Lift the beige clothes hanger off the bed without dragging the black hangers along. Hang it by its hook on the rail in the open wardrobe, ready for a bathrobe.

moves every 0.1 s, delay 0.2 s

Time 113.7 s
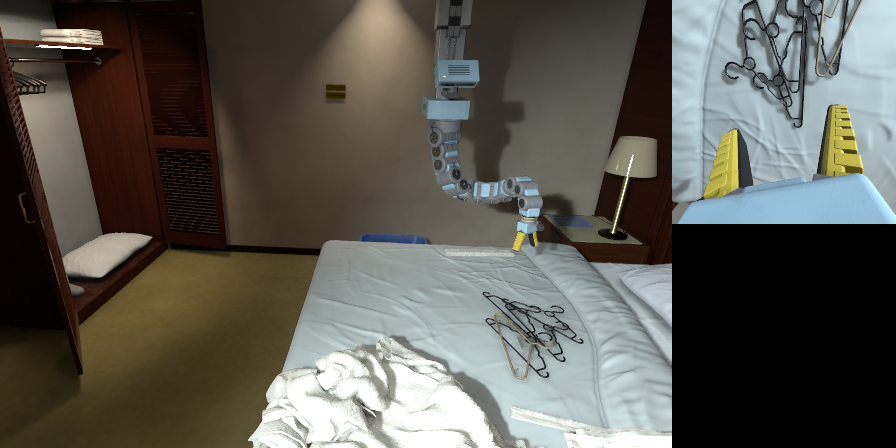C521 R720698689503600493413499451092e710645748

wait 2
R499500498499500501500
R496501495498499502500
R494502491496499503500
R492502488494499504500
R490501485493499505500
R488501481491498506500
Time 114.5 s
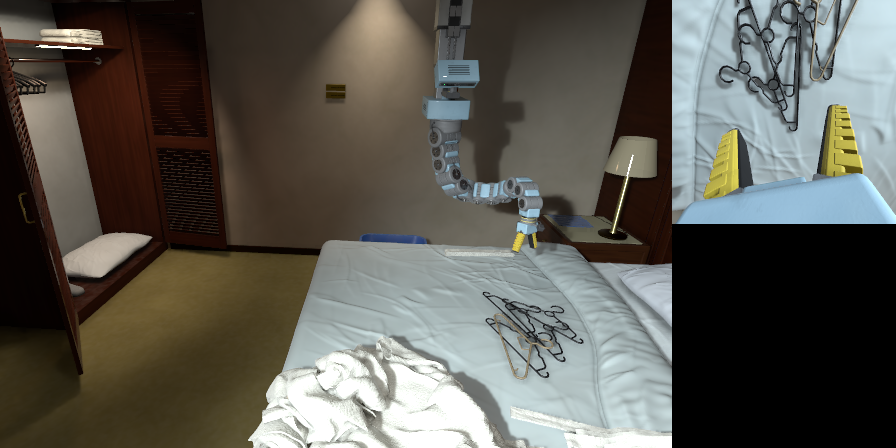C521 R717698685498599487414492450092e710647748

R487500478489497508500
R485499477488496509500
R483497473487495510500
R482495471486495512500
R482492469484494513500
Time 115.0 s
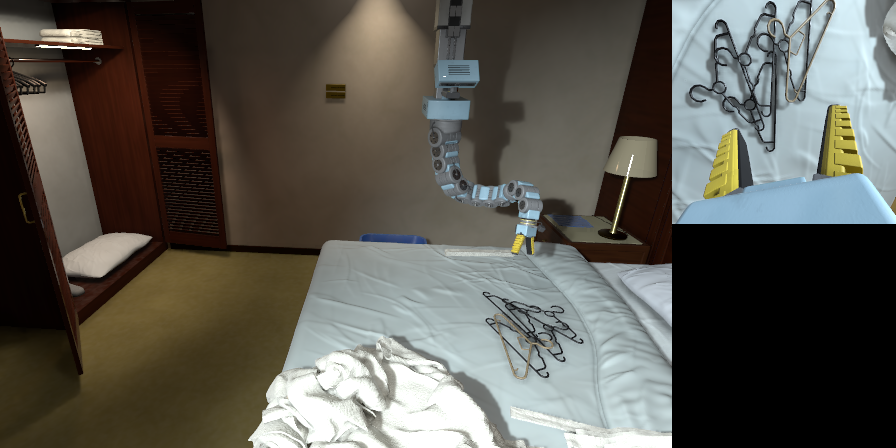C521 R710698672485593467420469449092e709653748

R483489469483492514500
R484485468482491516500
R487482467482490518500
R491478467482488520500
R494475469481486521500
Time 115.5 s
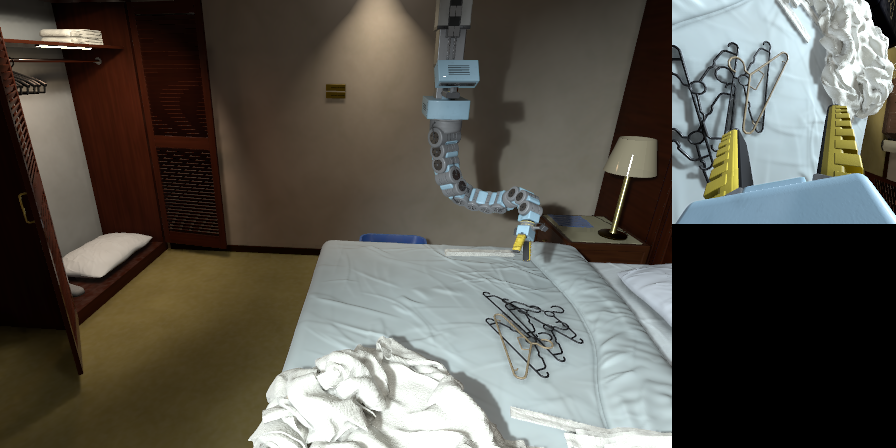C521 R701691654469571438441434453092e707662747

R499473472480485522500
R506472474481484523500
R514472477481482525500
R521473480481481527500
R528476486482480528500
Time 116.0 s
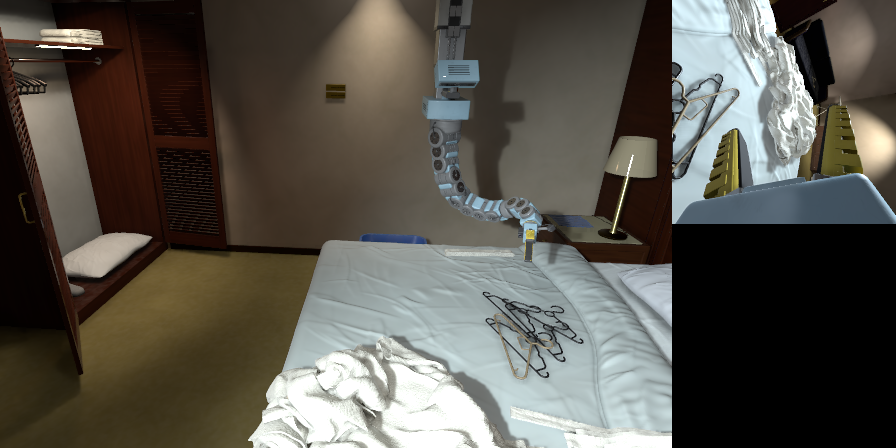C521 R703676638469530410488405472092e700675746

R536480490483479529500
R541488496484477530500
R546497502485476532500
R549508507486476533500
R549519512488476533500
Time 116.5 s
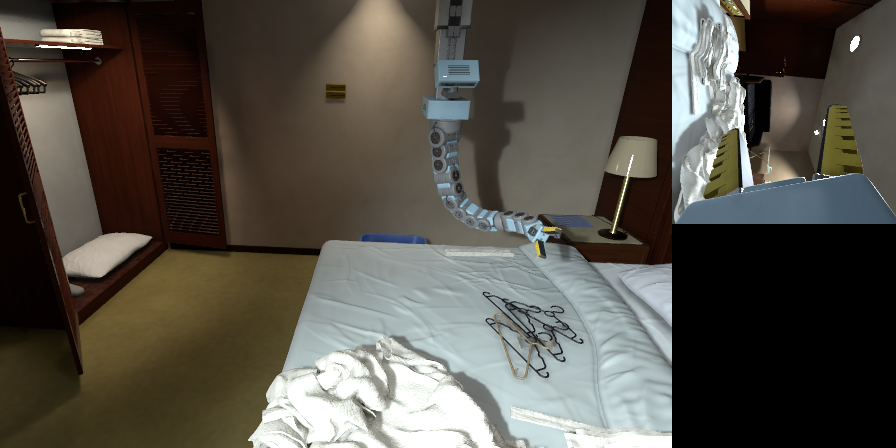C521 R723667634502491400546412509092e690687744

R547529516489475534500
R544539519490475536500
R538545519490476537500
R532546517488477538500
R525545513486478540500
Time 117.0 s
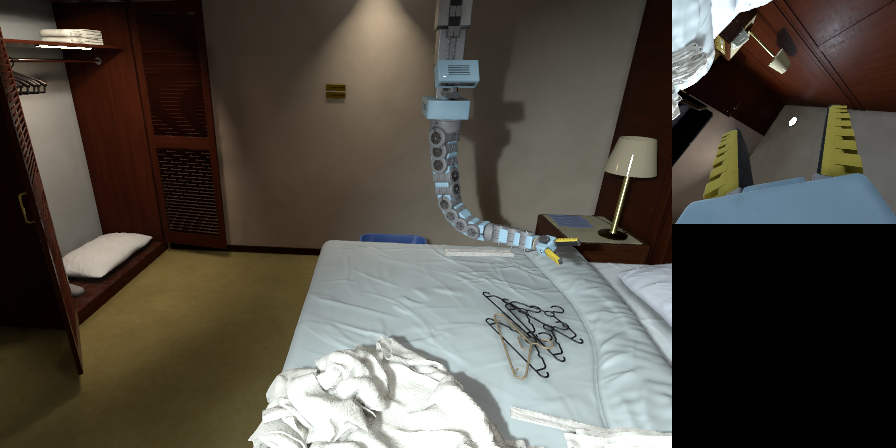C521 R748684643552488415576462552092e676696740

R518543507484479542500e483498477
R512541502481480543500e488494474
R505539497479480544500e490490471
R498539493479480544500e492487470
R490538489479480544500e494485471
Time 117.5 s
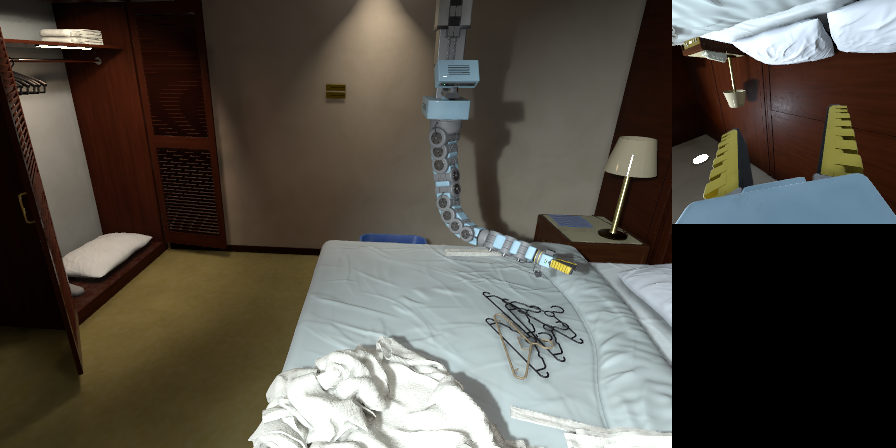C521 R757707646578517440550541576092e668694727

R482535486480481543500e495483471
R473531482482482540500e495482472
R466528480484483539500e497481475
R461524478487484537500e498481476
R457518478490485535500e498481478
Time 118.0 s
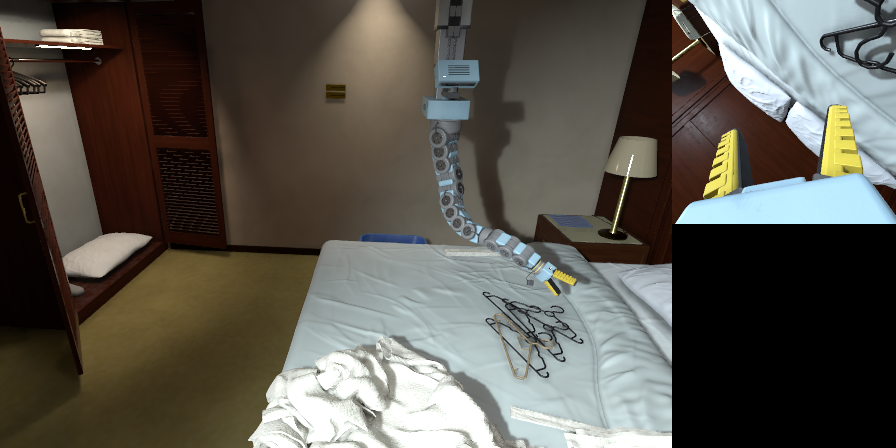C521 R745726638568556452474579555092e665686712

R453513477492486533500
R452509479494488531500
R452505480495490528500
R452502483497491526500
R454499485499492524500
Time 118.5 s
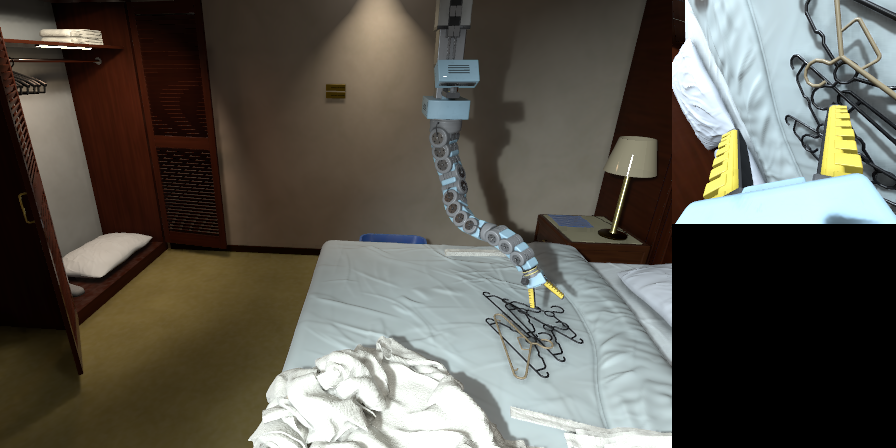C521 R719733625538581454421554529092e663676702

R458495486500493521500
R462494489501494518500
R467493492501495516500
R471494495501497514500
R475495495501498511500
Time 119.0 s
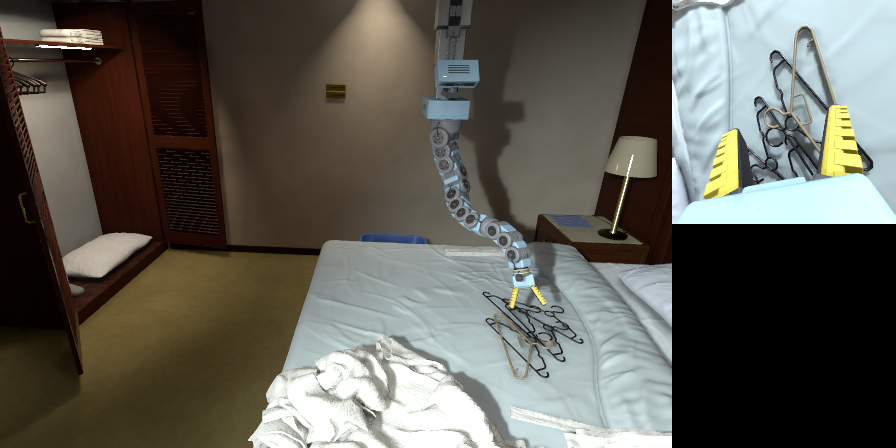C521 R698731618513589457404522517092e662669697

R480496496502498509500
R486497498502498506500
R492497500501499504500
R495498500
hold
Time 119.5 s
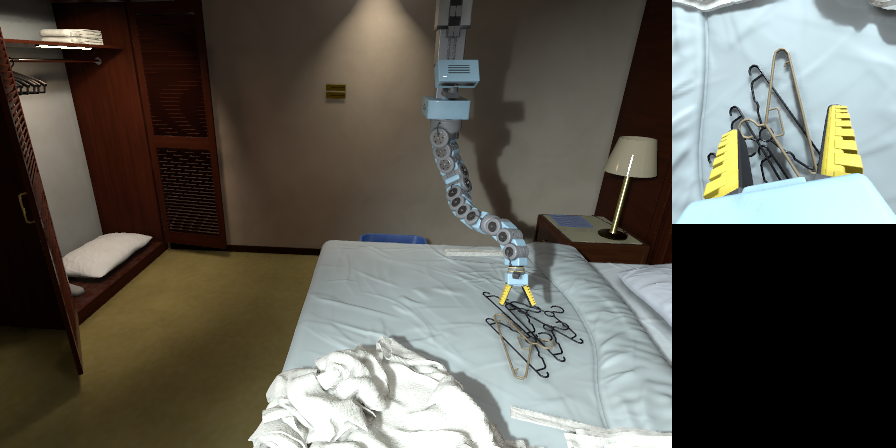C521 R685728616499591459401504512092e661665694

R500500499
hold
hold
R500501500
R500506500e500510500
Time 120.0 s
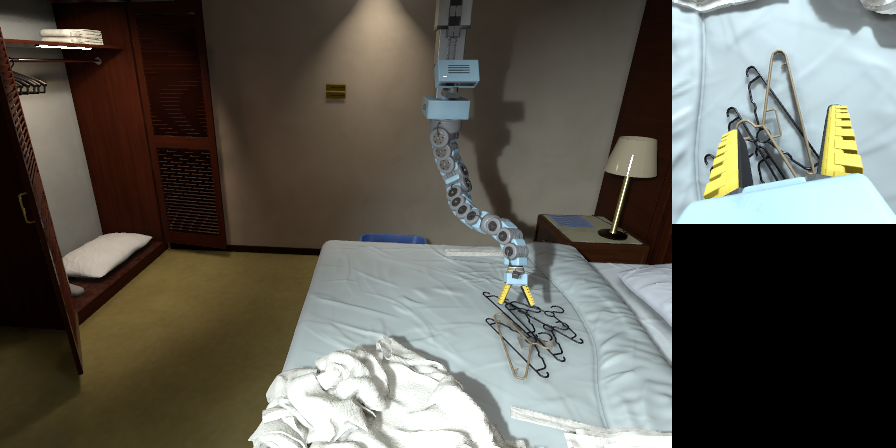C521 R685728616498591459401504513092e662664694

R500513500e500517500
R500520501e500522500
R500524500e501526500
R500528500e501528500
R500531500e503527500
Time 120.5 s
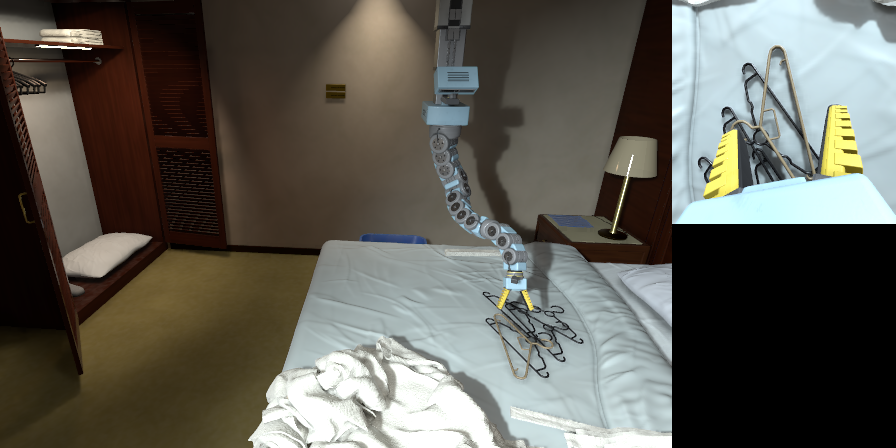C521 R685737616498591459401504513092e661674694

R500528500e502525500
R500522500e500523500
R500520500e500522500
R500521500e500522500
R500519500e500522500
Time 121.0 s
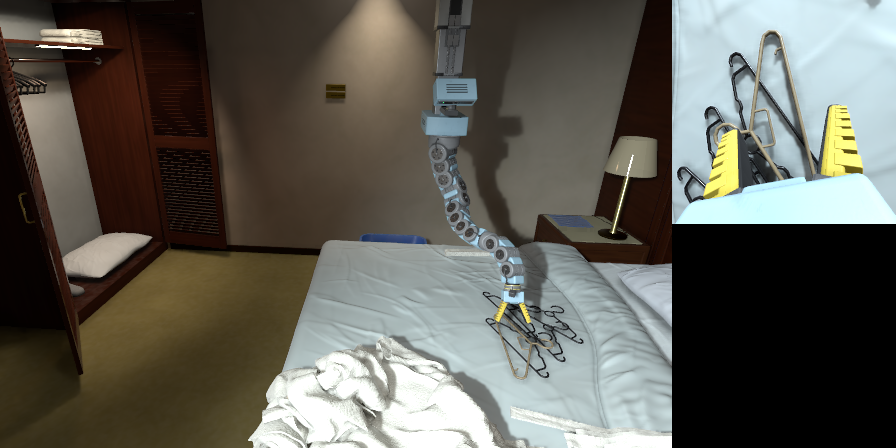C521 R685751616498591459401504513092e662687694

R500515500e498520499
R500508500
R500503500
hold
hold
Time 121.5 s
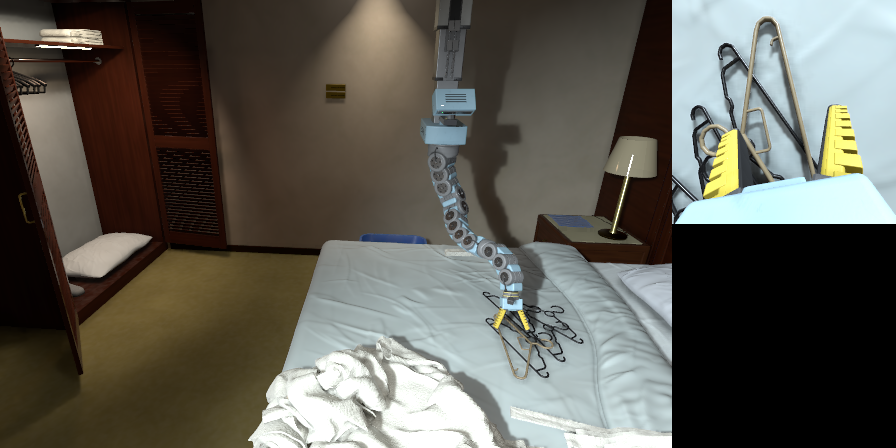C521 R685758616498591459401504513092e661695694

hold
hold
R501505500500500500482
R503511501
R505518502501500500500
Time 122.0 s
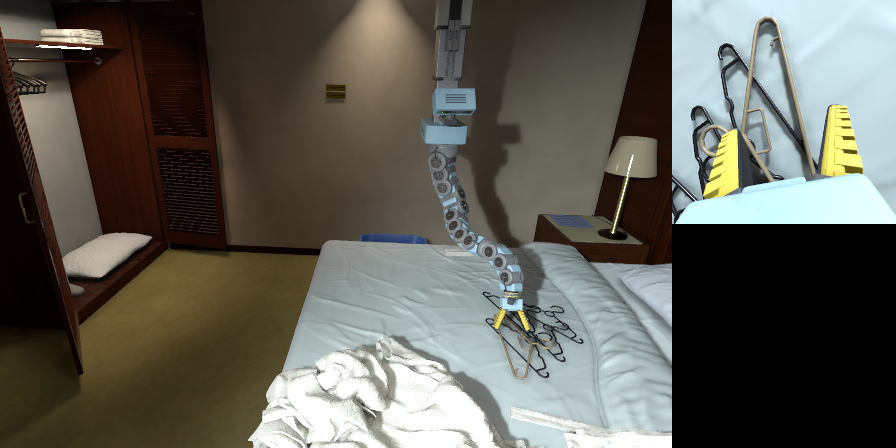C521 R685759616499591459401504513091e662695694

R506524503501501499500
R507525501
R504524500500500500500
R503519500
R500514499500500500500
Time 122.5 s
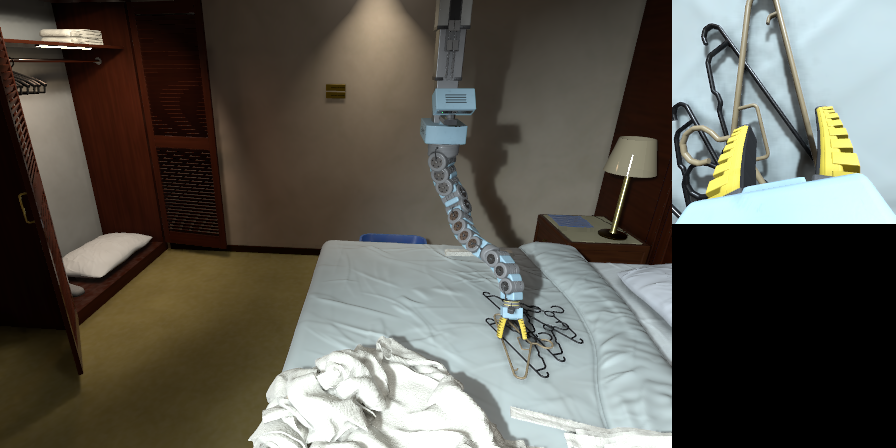C521 R688771616499592461401505513074e669698694

R500510498
R500508497
R501504499
hold
R499504501500500500460
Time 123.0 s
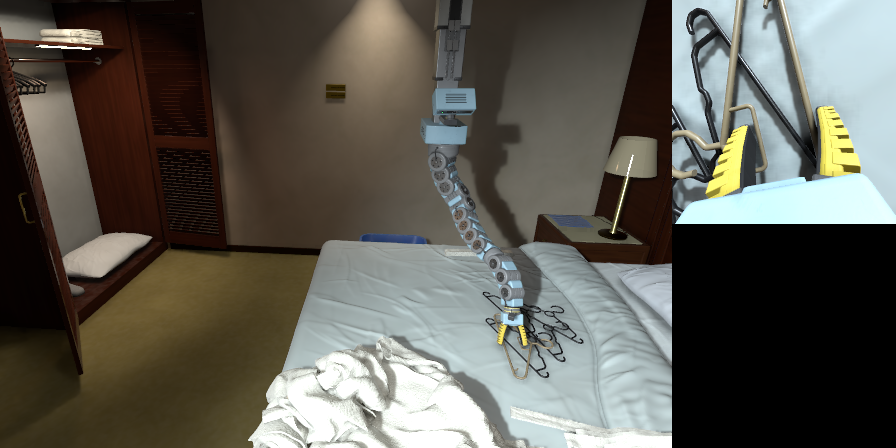C521 R689776616499592461401504514075e673698693

R499504501500500499460
R499503501500500499460
R501504501500499499460
R502504501500499499490
R501504501500500499490
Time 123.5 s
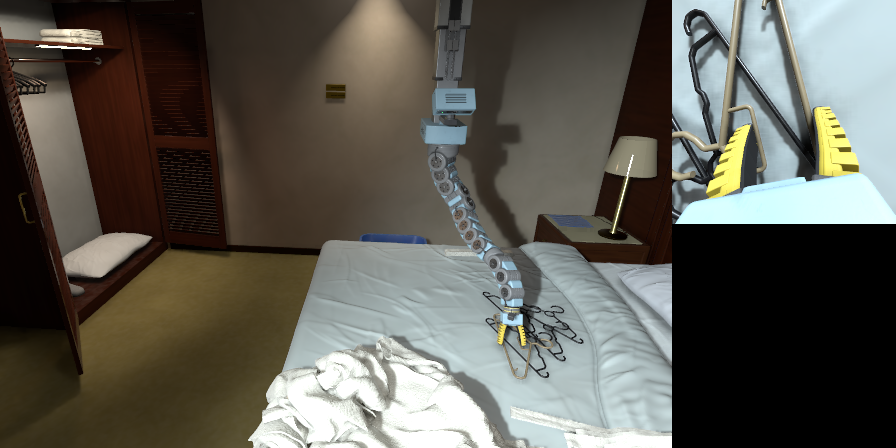C521 R688776615498592461401504514069e673698693

R501504501500500499490
hold
hold
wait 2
R501499501
R501492501
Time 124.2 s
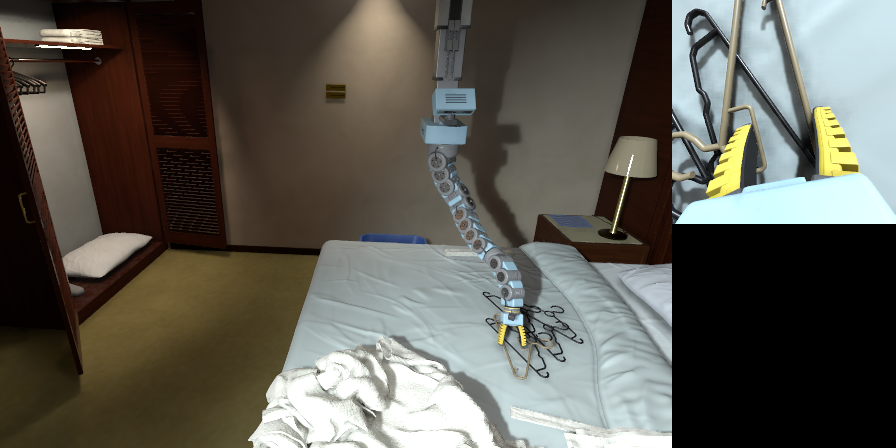C521 R688776615498592461401504514069e673697693

R498480501
R499470500
R501465499
R501464497500500499500
R501465492500499498500
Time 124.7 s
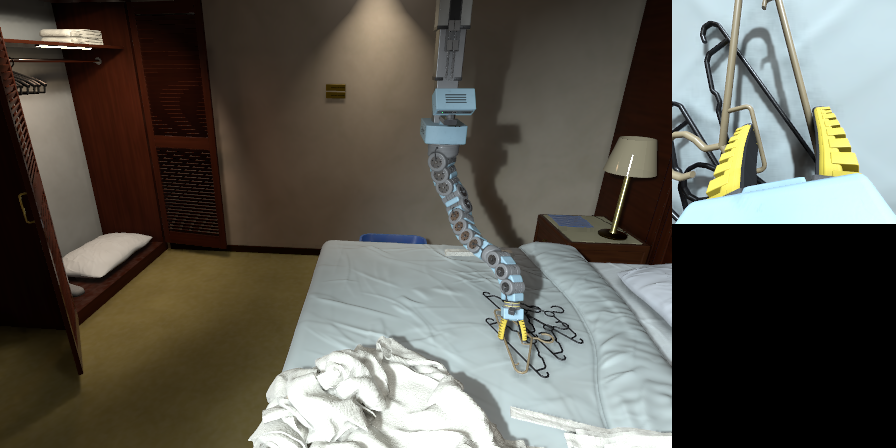C521 R689766616499592460401505513069e666697694

R503468489500498497500
R503477487499499496500
R502488491500499497500
R500496496
hold
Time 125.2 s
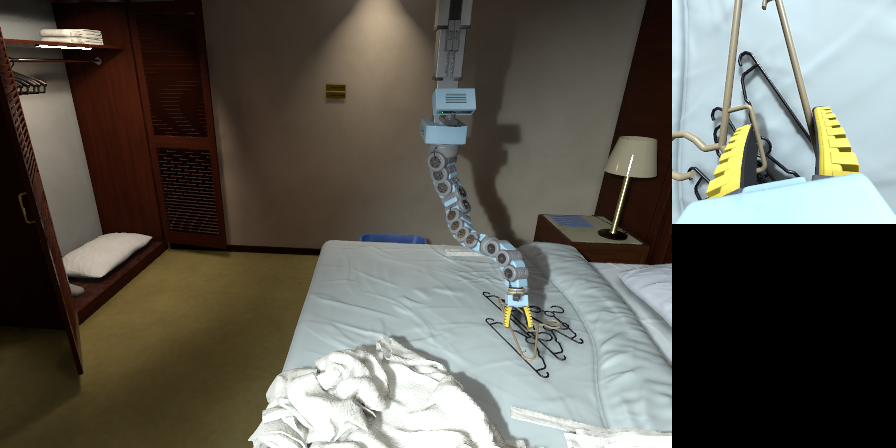C521 R690750611504591459401510511069e664690690

hold
hold
hold
R501498500
R500494500e500493501
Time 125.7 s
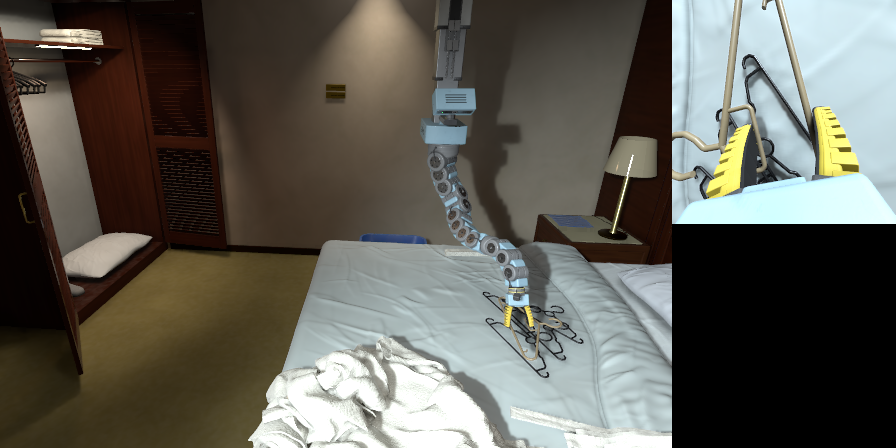C521 R690749611505591460401510511069e664690689

R500490500e500487502
R500486500e500484501
R500482500e500482501
R500479500e498480500
R500476500e498479500
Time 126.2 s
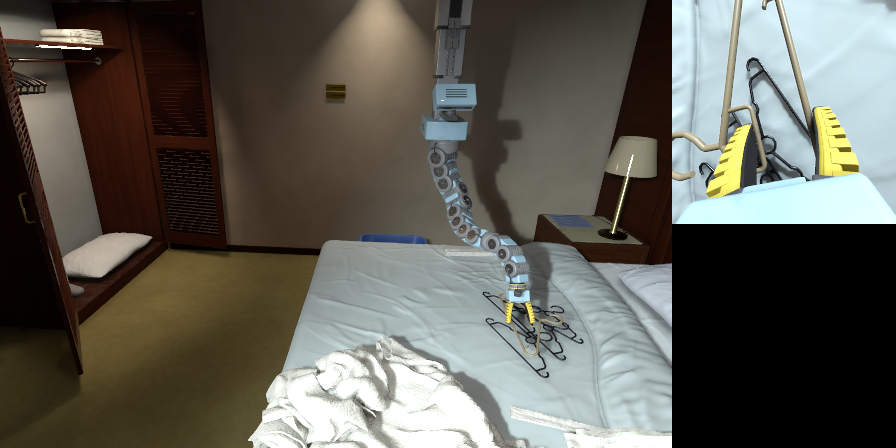C521 R690743611505591459401510511069e664683690

R499474499e499476500
R500476499e499476500
R500478500e500477500
R500479500e499478501
R500479500e499478501
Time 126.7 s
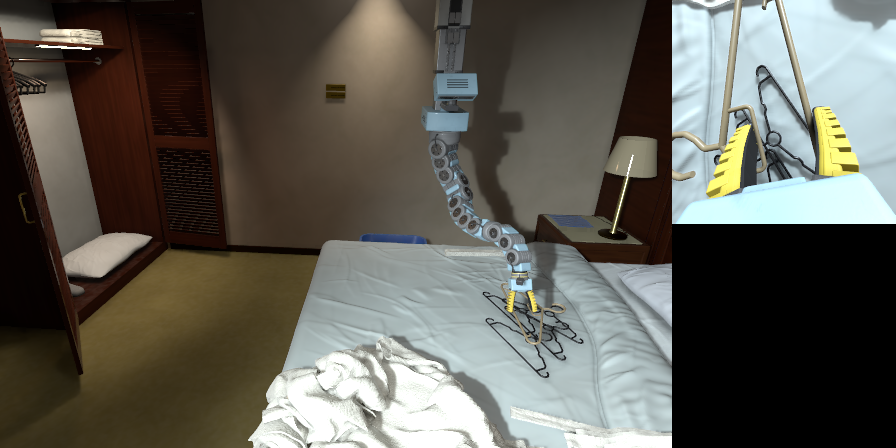C521 R690729611505591460401510511069e664671689

R500478500e499477501
R500477500e499477501
R500478500e499478501
R499478499e499478500
R500478500e499477500
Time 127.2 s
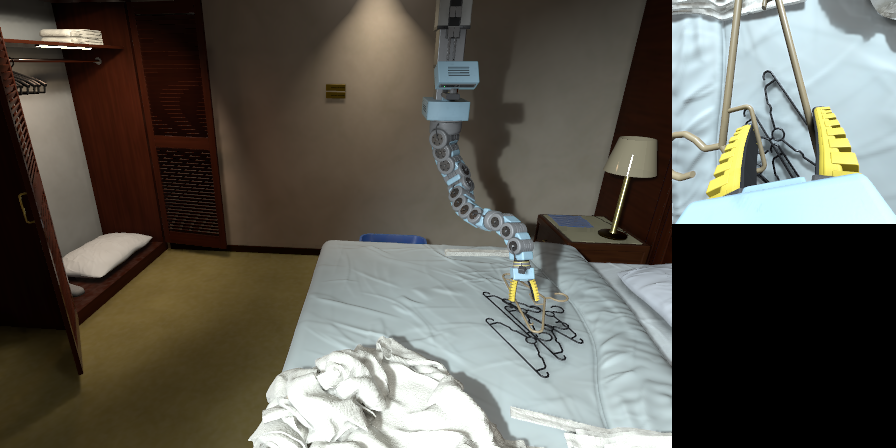C521 R690717611505591459401510511069e663658689

R501478500e500477501
R501478500e500477501
R500478500e499478501
R499478500e499478501
R499481500e499480501
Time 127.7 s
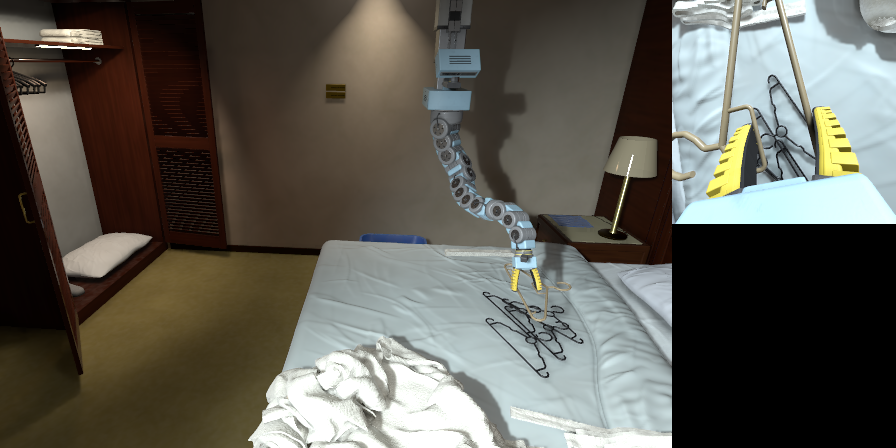C521 R690704611505591459401510511069e663646689

R500481500e500480501
R501479500e500479501
R500477500e499478500
R499478500e499478500
R500479500e500477501
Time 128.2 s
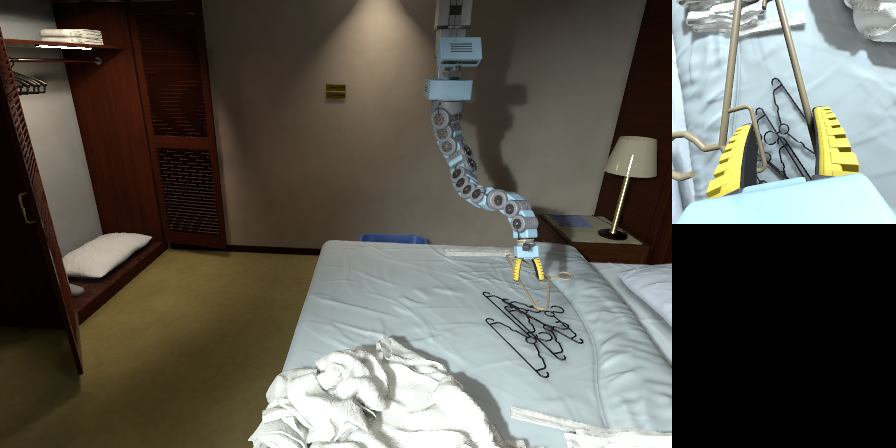C521 R690692611505591459401510511069e663634689

R501478499e500477501
R500477500e500478500
R500481500e499481501
R500485500e500482501
R500486499e501482501
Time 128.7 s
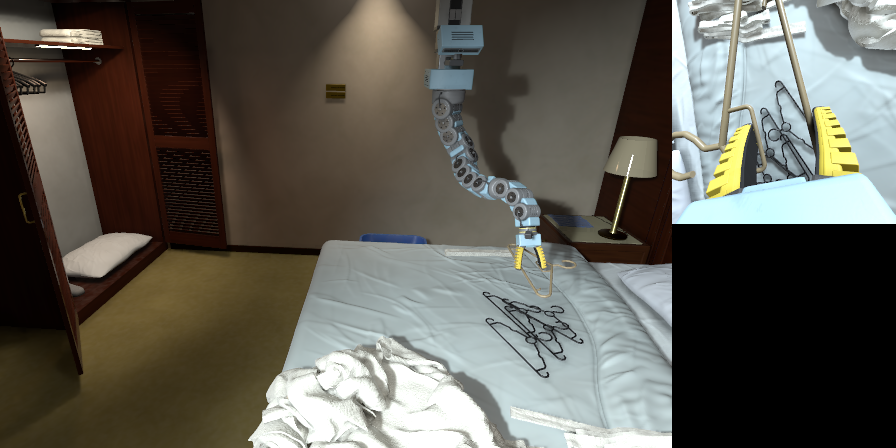C521 R690681611505591460401510511069e663622689

R500489500e500487502
R500494501e500492502
hold
R500498499499500500500
R501498499
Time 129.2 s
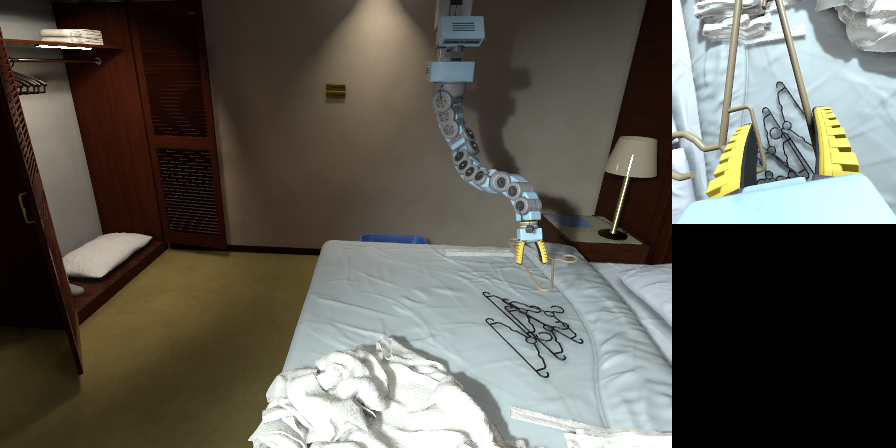C521 R690677611505591460401510511069e664616690

hold
hold
hold
B500499497
B500497492
B500495487
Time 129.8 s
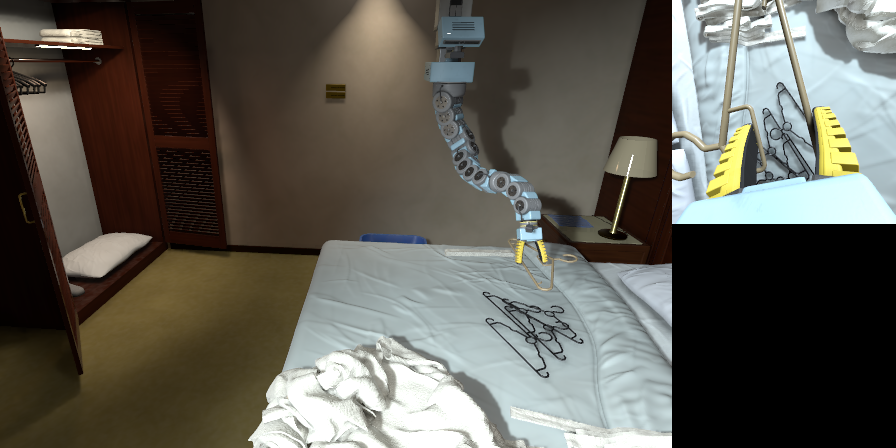C521 R689676611505591459401510511069e663616690

B500493483
B500491478
B501489473
B501487468
B501484464
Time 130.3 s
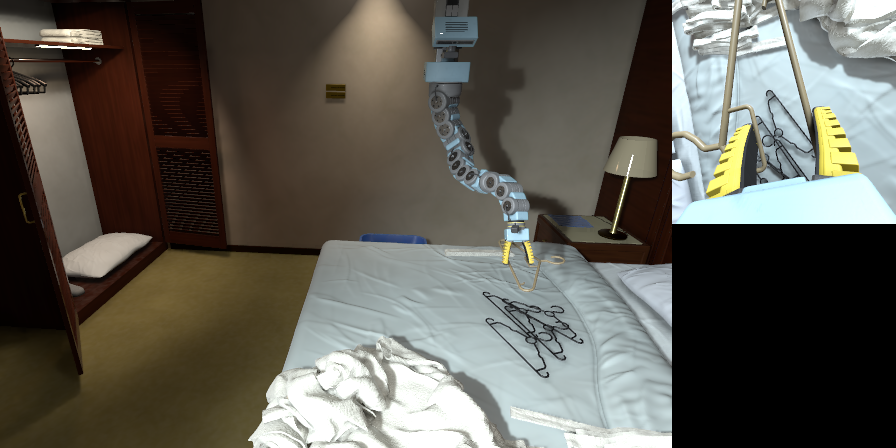C521 R670676608502591459402510518069e650616688

B502481460
B503478455
B504476451
B506473447
B508469444
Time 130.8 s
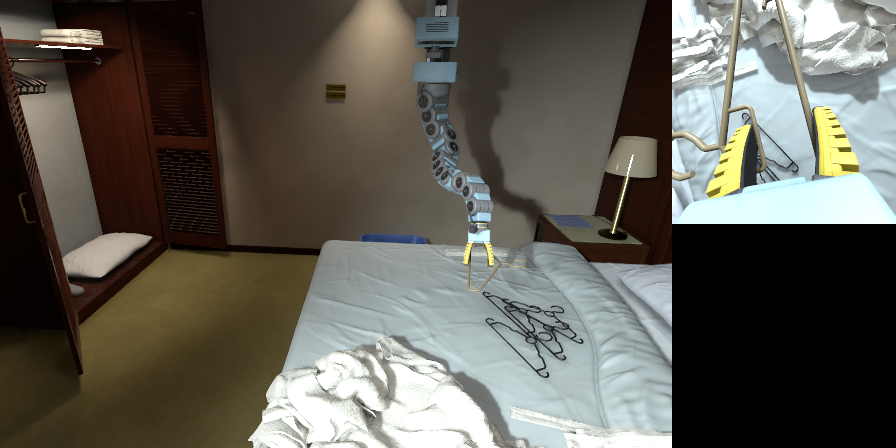C521 R626676605495591459407510534069e620616689

B510465440
B513463436
B516460433
B519458431
B524456428
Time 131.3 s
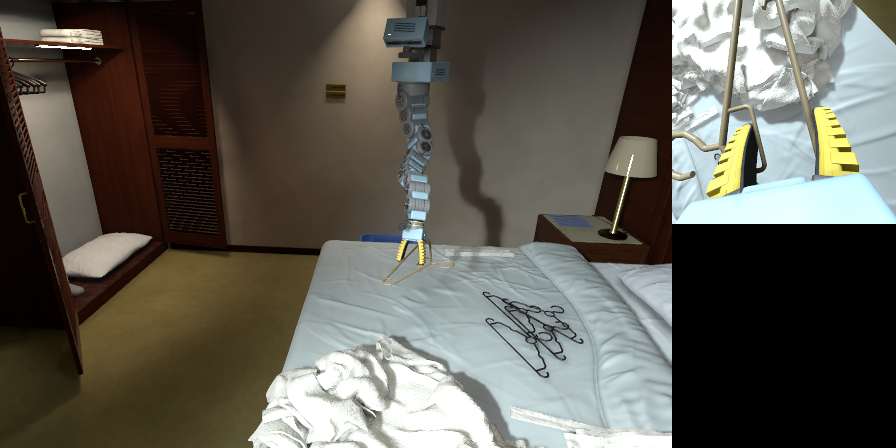C521 R558676612485591461417510555069e571616695

B528454425
B532452423
B537452422
B542453420
B546454418
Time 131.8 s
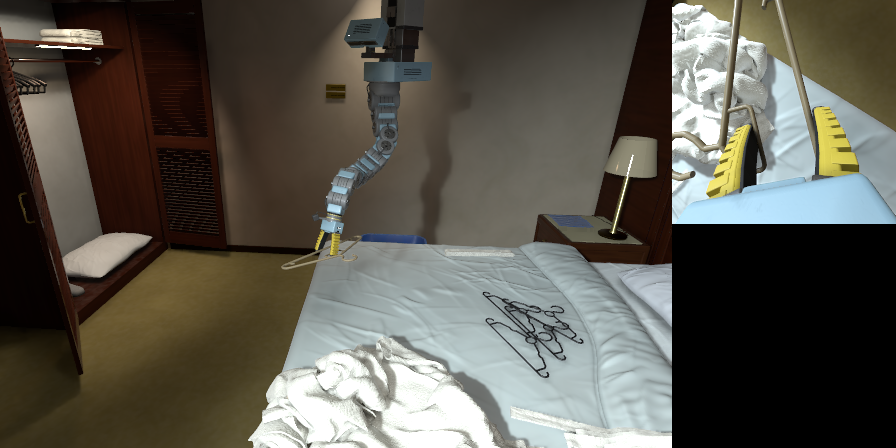C521 R472676636475591467437510577069e509616711

B550456417
B554458417
B557461417
B560465416
B562469416
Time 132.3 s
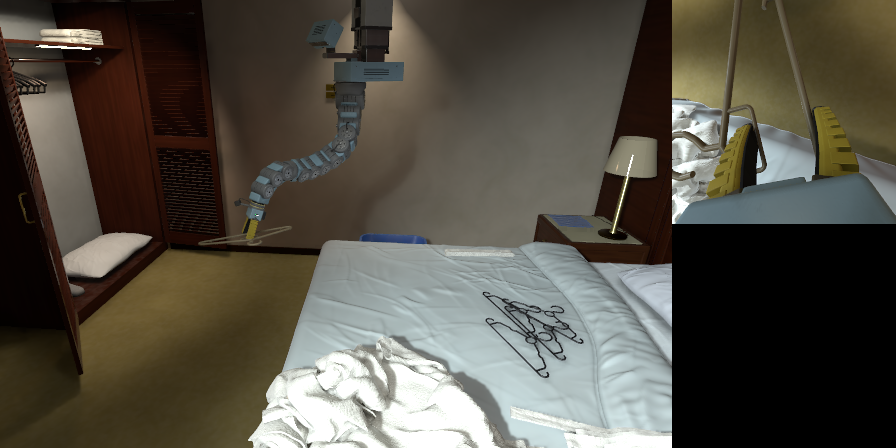C521 R384676681466591477465510593069e442616740

B563473416
B563478417
B563483418
B562488419
B560492421
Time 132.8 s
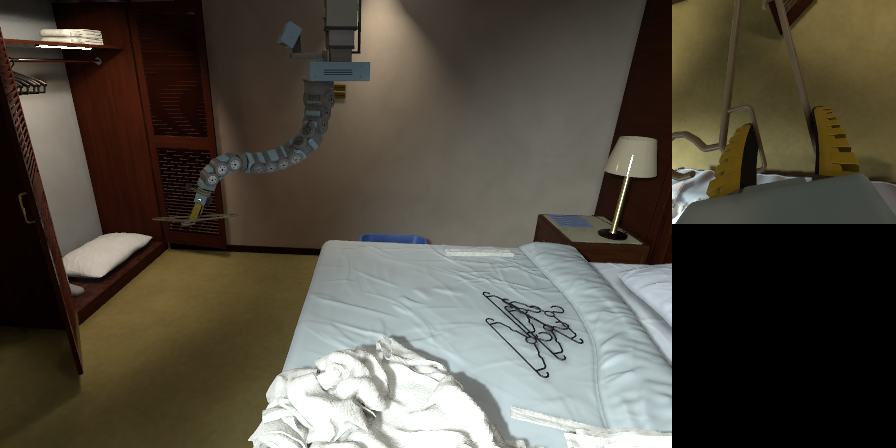C521 R311676739460591489497510599069e385616777

B557495423
B554499425
B550503427
B547505430
B543507433
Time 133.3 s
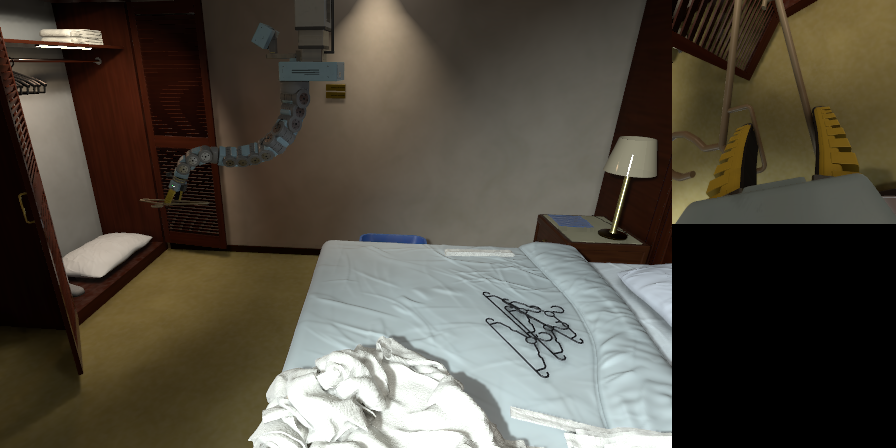C521 R264676801459591501526510596069e347616814

B539509435
B535509439
B531510442
B526511446
B523510450
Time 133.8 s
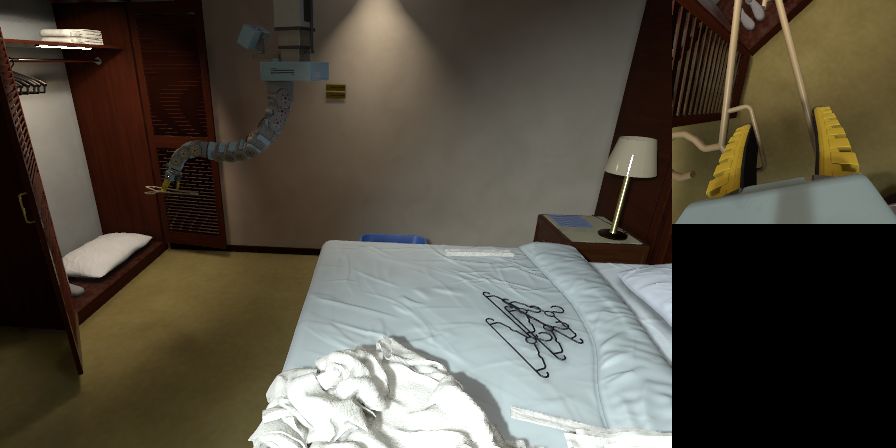C521 R244676853460591512549510586069e327616846

B520509454
B517509458
B514509463
B512508467
B510506471
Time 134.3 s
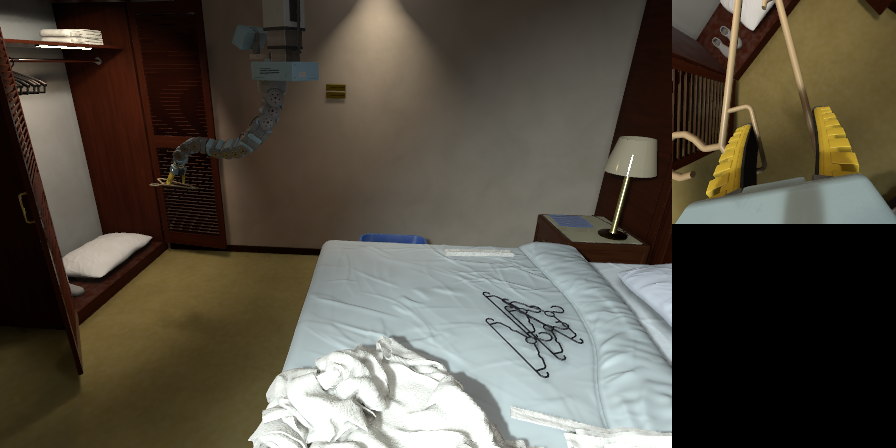C521 R241676888463591518563510577069e321616866

B507505476
B505504482
B504503486
B503502491
B502501496
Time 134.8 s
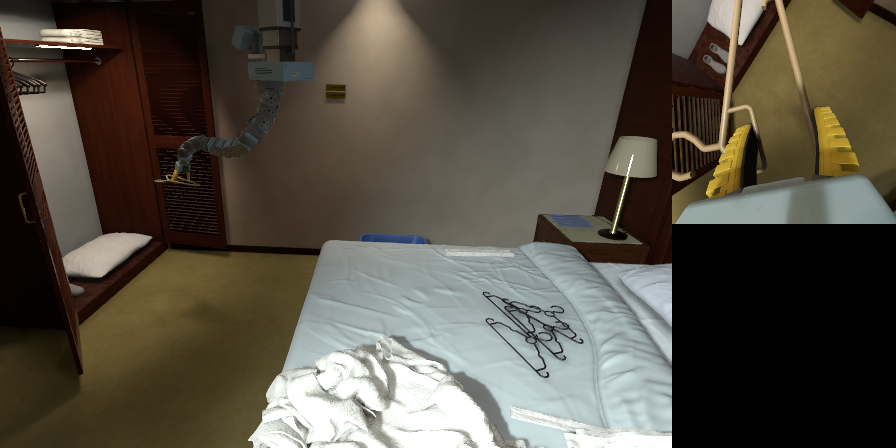C521 R242676904465591522570510571069e321616876

B501501499
B503503499
B507505499
B510508498
B513511498
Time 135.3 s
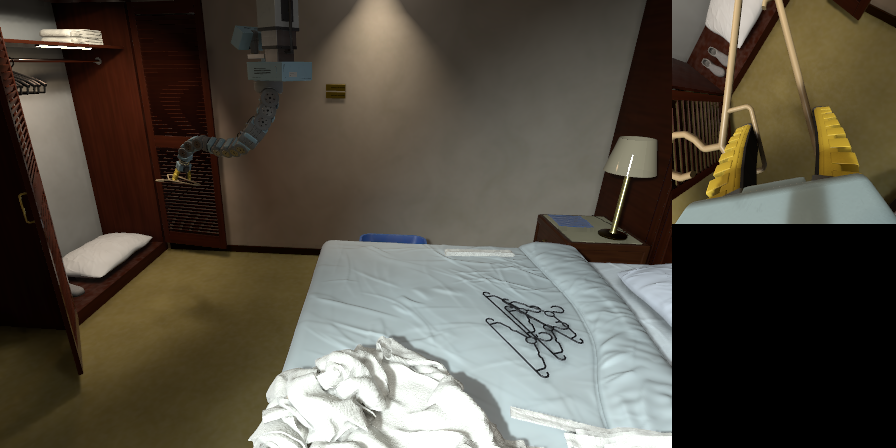C521 R241676906465591522570510570069e319616877

B517514497
B520516496
B522518496
B525521496
B528523495
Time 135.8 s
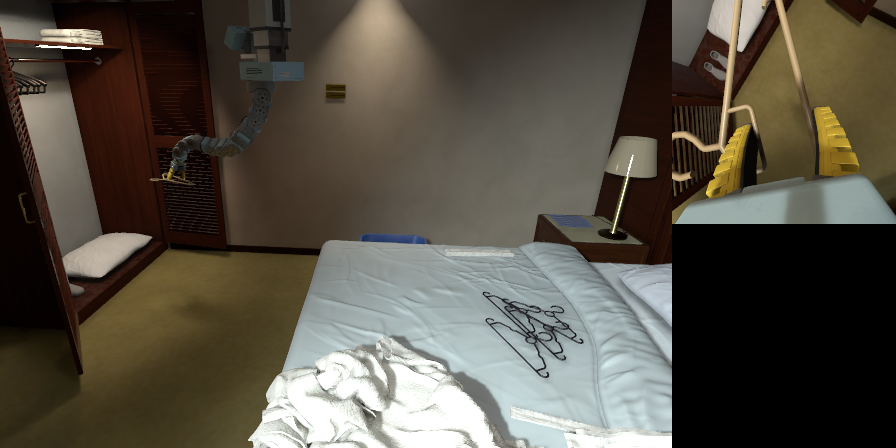C521 R229676910465591522571510569069e307616880

B531526494
B533528494
B535530494
B537532493
B540535493
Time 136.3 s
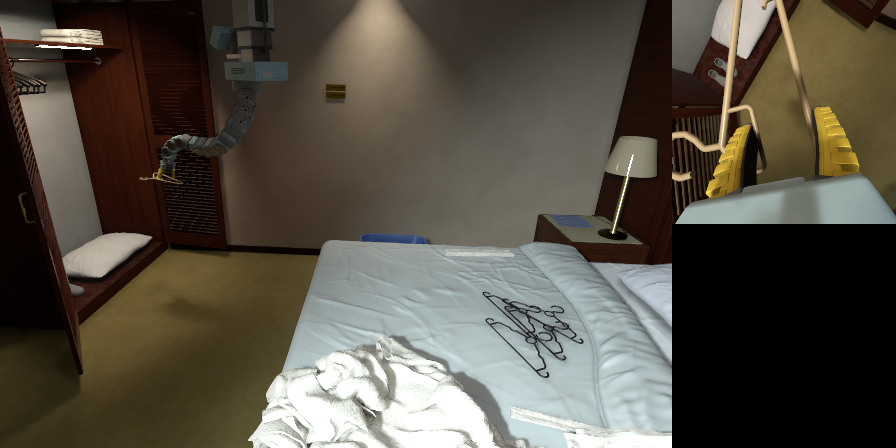C521 R210676915466591523573510568069e290616883

B542537492
B543539492
B544540492
B546542491
B548544491
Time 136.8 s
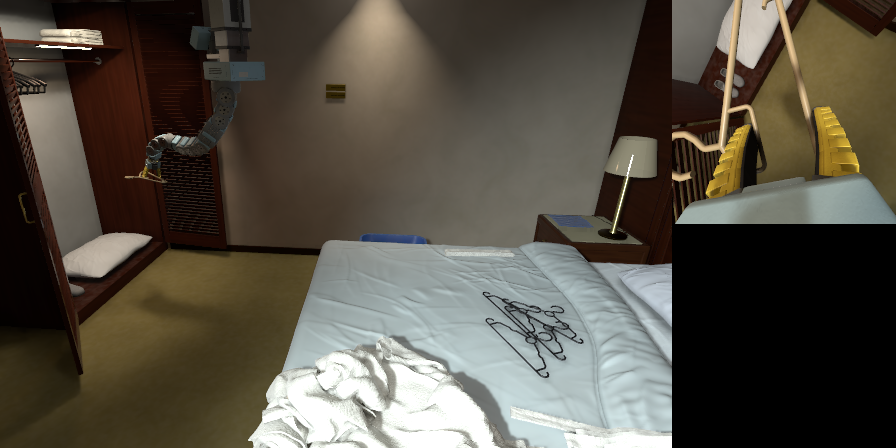C521 R179676923466591524575510566069e255616890

B549546491
B549548491
B550548490
B551549490
B551551490
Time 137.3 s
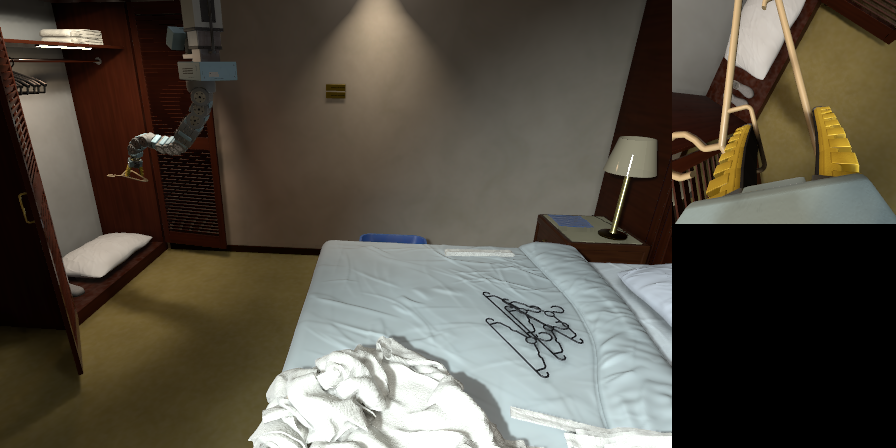C521 R145676934467591525577510563069e220616897

B551552490
B551552490
B551553490
B550554490
B549554490
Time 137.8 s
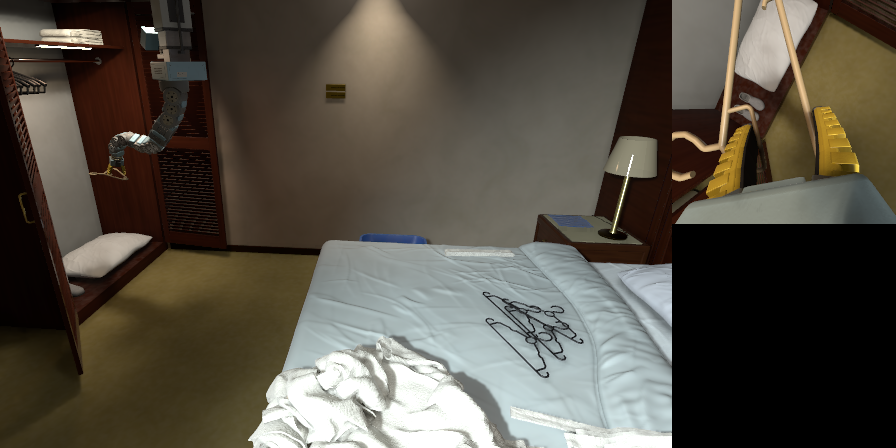C521 R108676944468591527580510560069e182616905

B549553490
B549553490
B547553490
B545553490
B544552490
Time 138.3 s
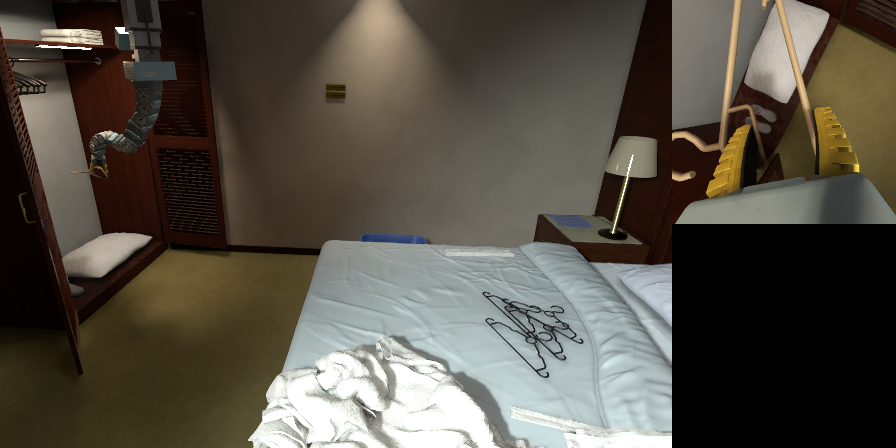C521 R072676954469591528582510556069e144616912

B543551491
B542550491
B540549491
B538547492
B536545492
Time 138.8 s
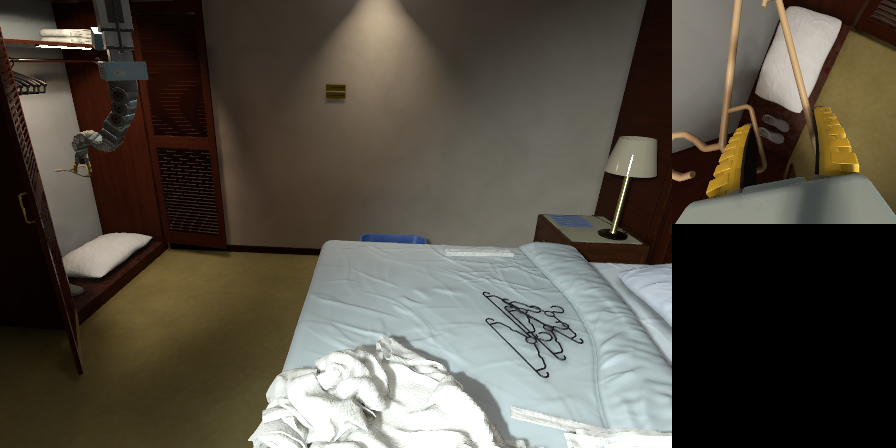C521 R039676964470591529584510553069e109616919

B534544492
B533542493
B531540493
B528538493
B526535494
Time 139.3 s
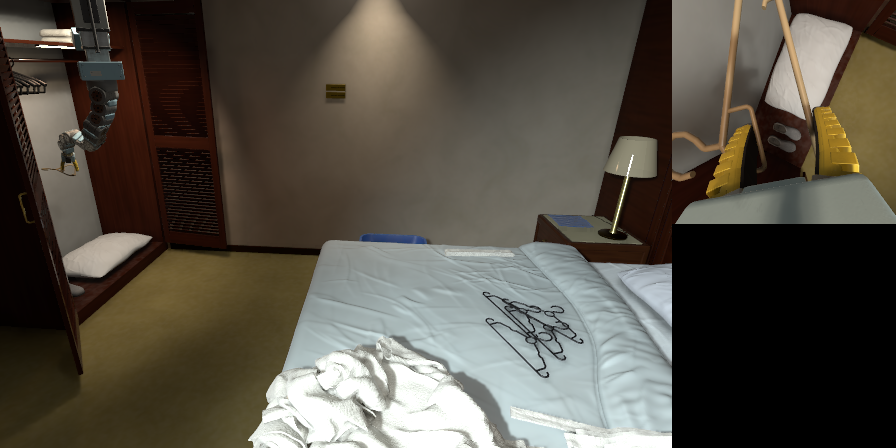C521 R012676971471591530585510551069e081616924

B524532495
B521529495
B519526495
B517524496
B515521497
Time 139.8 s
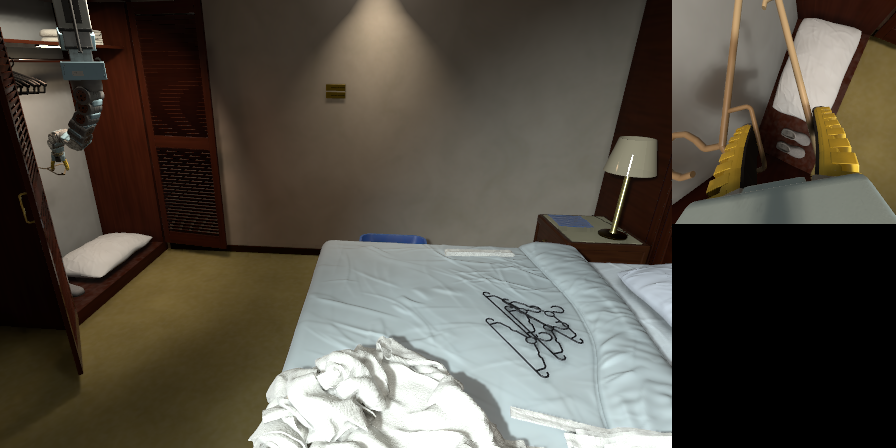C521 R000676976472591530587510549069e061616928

B513517497
B510514497
hold
B501501499
hold
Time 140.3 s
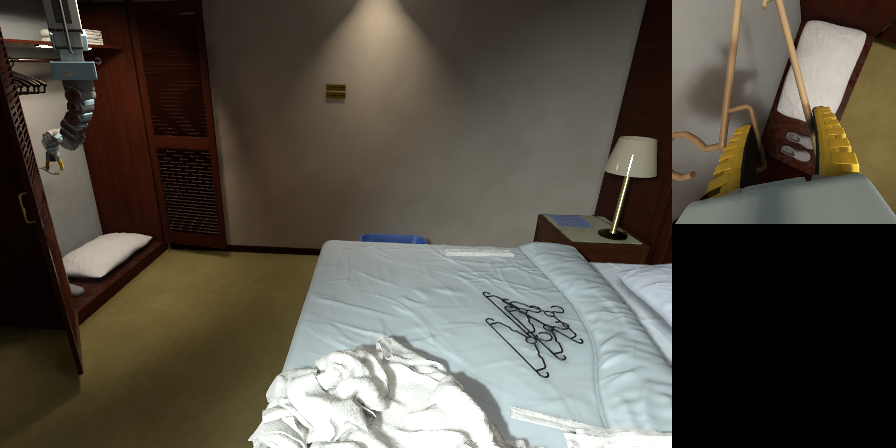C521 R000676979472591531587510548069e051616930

hold
hold
hold
R502494500499500501500
R505487499498499503500
R511477499495499506500
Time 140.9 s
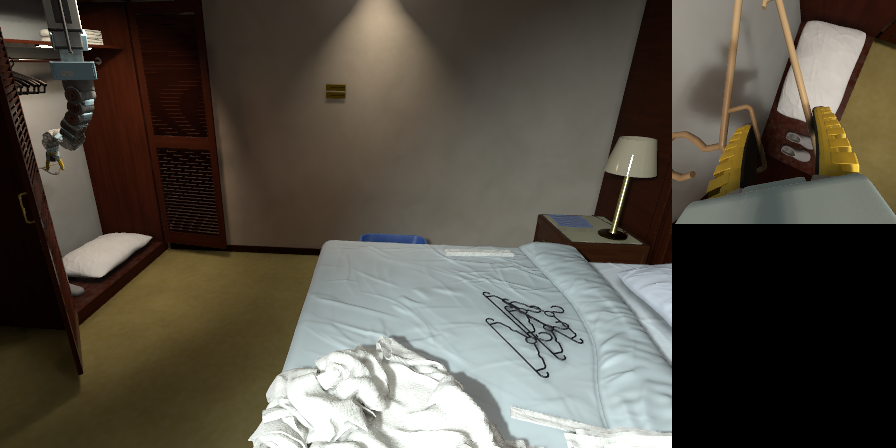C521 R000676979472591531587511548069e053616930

R514467498493498509500
R517458499491497511500
R519453497490496511500
R520451497489496512500
R520451497489496512500
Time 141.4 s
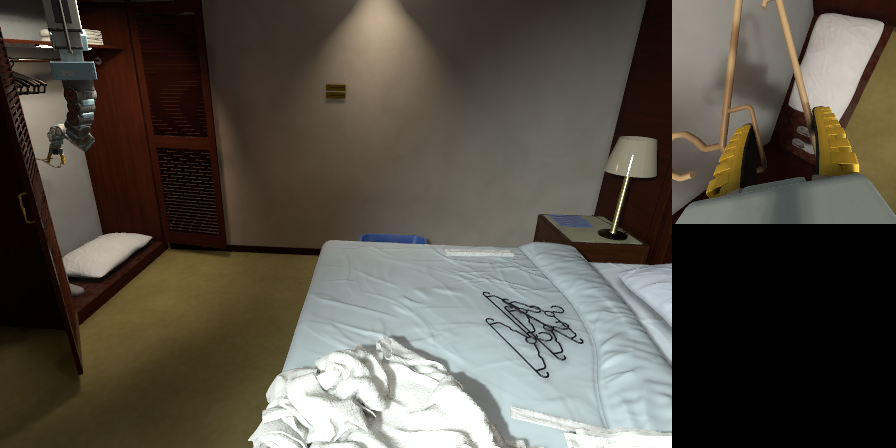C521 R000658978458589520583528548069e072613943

R520451498489496512500
R521450497489496513500e533486523
R520450497489496513500e532487520
R520449497490497513500
R519448497490496513500
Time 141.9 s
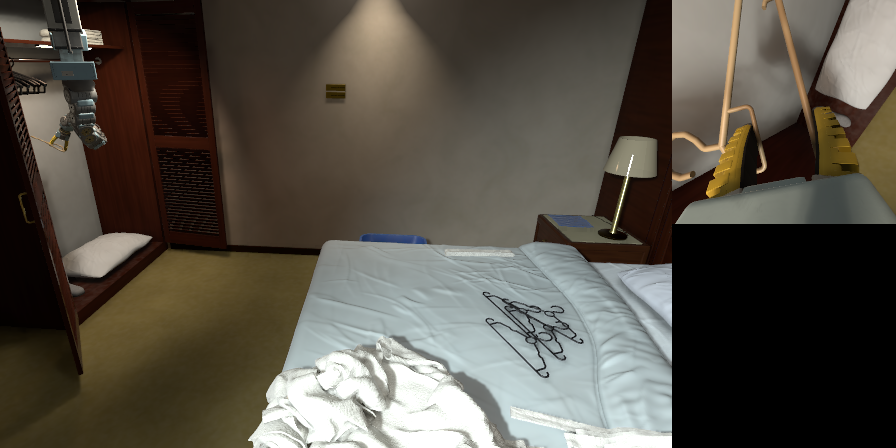C521 R003631976438579501570555545069e091607955

R520450497489496512500e527485519
R520450498489496512500
R521449497490496513500
R520448497490496513500
R520449497490497513500
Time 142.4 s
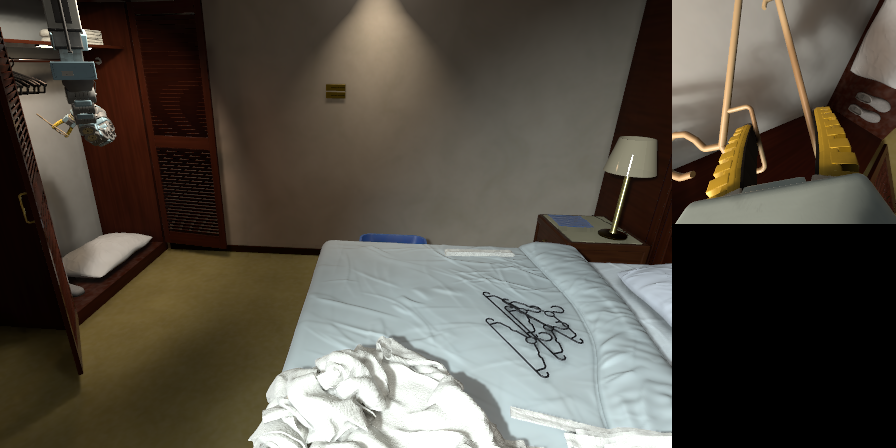C521 R015603974423561483553577537069e104600965

R521450497490497513500e519491512
R521450497490496513500
R520448498490496513500
R520448497490497513500
R521448496490497513500
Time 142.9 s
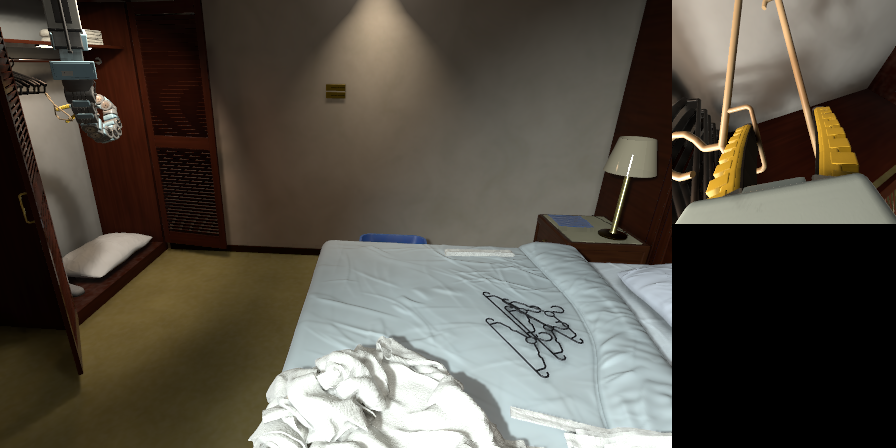C521 R026575972413537469531592523069e113595972

R521449496490496513500
R519454498491497512500
R516460498492498511500
R511471498494498508500e509495505
R507483499496498505500
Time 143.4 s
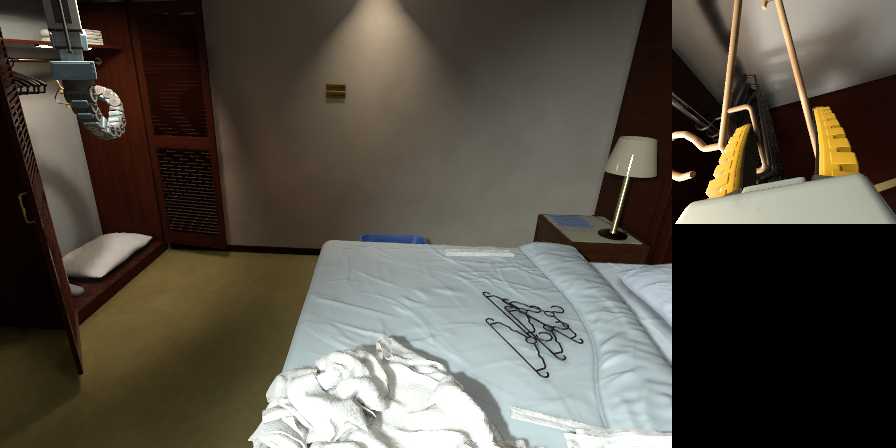C521 R037549971409512460510599508069e117590976

R503492500
hold
hold
hold
hold
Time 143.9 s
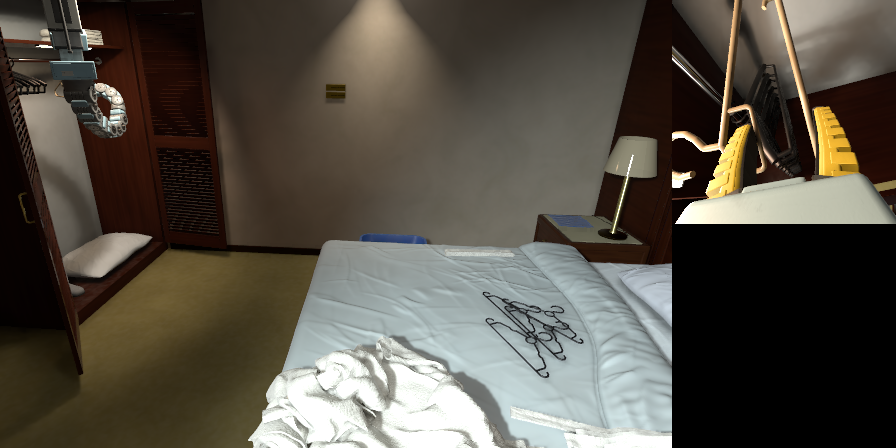C521 R040542970410504458503600503069e119589977

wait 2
R495500500
R489499501500499500500
R480499501500496500500
R471500501500495500500
R463499500500495500500
R459499502500494500500
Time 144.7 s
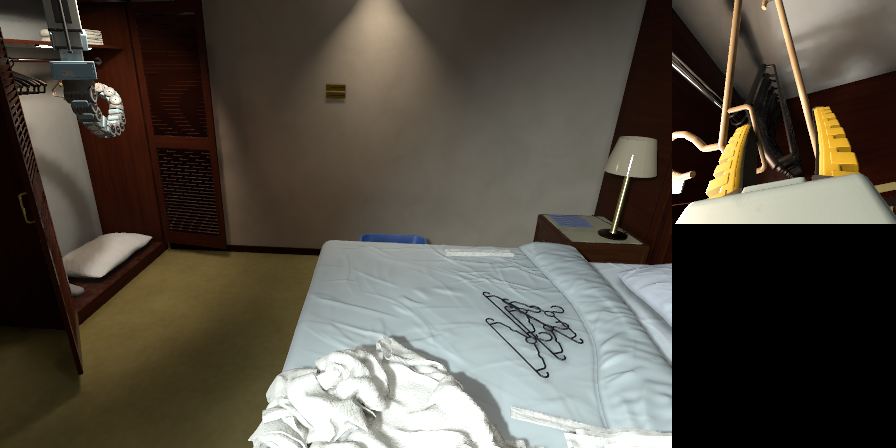C521 R033542971411504454503600503069e109588978

R457499502501493500500
R457500501501494500500
R461500500501495500500
R467499501500496500500
R477499501500497499500
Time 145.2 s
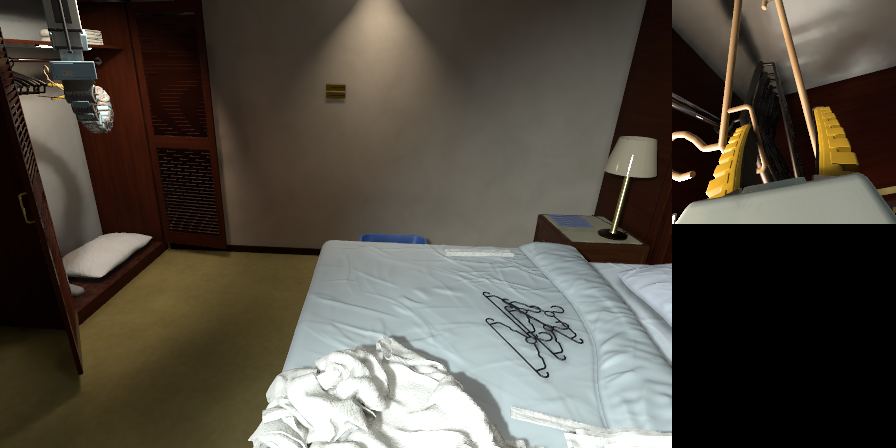C521 R010542971419503442502600503069e088581980

R487500501
R495499500
hold
R500499501500500501500
hold
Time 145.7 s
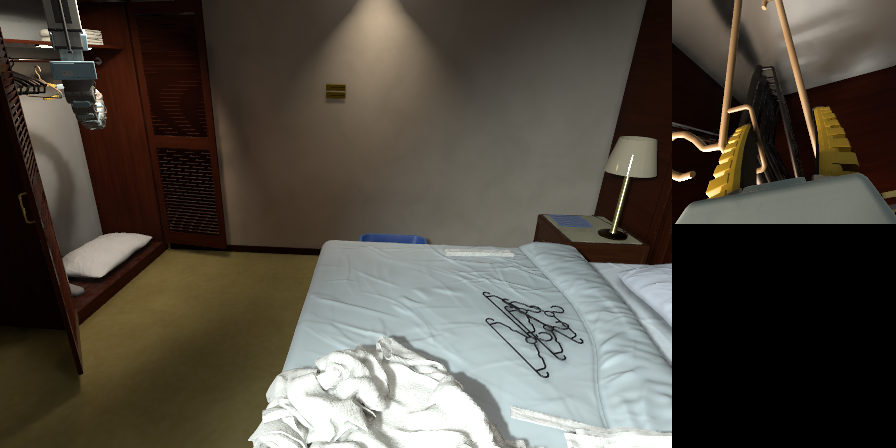C521 R001542971421504439503600503069e082578981

hold
hold
hold
R494500501500499500500
R487500501
R476499503500498499500
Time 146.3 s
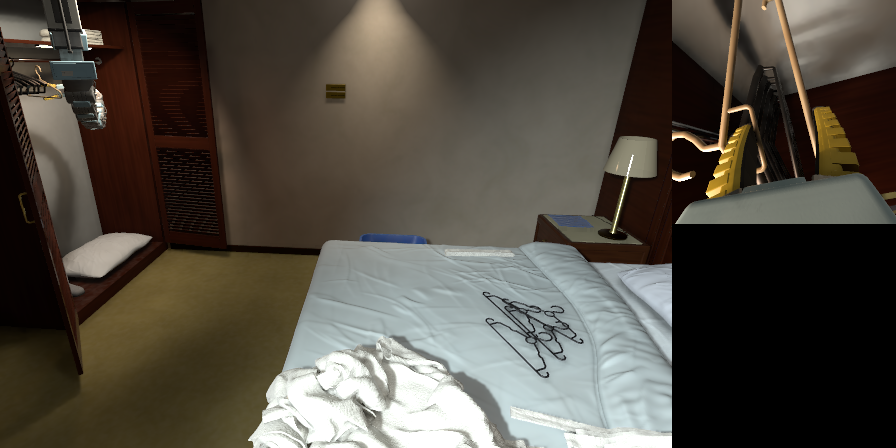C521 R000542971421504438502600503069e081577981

R467500504500497499500
R462499504500497500500
R462498504500498500500
R466494503500499499500
R472487503501499499500
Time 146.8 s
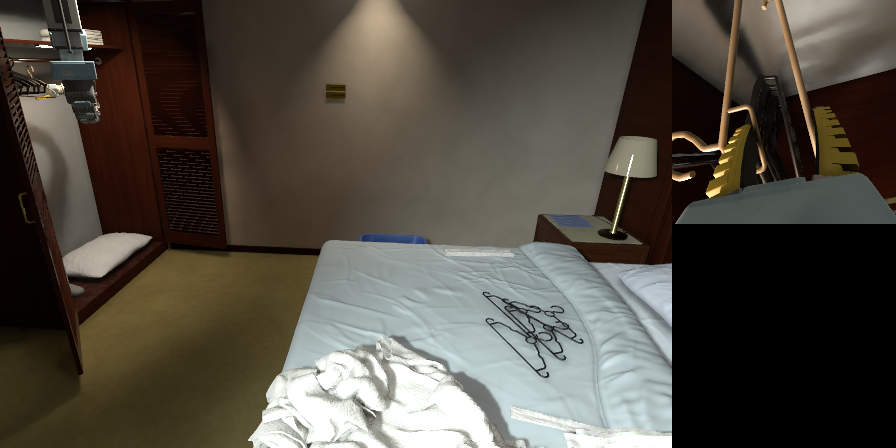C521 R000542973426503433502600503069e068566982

R478482502501499500500
R487476501
R494471500
R498469500
R501471500500499500500
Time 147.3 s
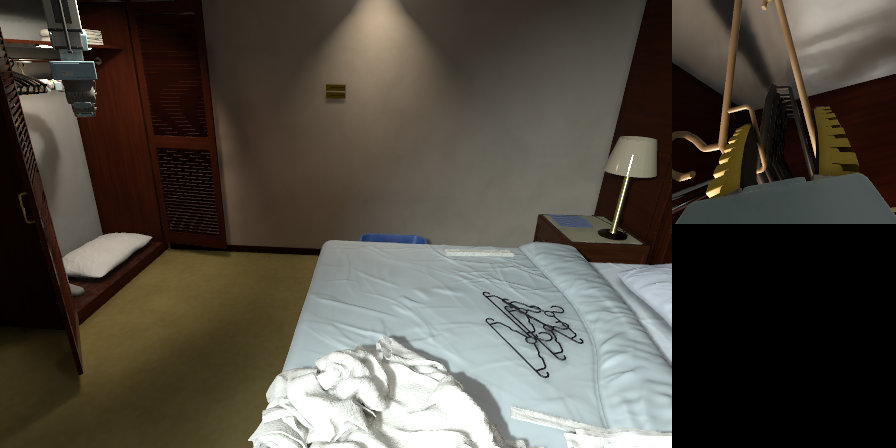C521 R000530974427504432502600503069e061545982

R507477499500498500500
R512482499500498500500
R515489498500497500500
R515494498500496500500
R514501498500496500500
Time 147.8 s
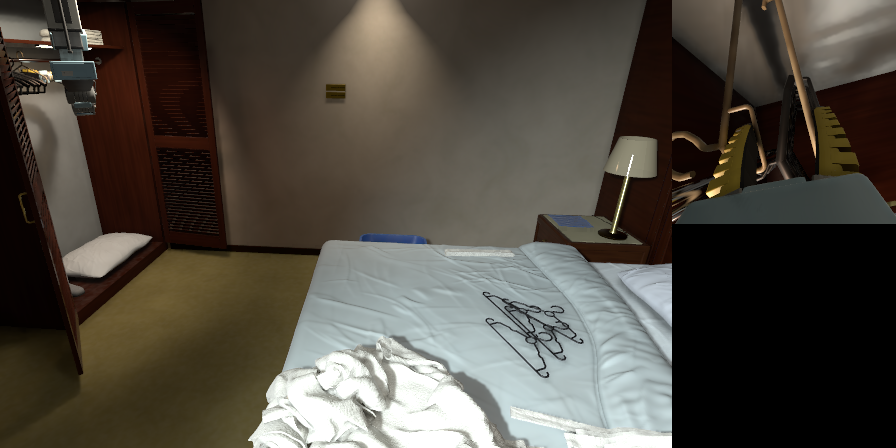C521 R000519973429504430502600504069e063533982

R513505498500497500500
R510507499499497500500
R507508499
R506508499500498500500
R507508499501497500500
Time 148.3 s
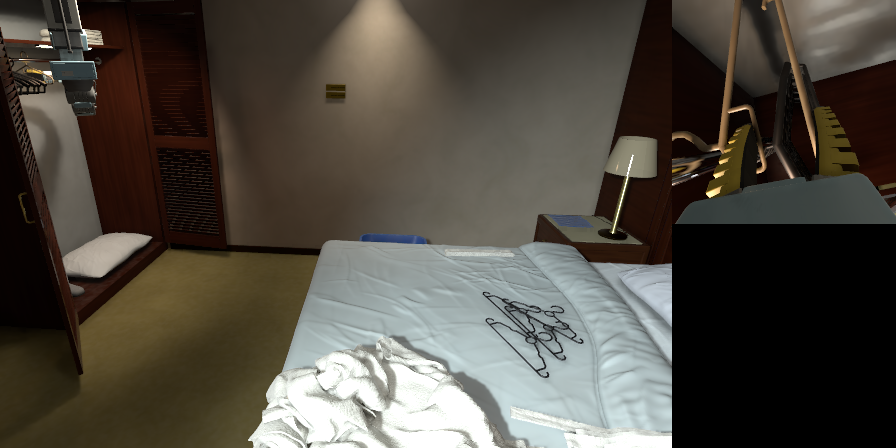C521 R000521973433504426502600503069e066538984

R507507499501497500500
R506509498500497500500
R503510499
R501510500500498500500
R501509500500497500500
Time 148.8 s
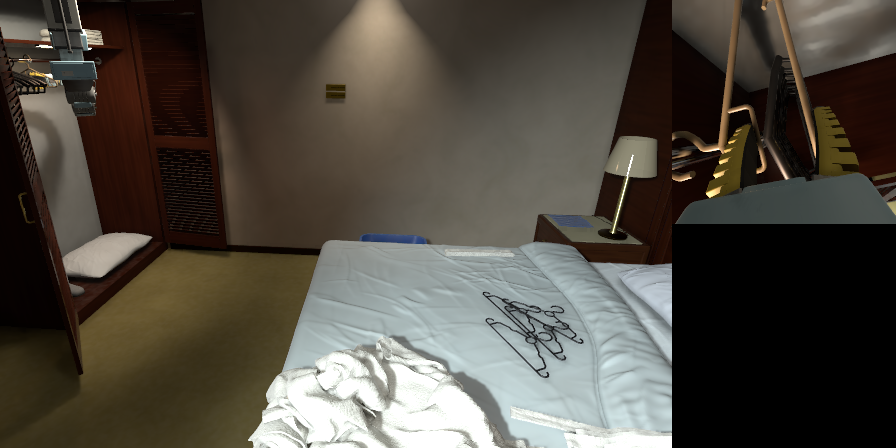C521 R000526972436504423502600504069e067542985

R501507500
R500503500501499499500
R500501500
hold
hold
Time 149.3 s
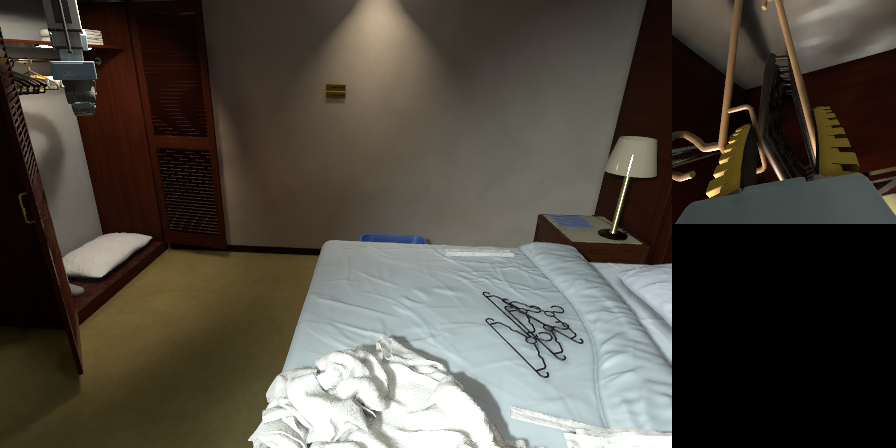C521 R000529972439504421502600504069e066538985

hold
R500500500499500500510
R500500500499500500509
hold
hold
R501501502501501500500
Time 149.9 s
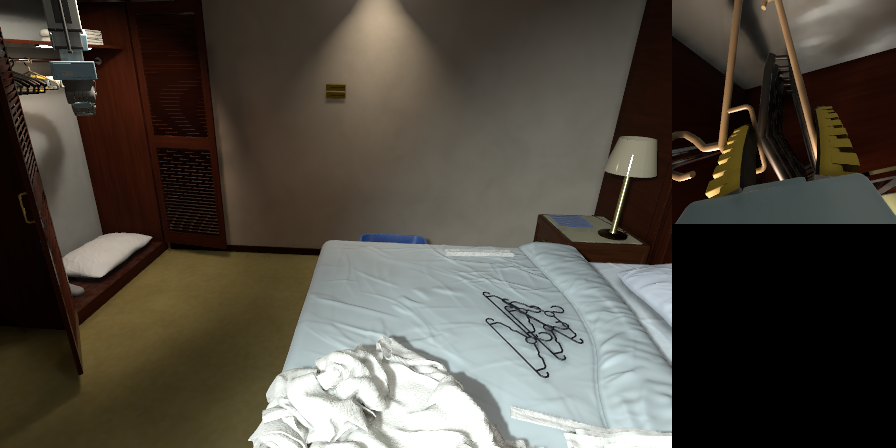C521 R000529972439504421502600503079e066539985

R504501505501502500500
R508500510500504500500e513514506
R511498515499506500500e519516508
R516499518499508500500
R523503518500508501500
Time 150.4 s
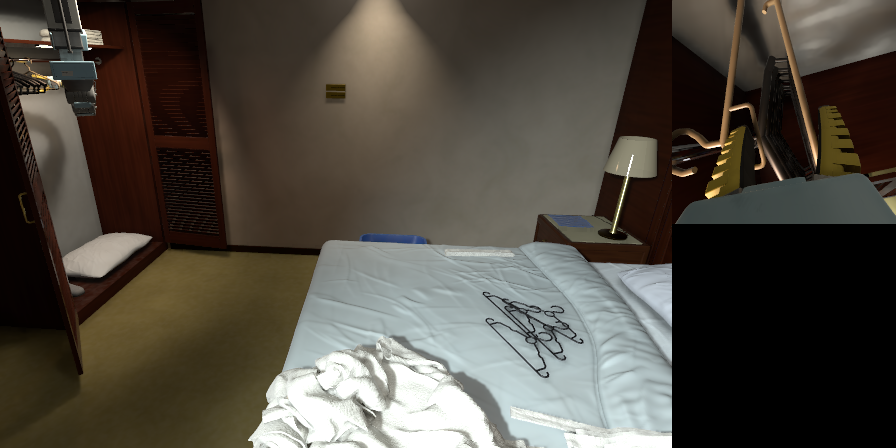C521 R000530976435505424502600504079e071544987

R532508517500508501513
R538512515500508500500
R542514513499507500500
R543515513499507500500
R543515514500507500500
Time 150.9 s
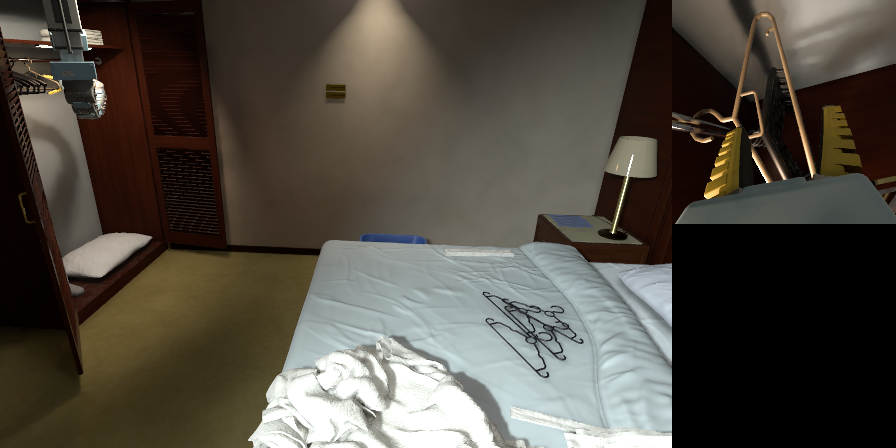C521 R005533985424505436503600504092e088562990

R544515514500507501500
R544515513499507501500
R543515513500507500500
R541513513500506500500
R536512511500505500500
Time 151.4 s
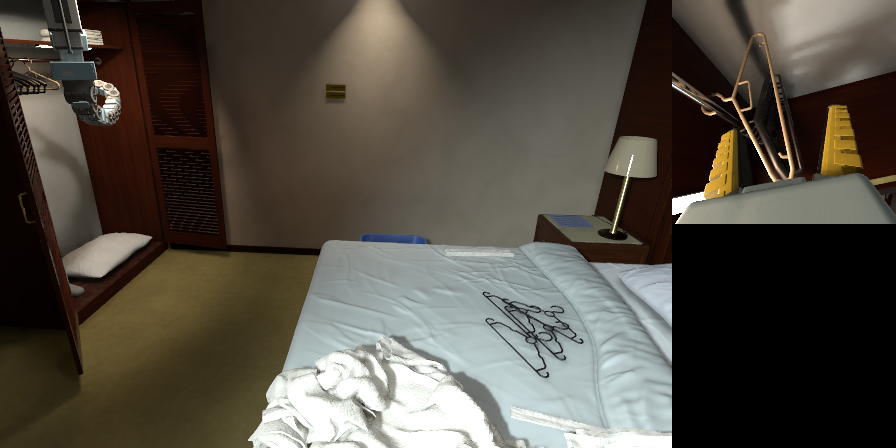C521 R030541992415504448503600503092e110577989

R528510509500504500500
R519506507500503500500
R511503504
hold
hold
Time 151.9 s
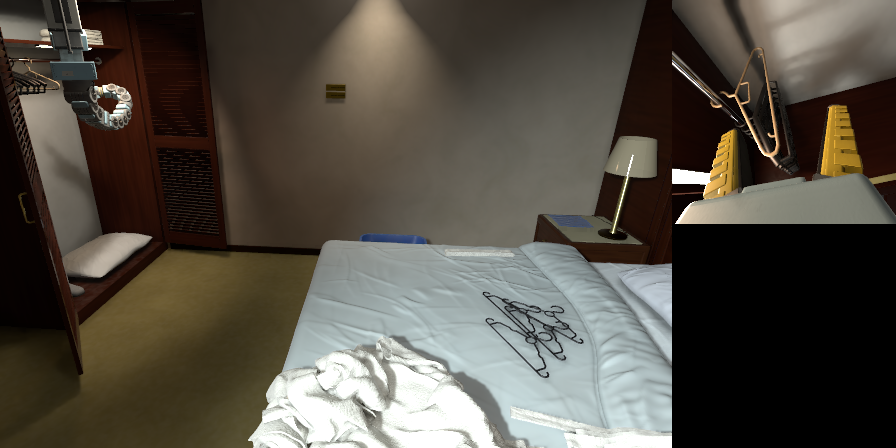C521 R046547998410505456504600503092e122582988

hold
R500501500
hold
R500500500
hold
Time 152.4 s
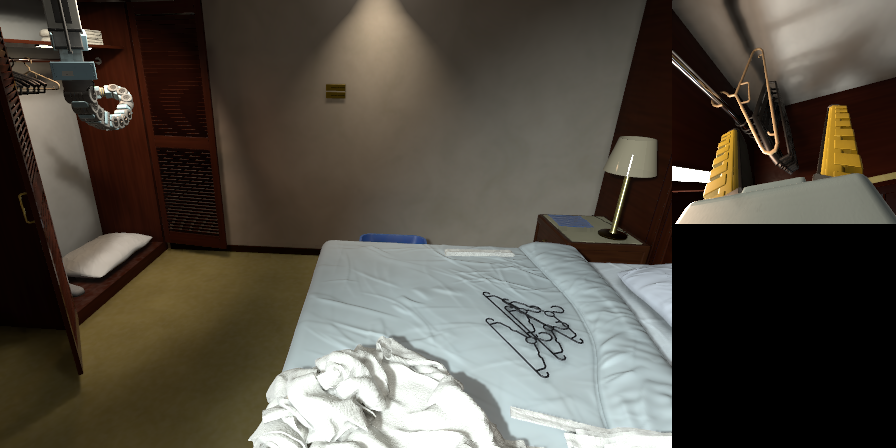C521 R046547998410505456504600503092e122582988

hold
hold
hold
hold
hold
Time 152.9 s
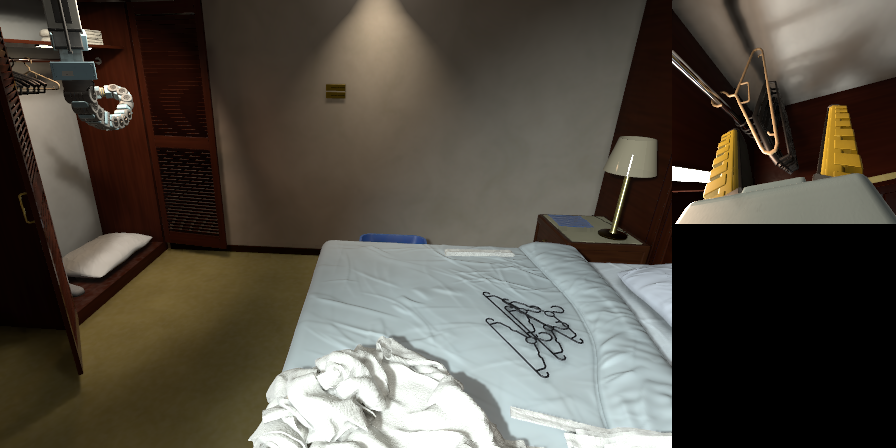C521 R046547998410505456504600503092e122582988

hold
hold
hold
hold
hold
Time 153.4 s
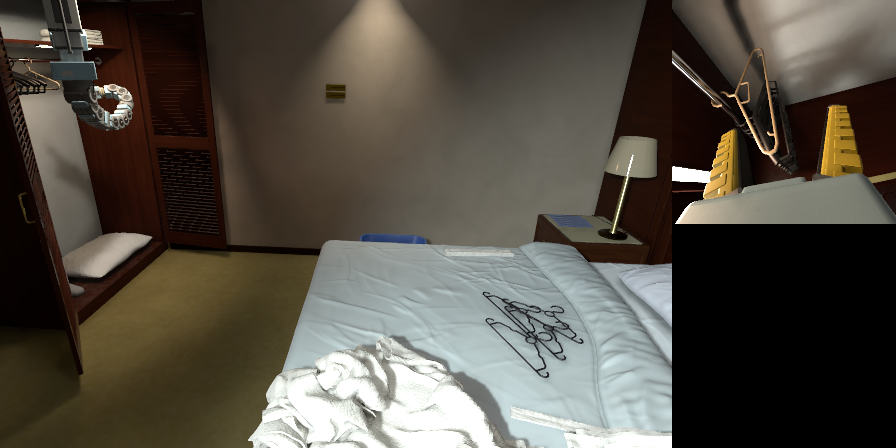C521 R046547998410505456504600503092e122582988

done
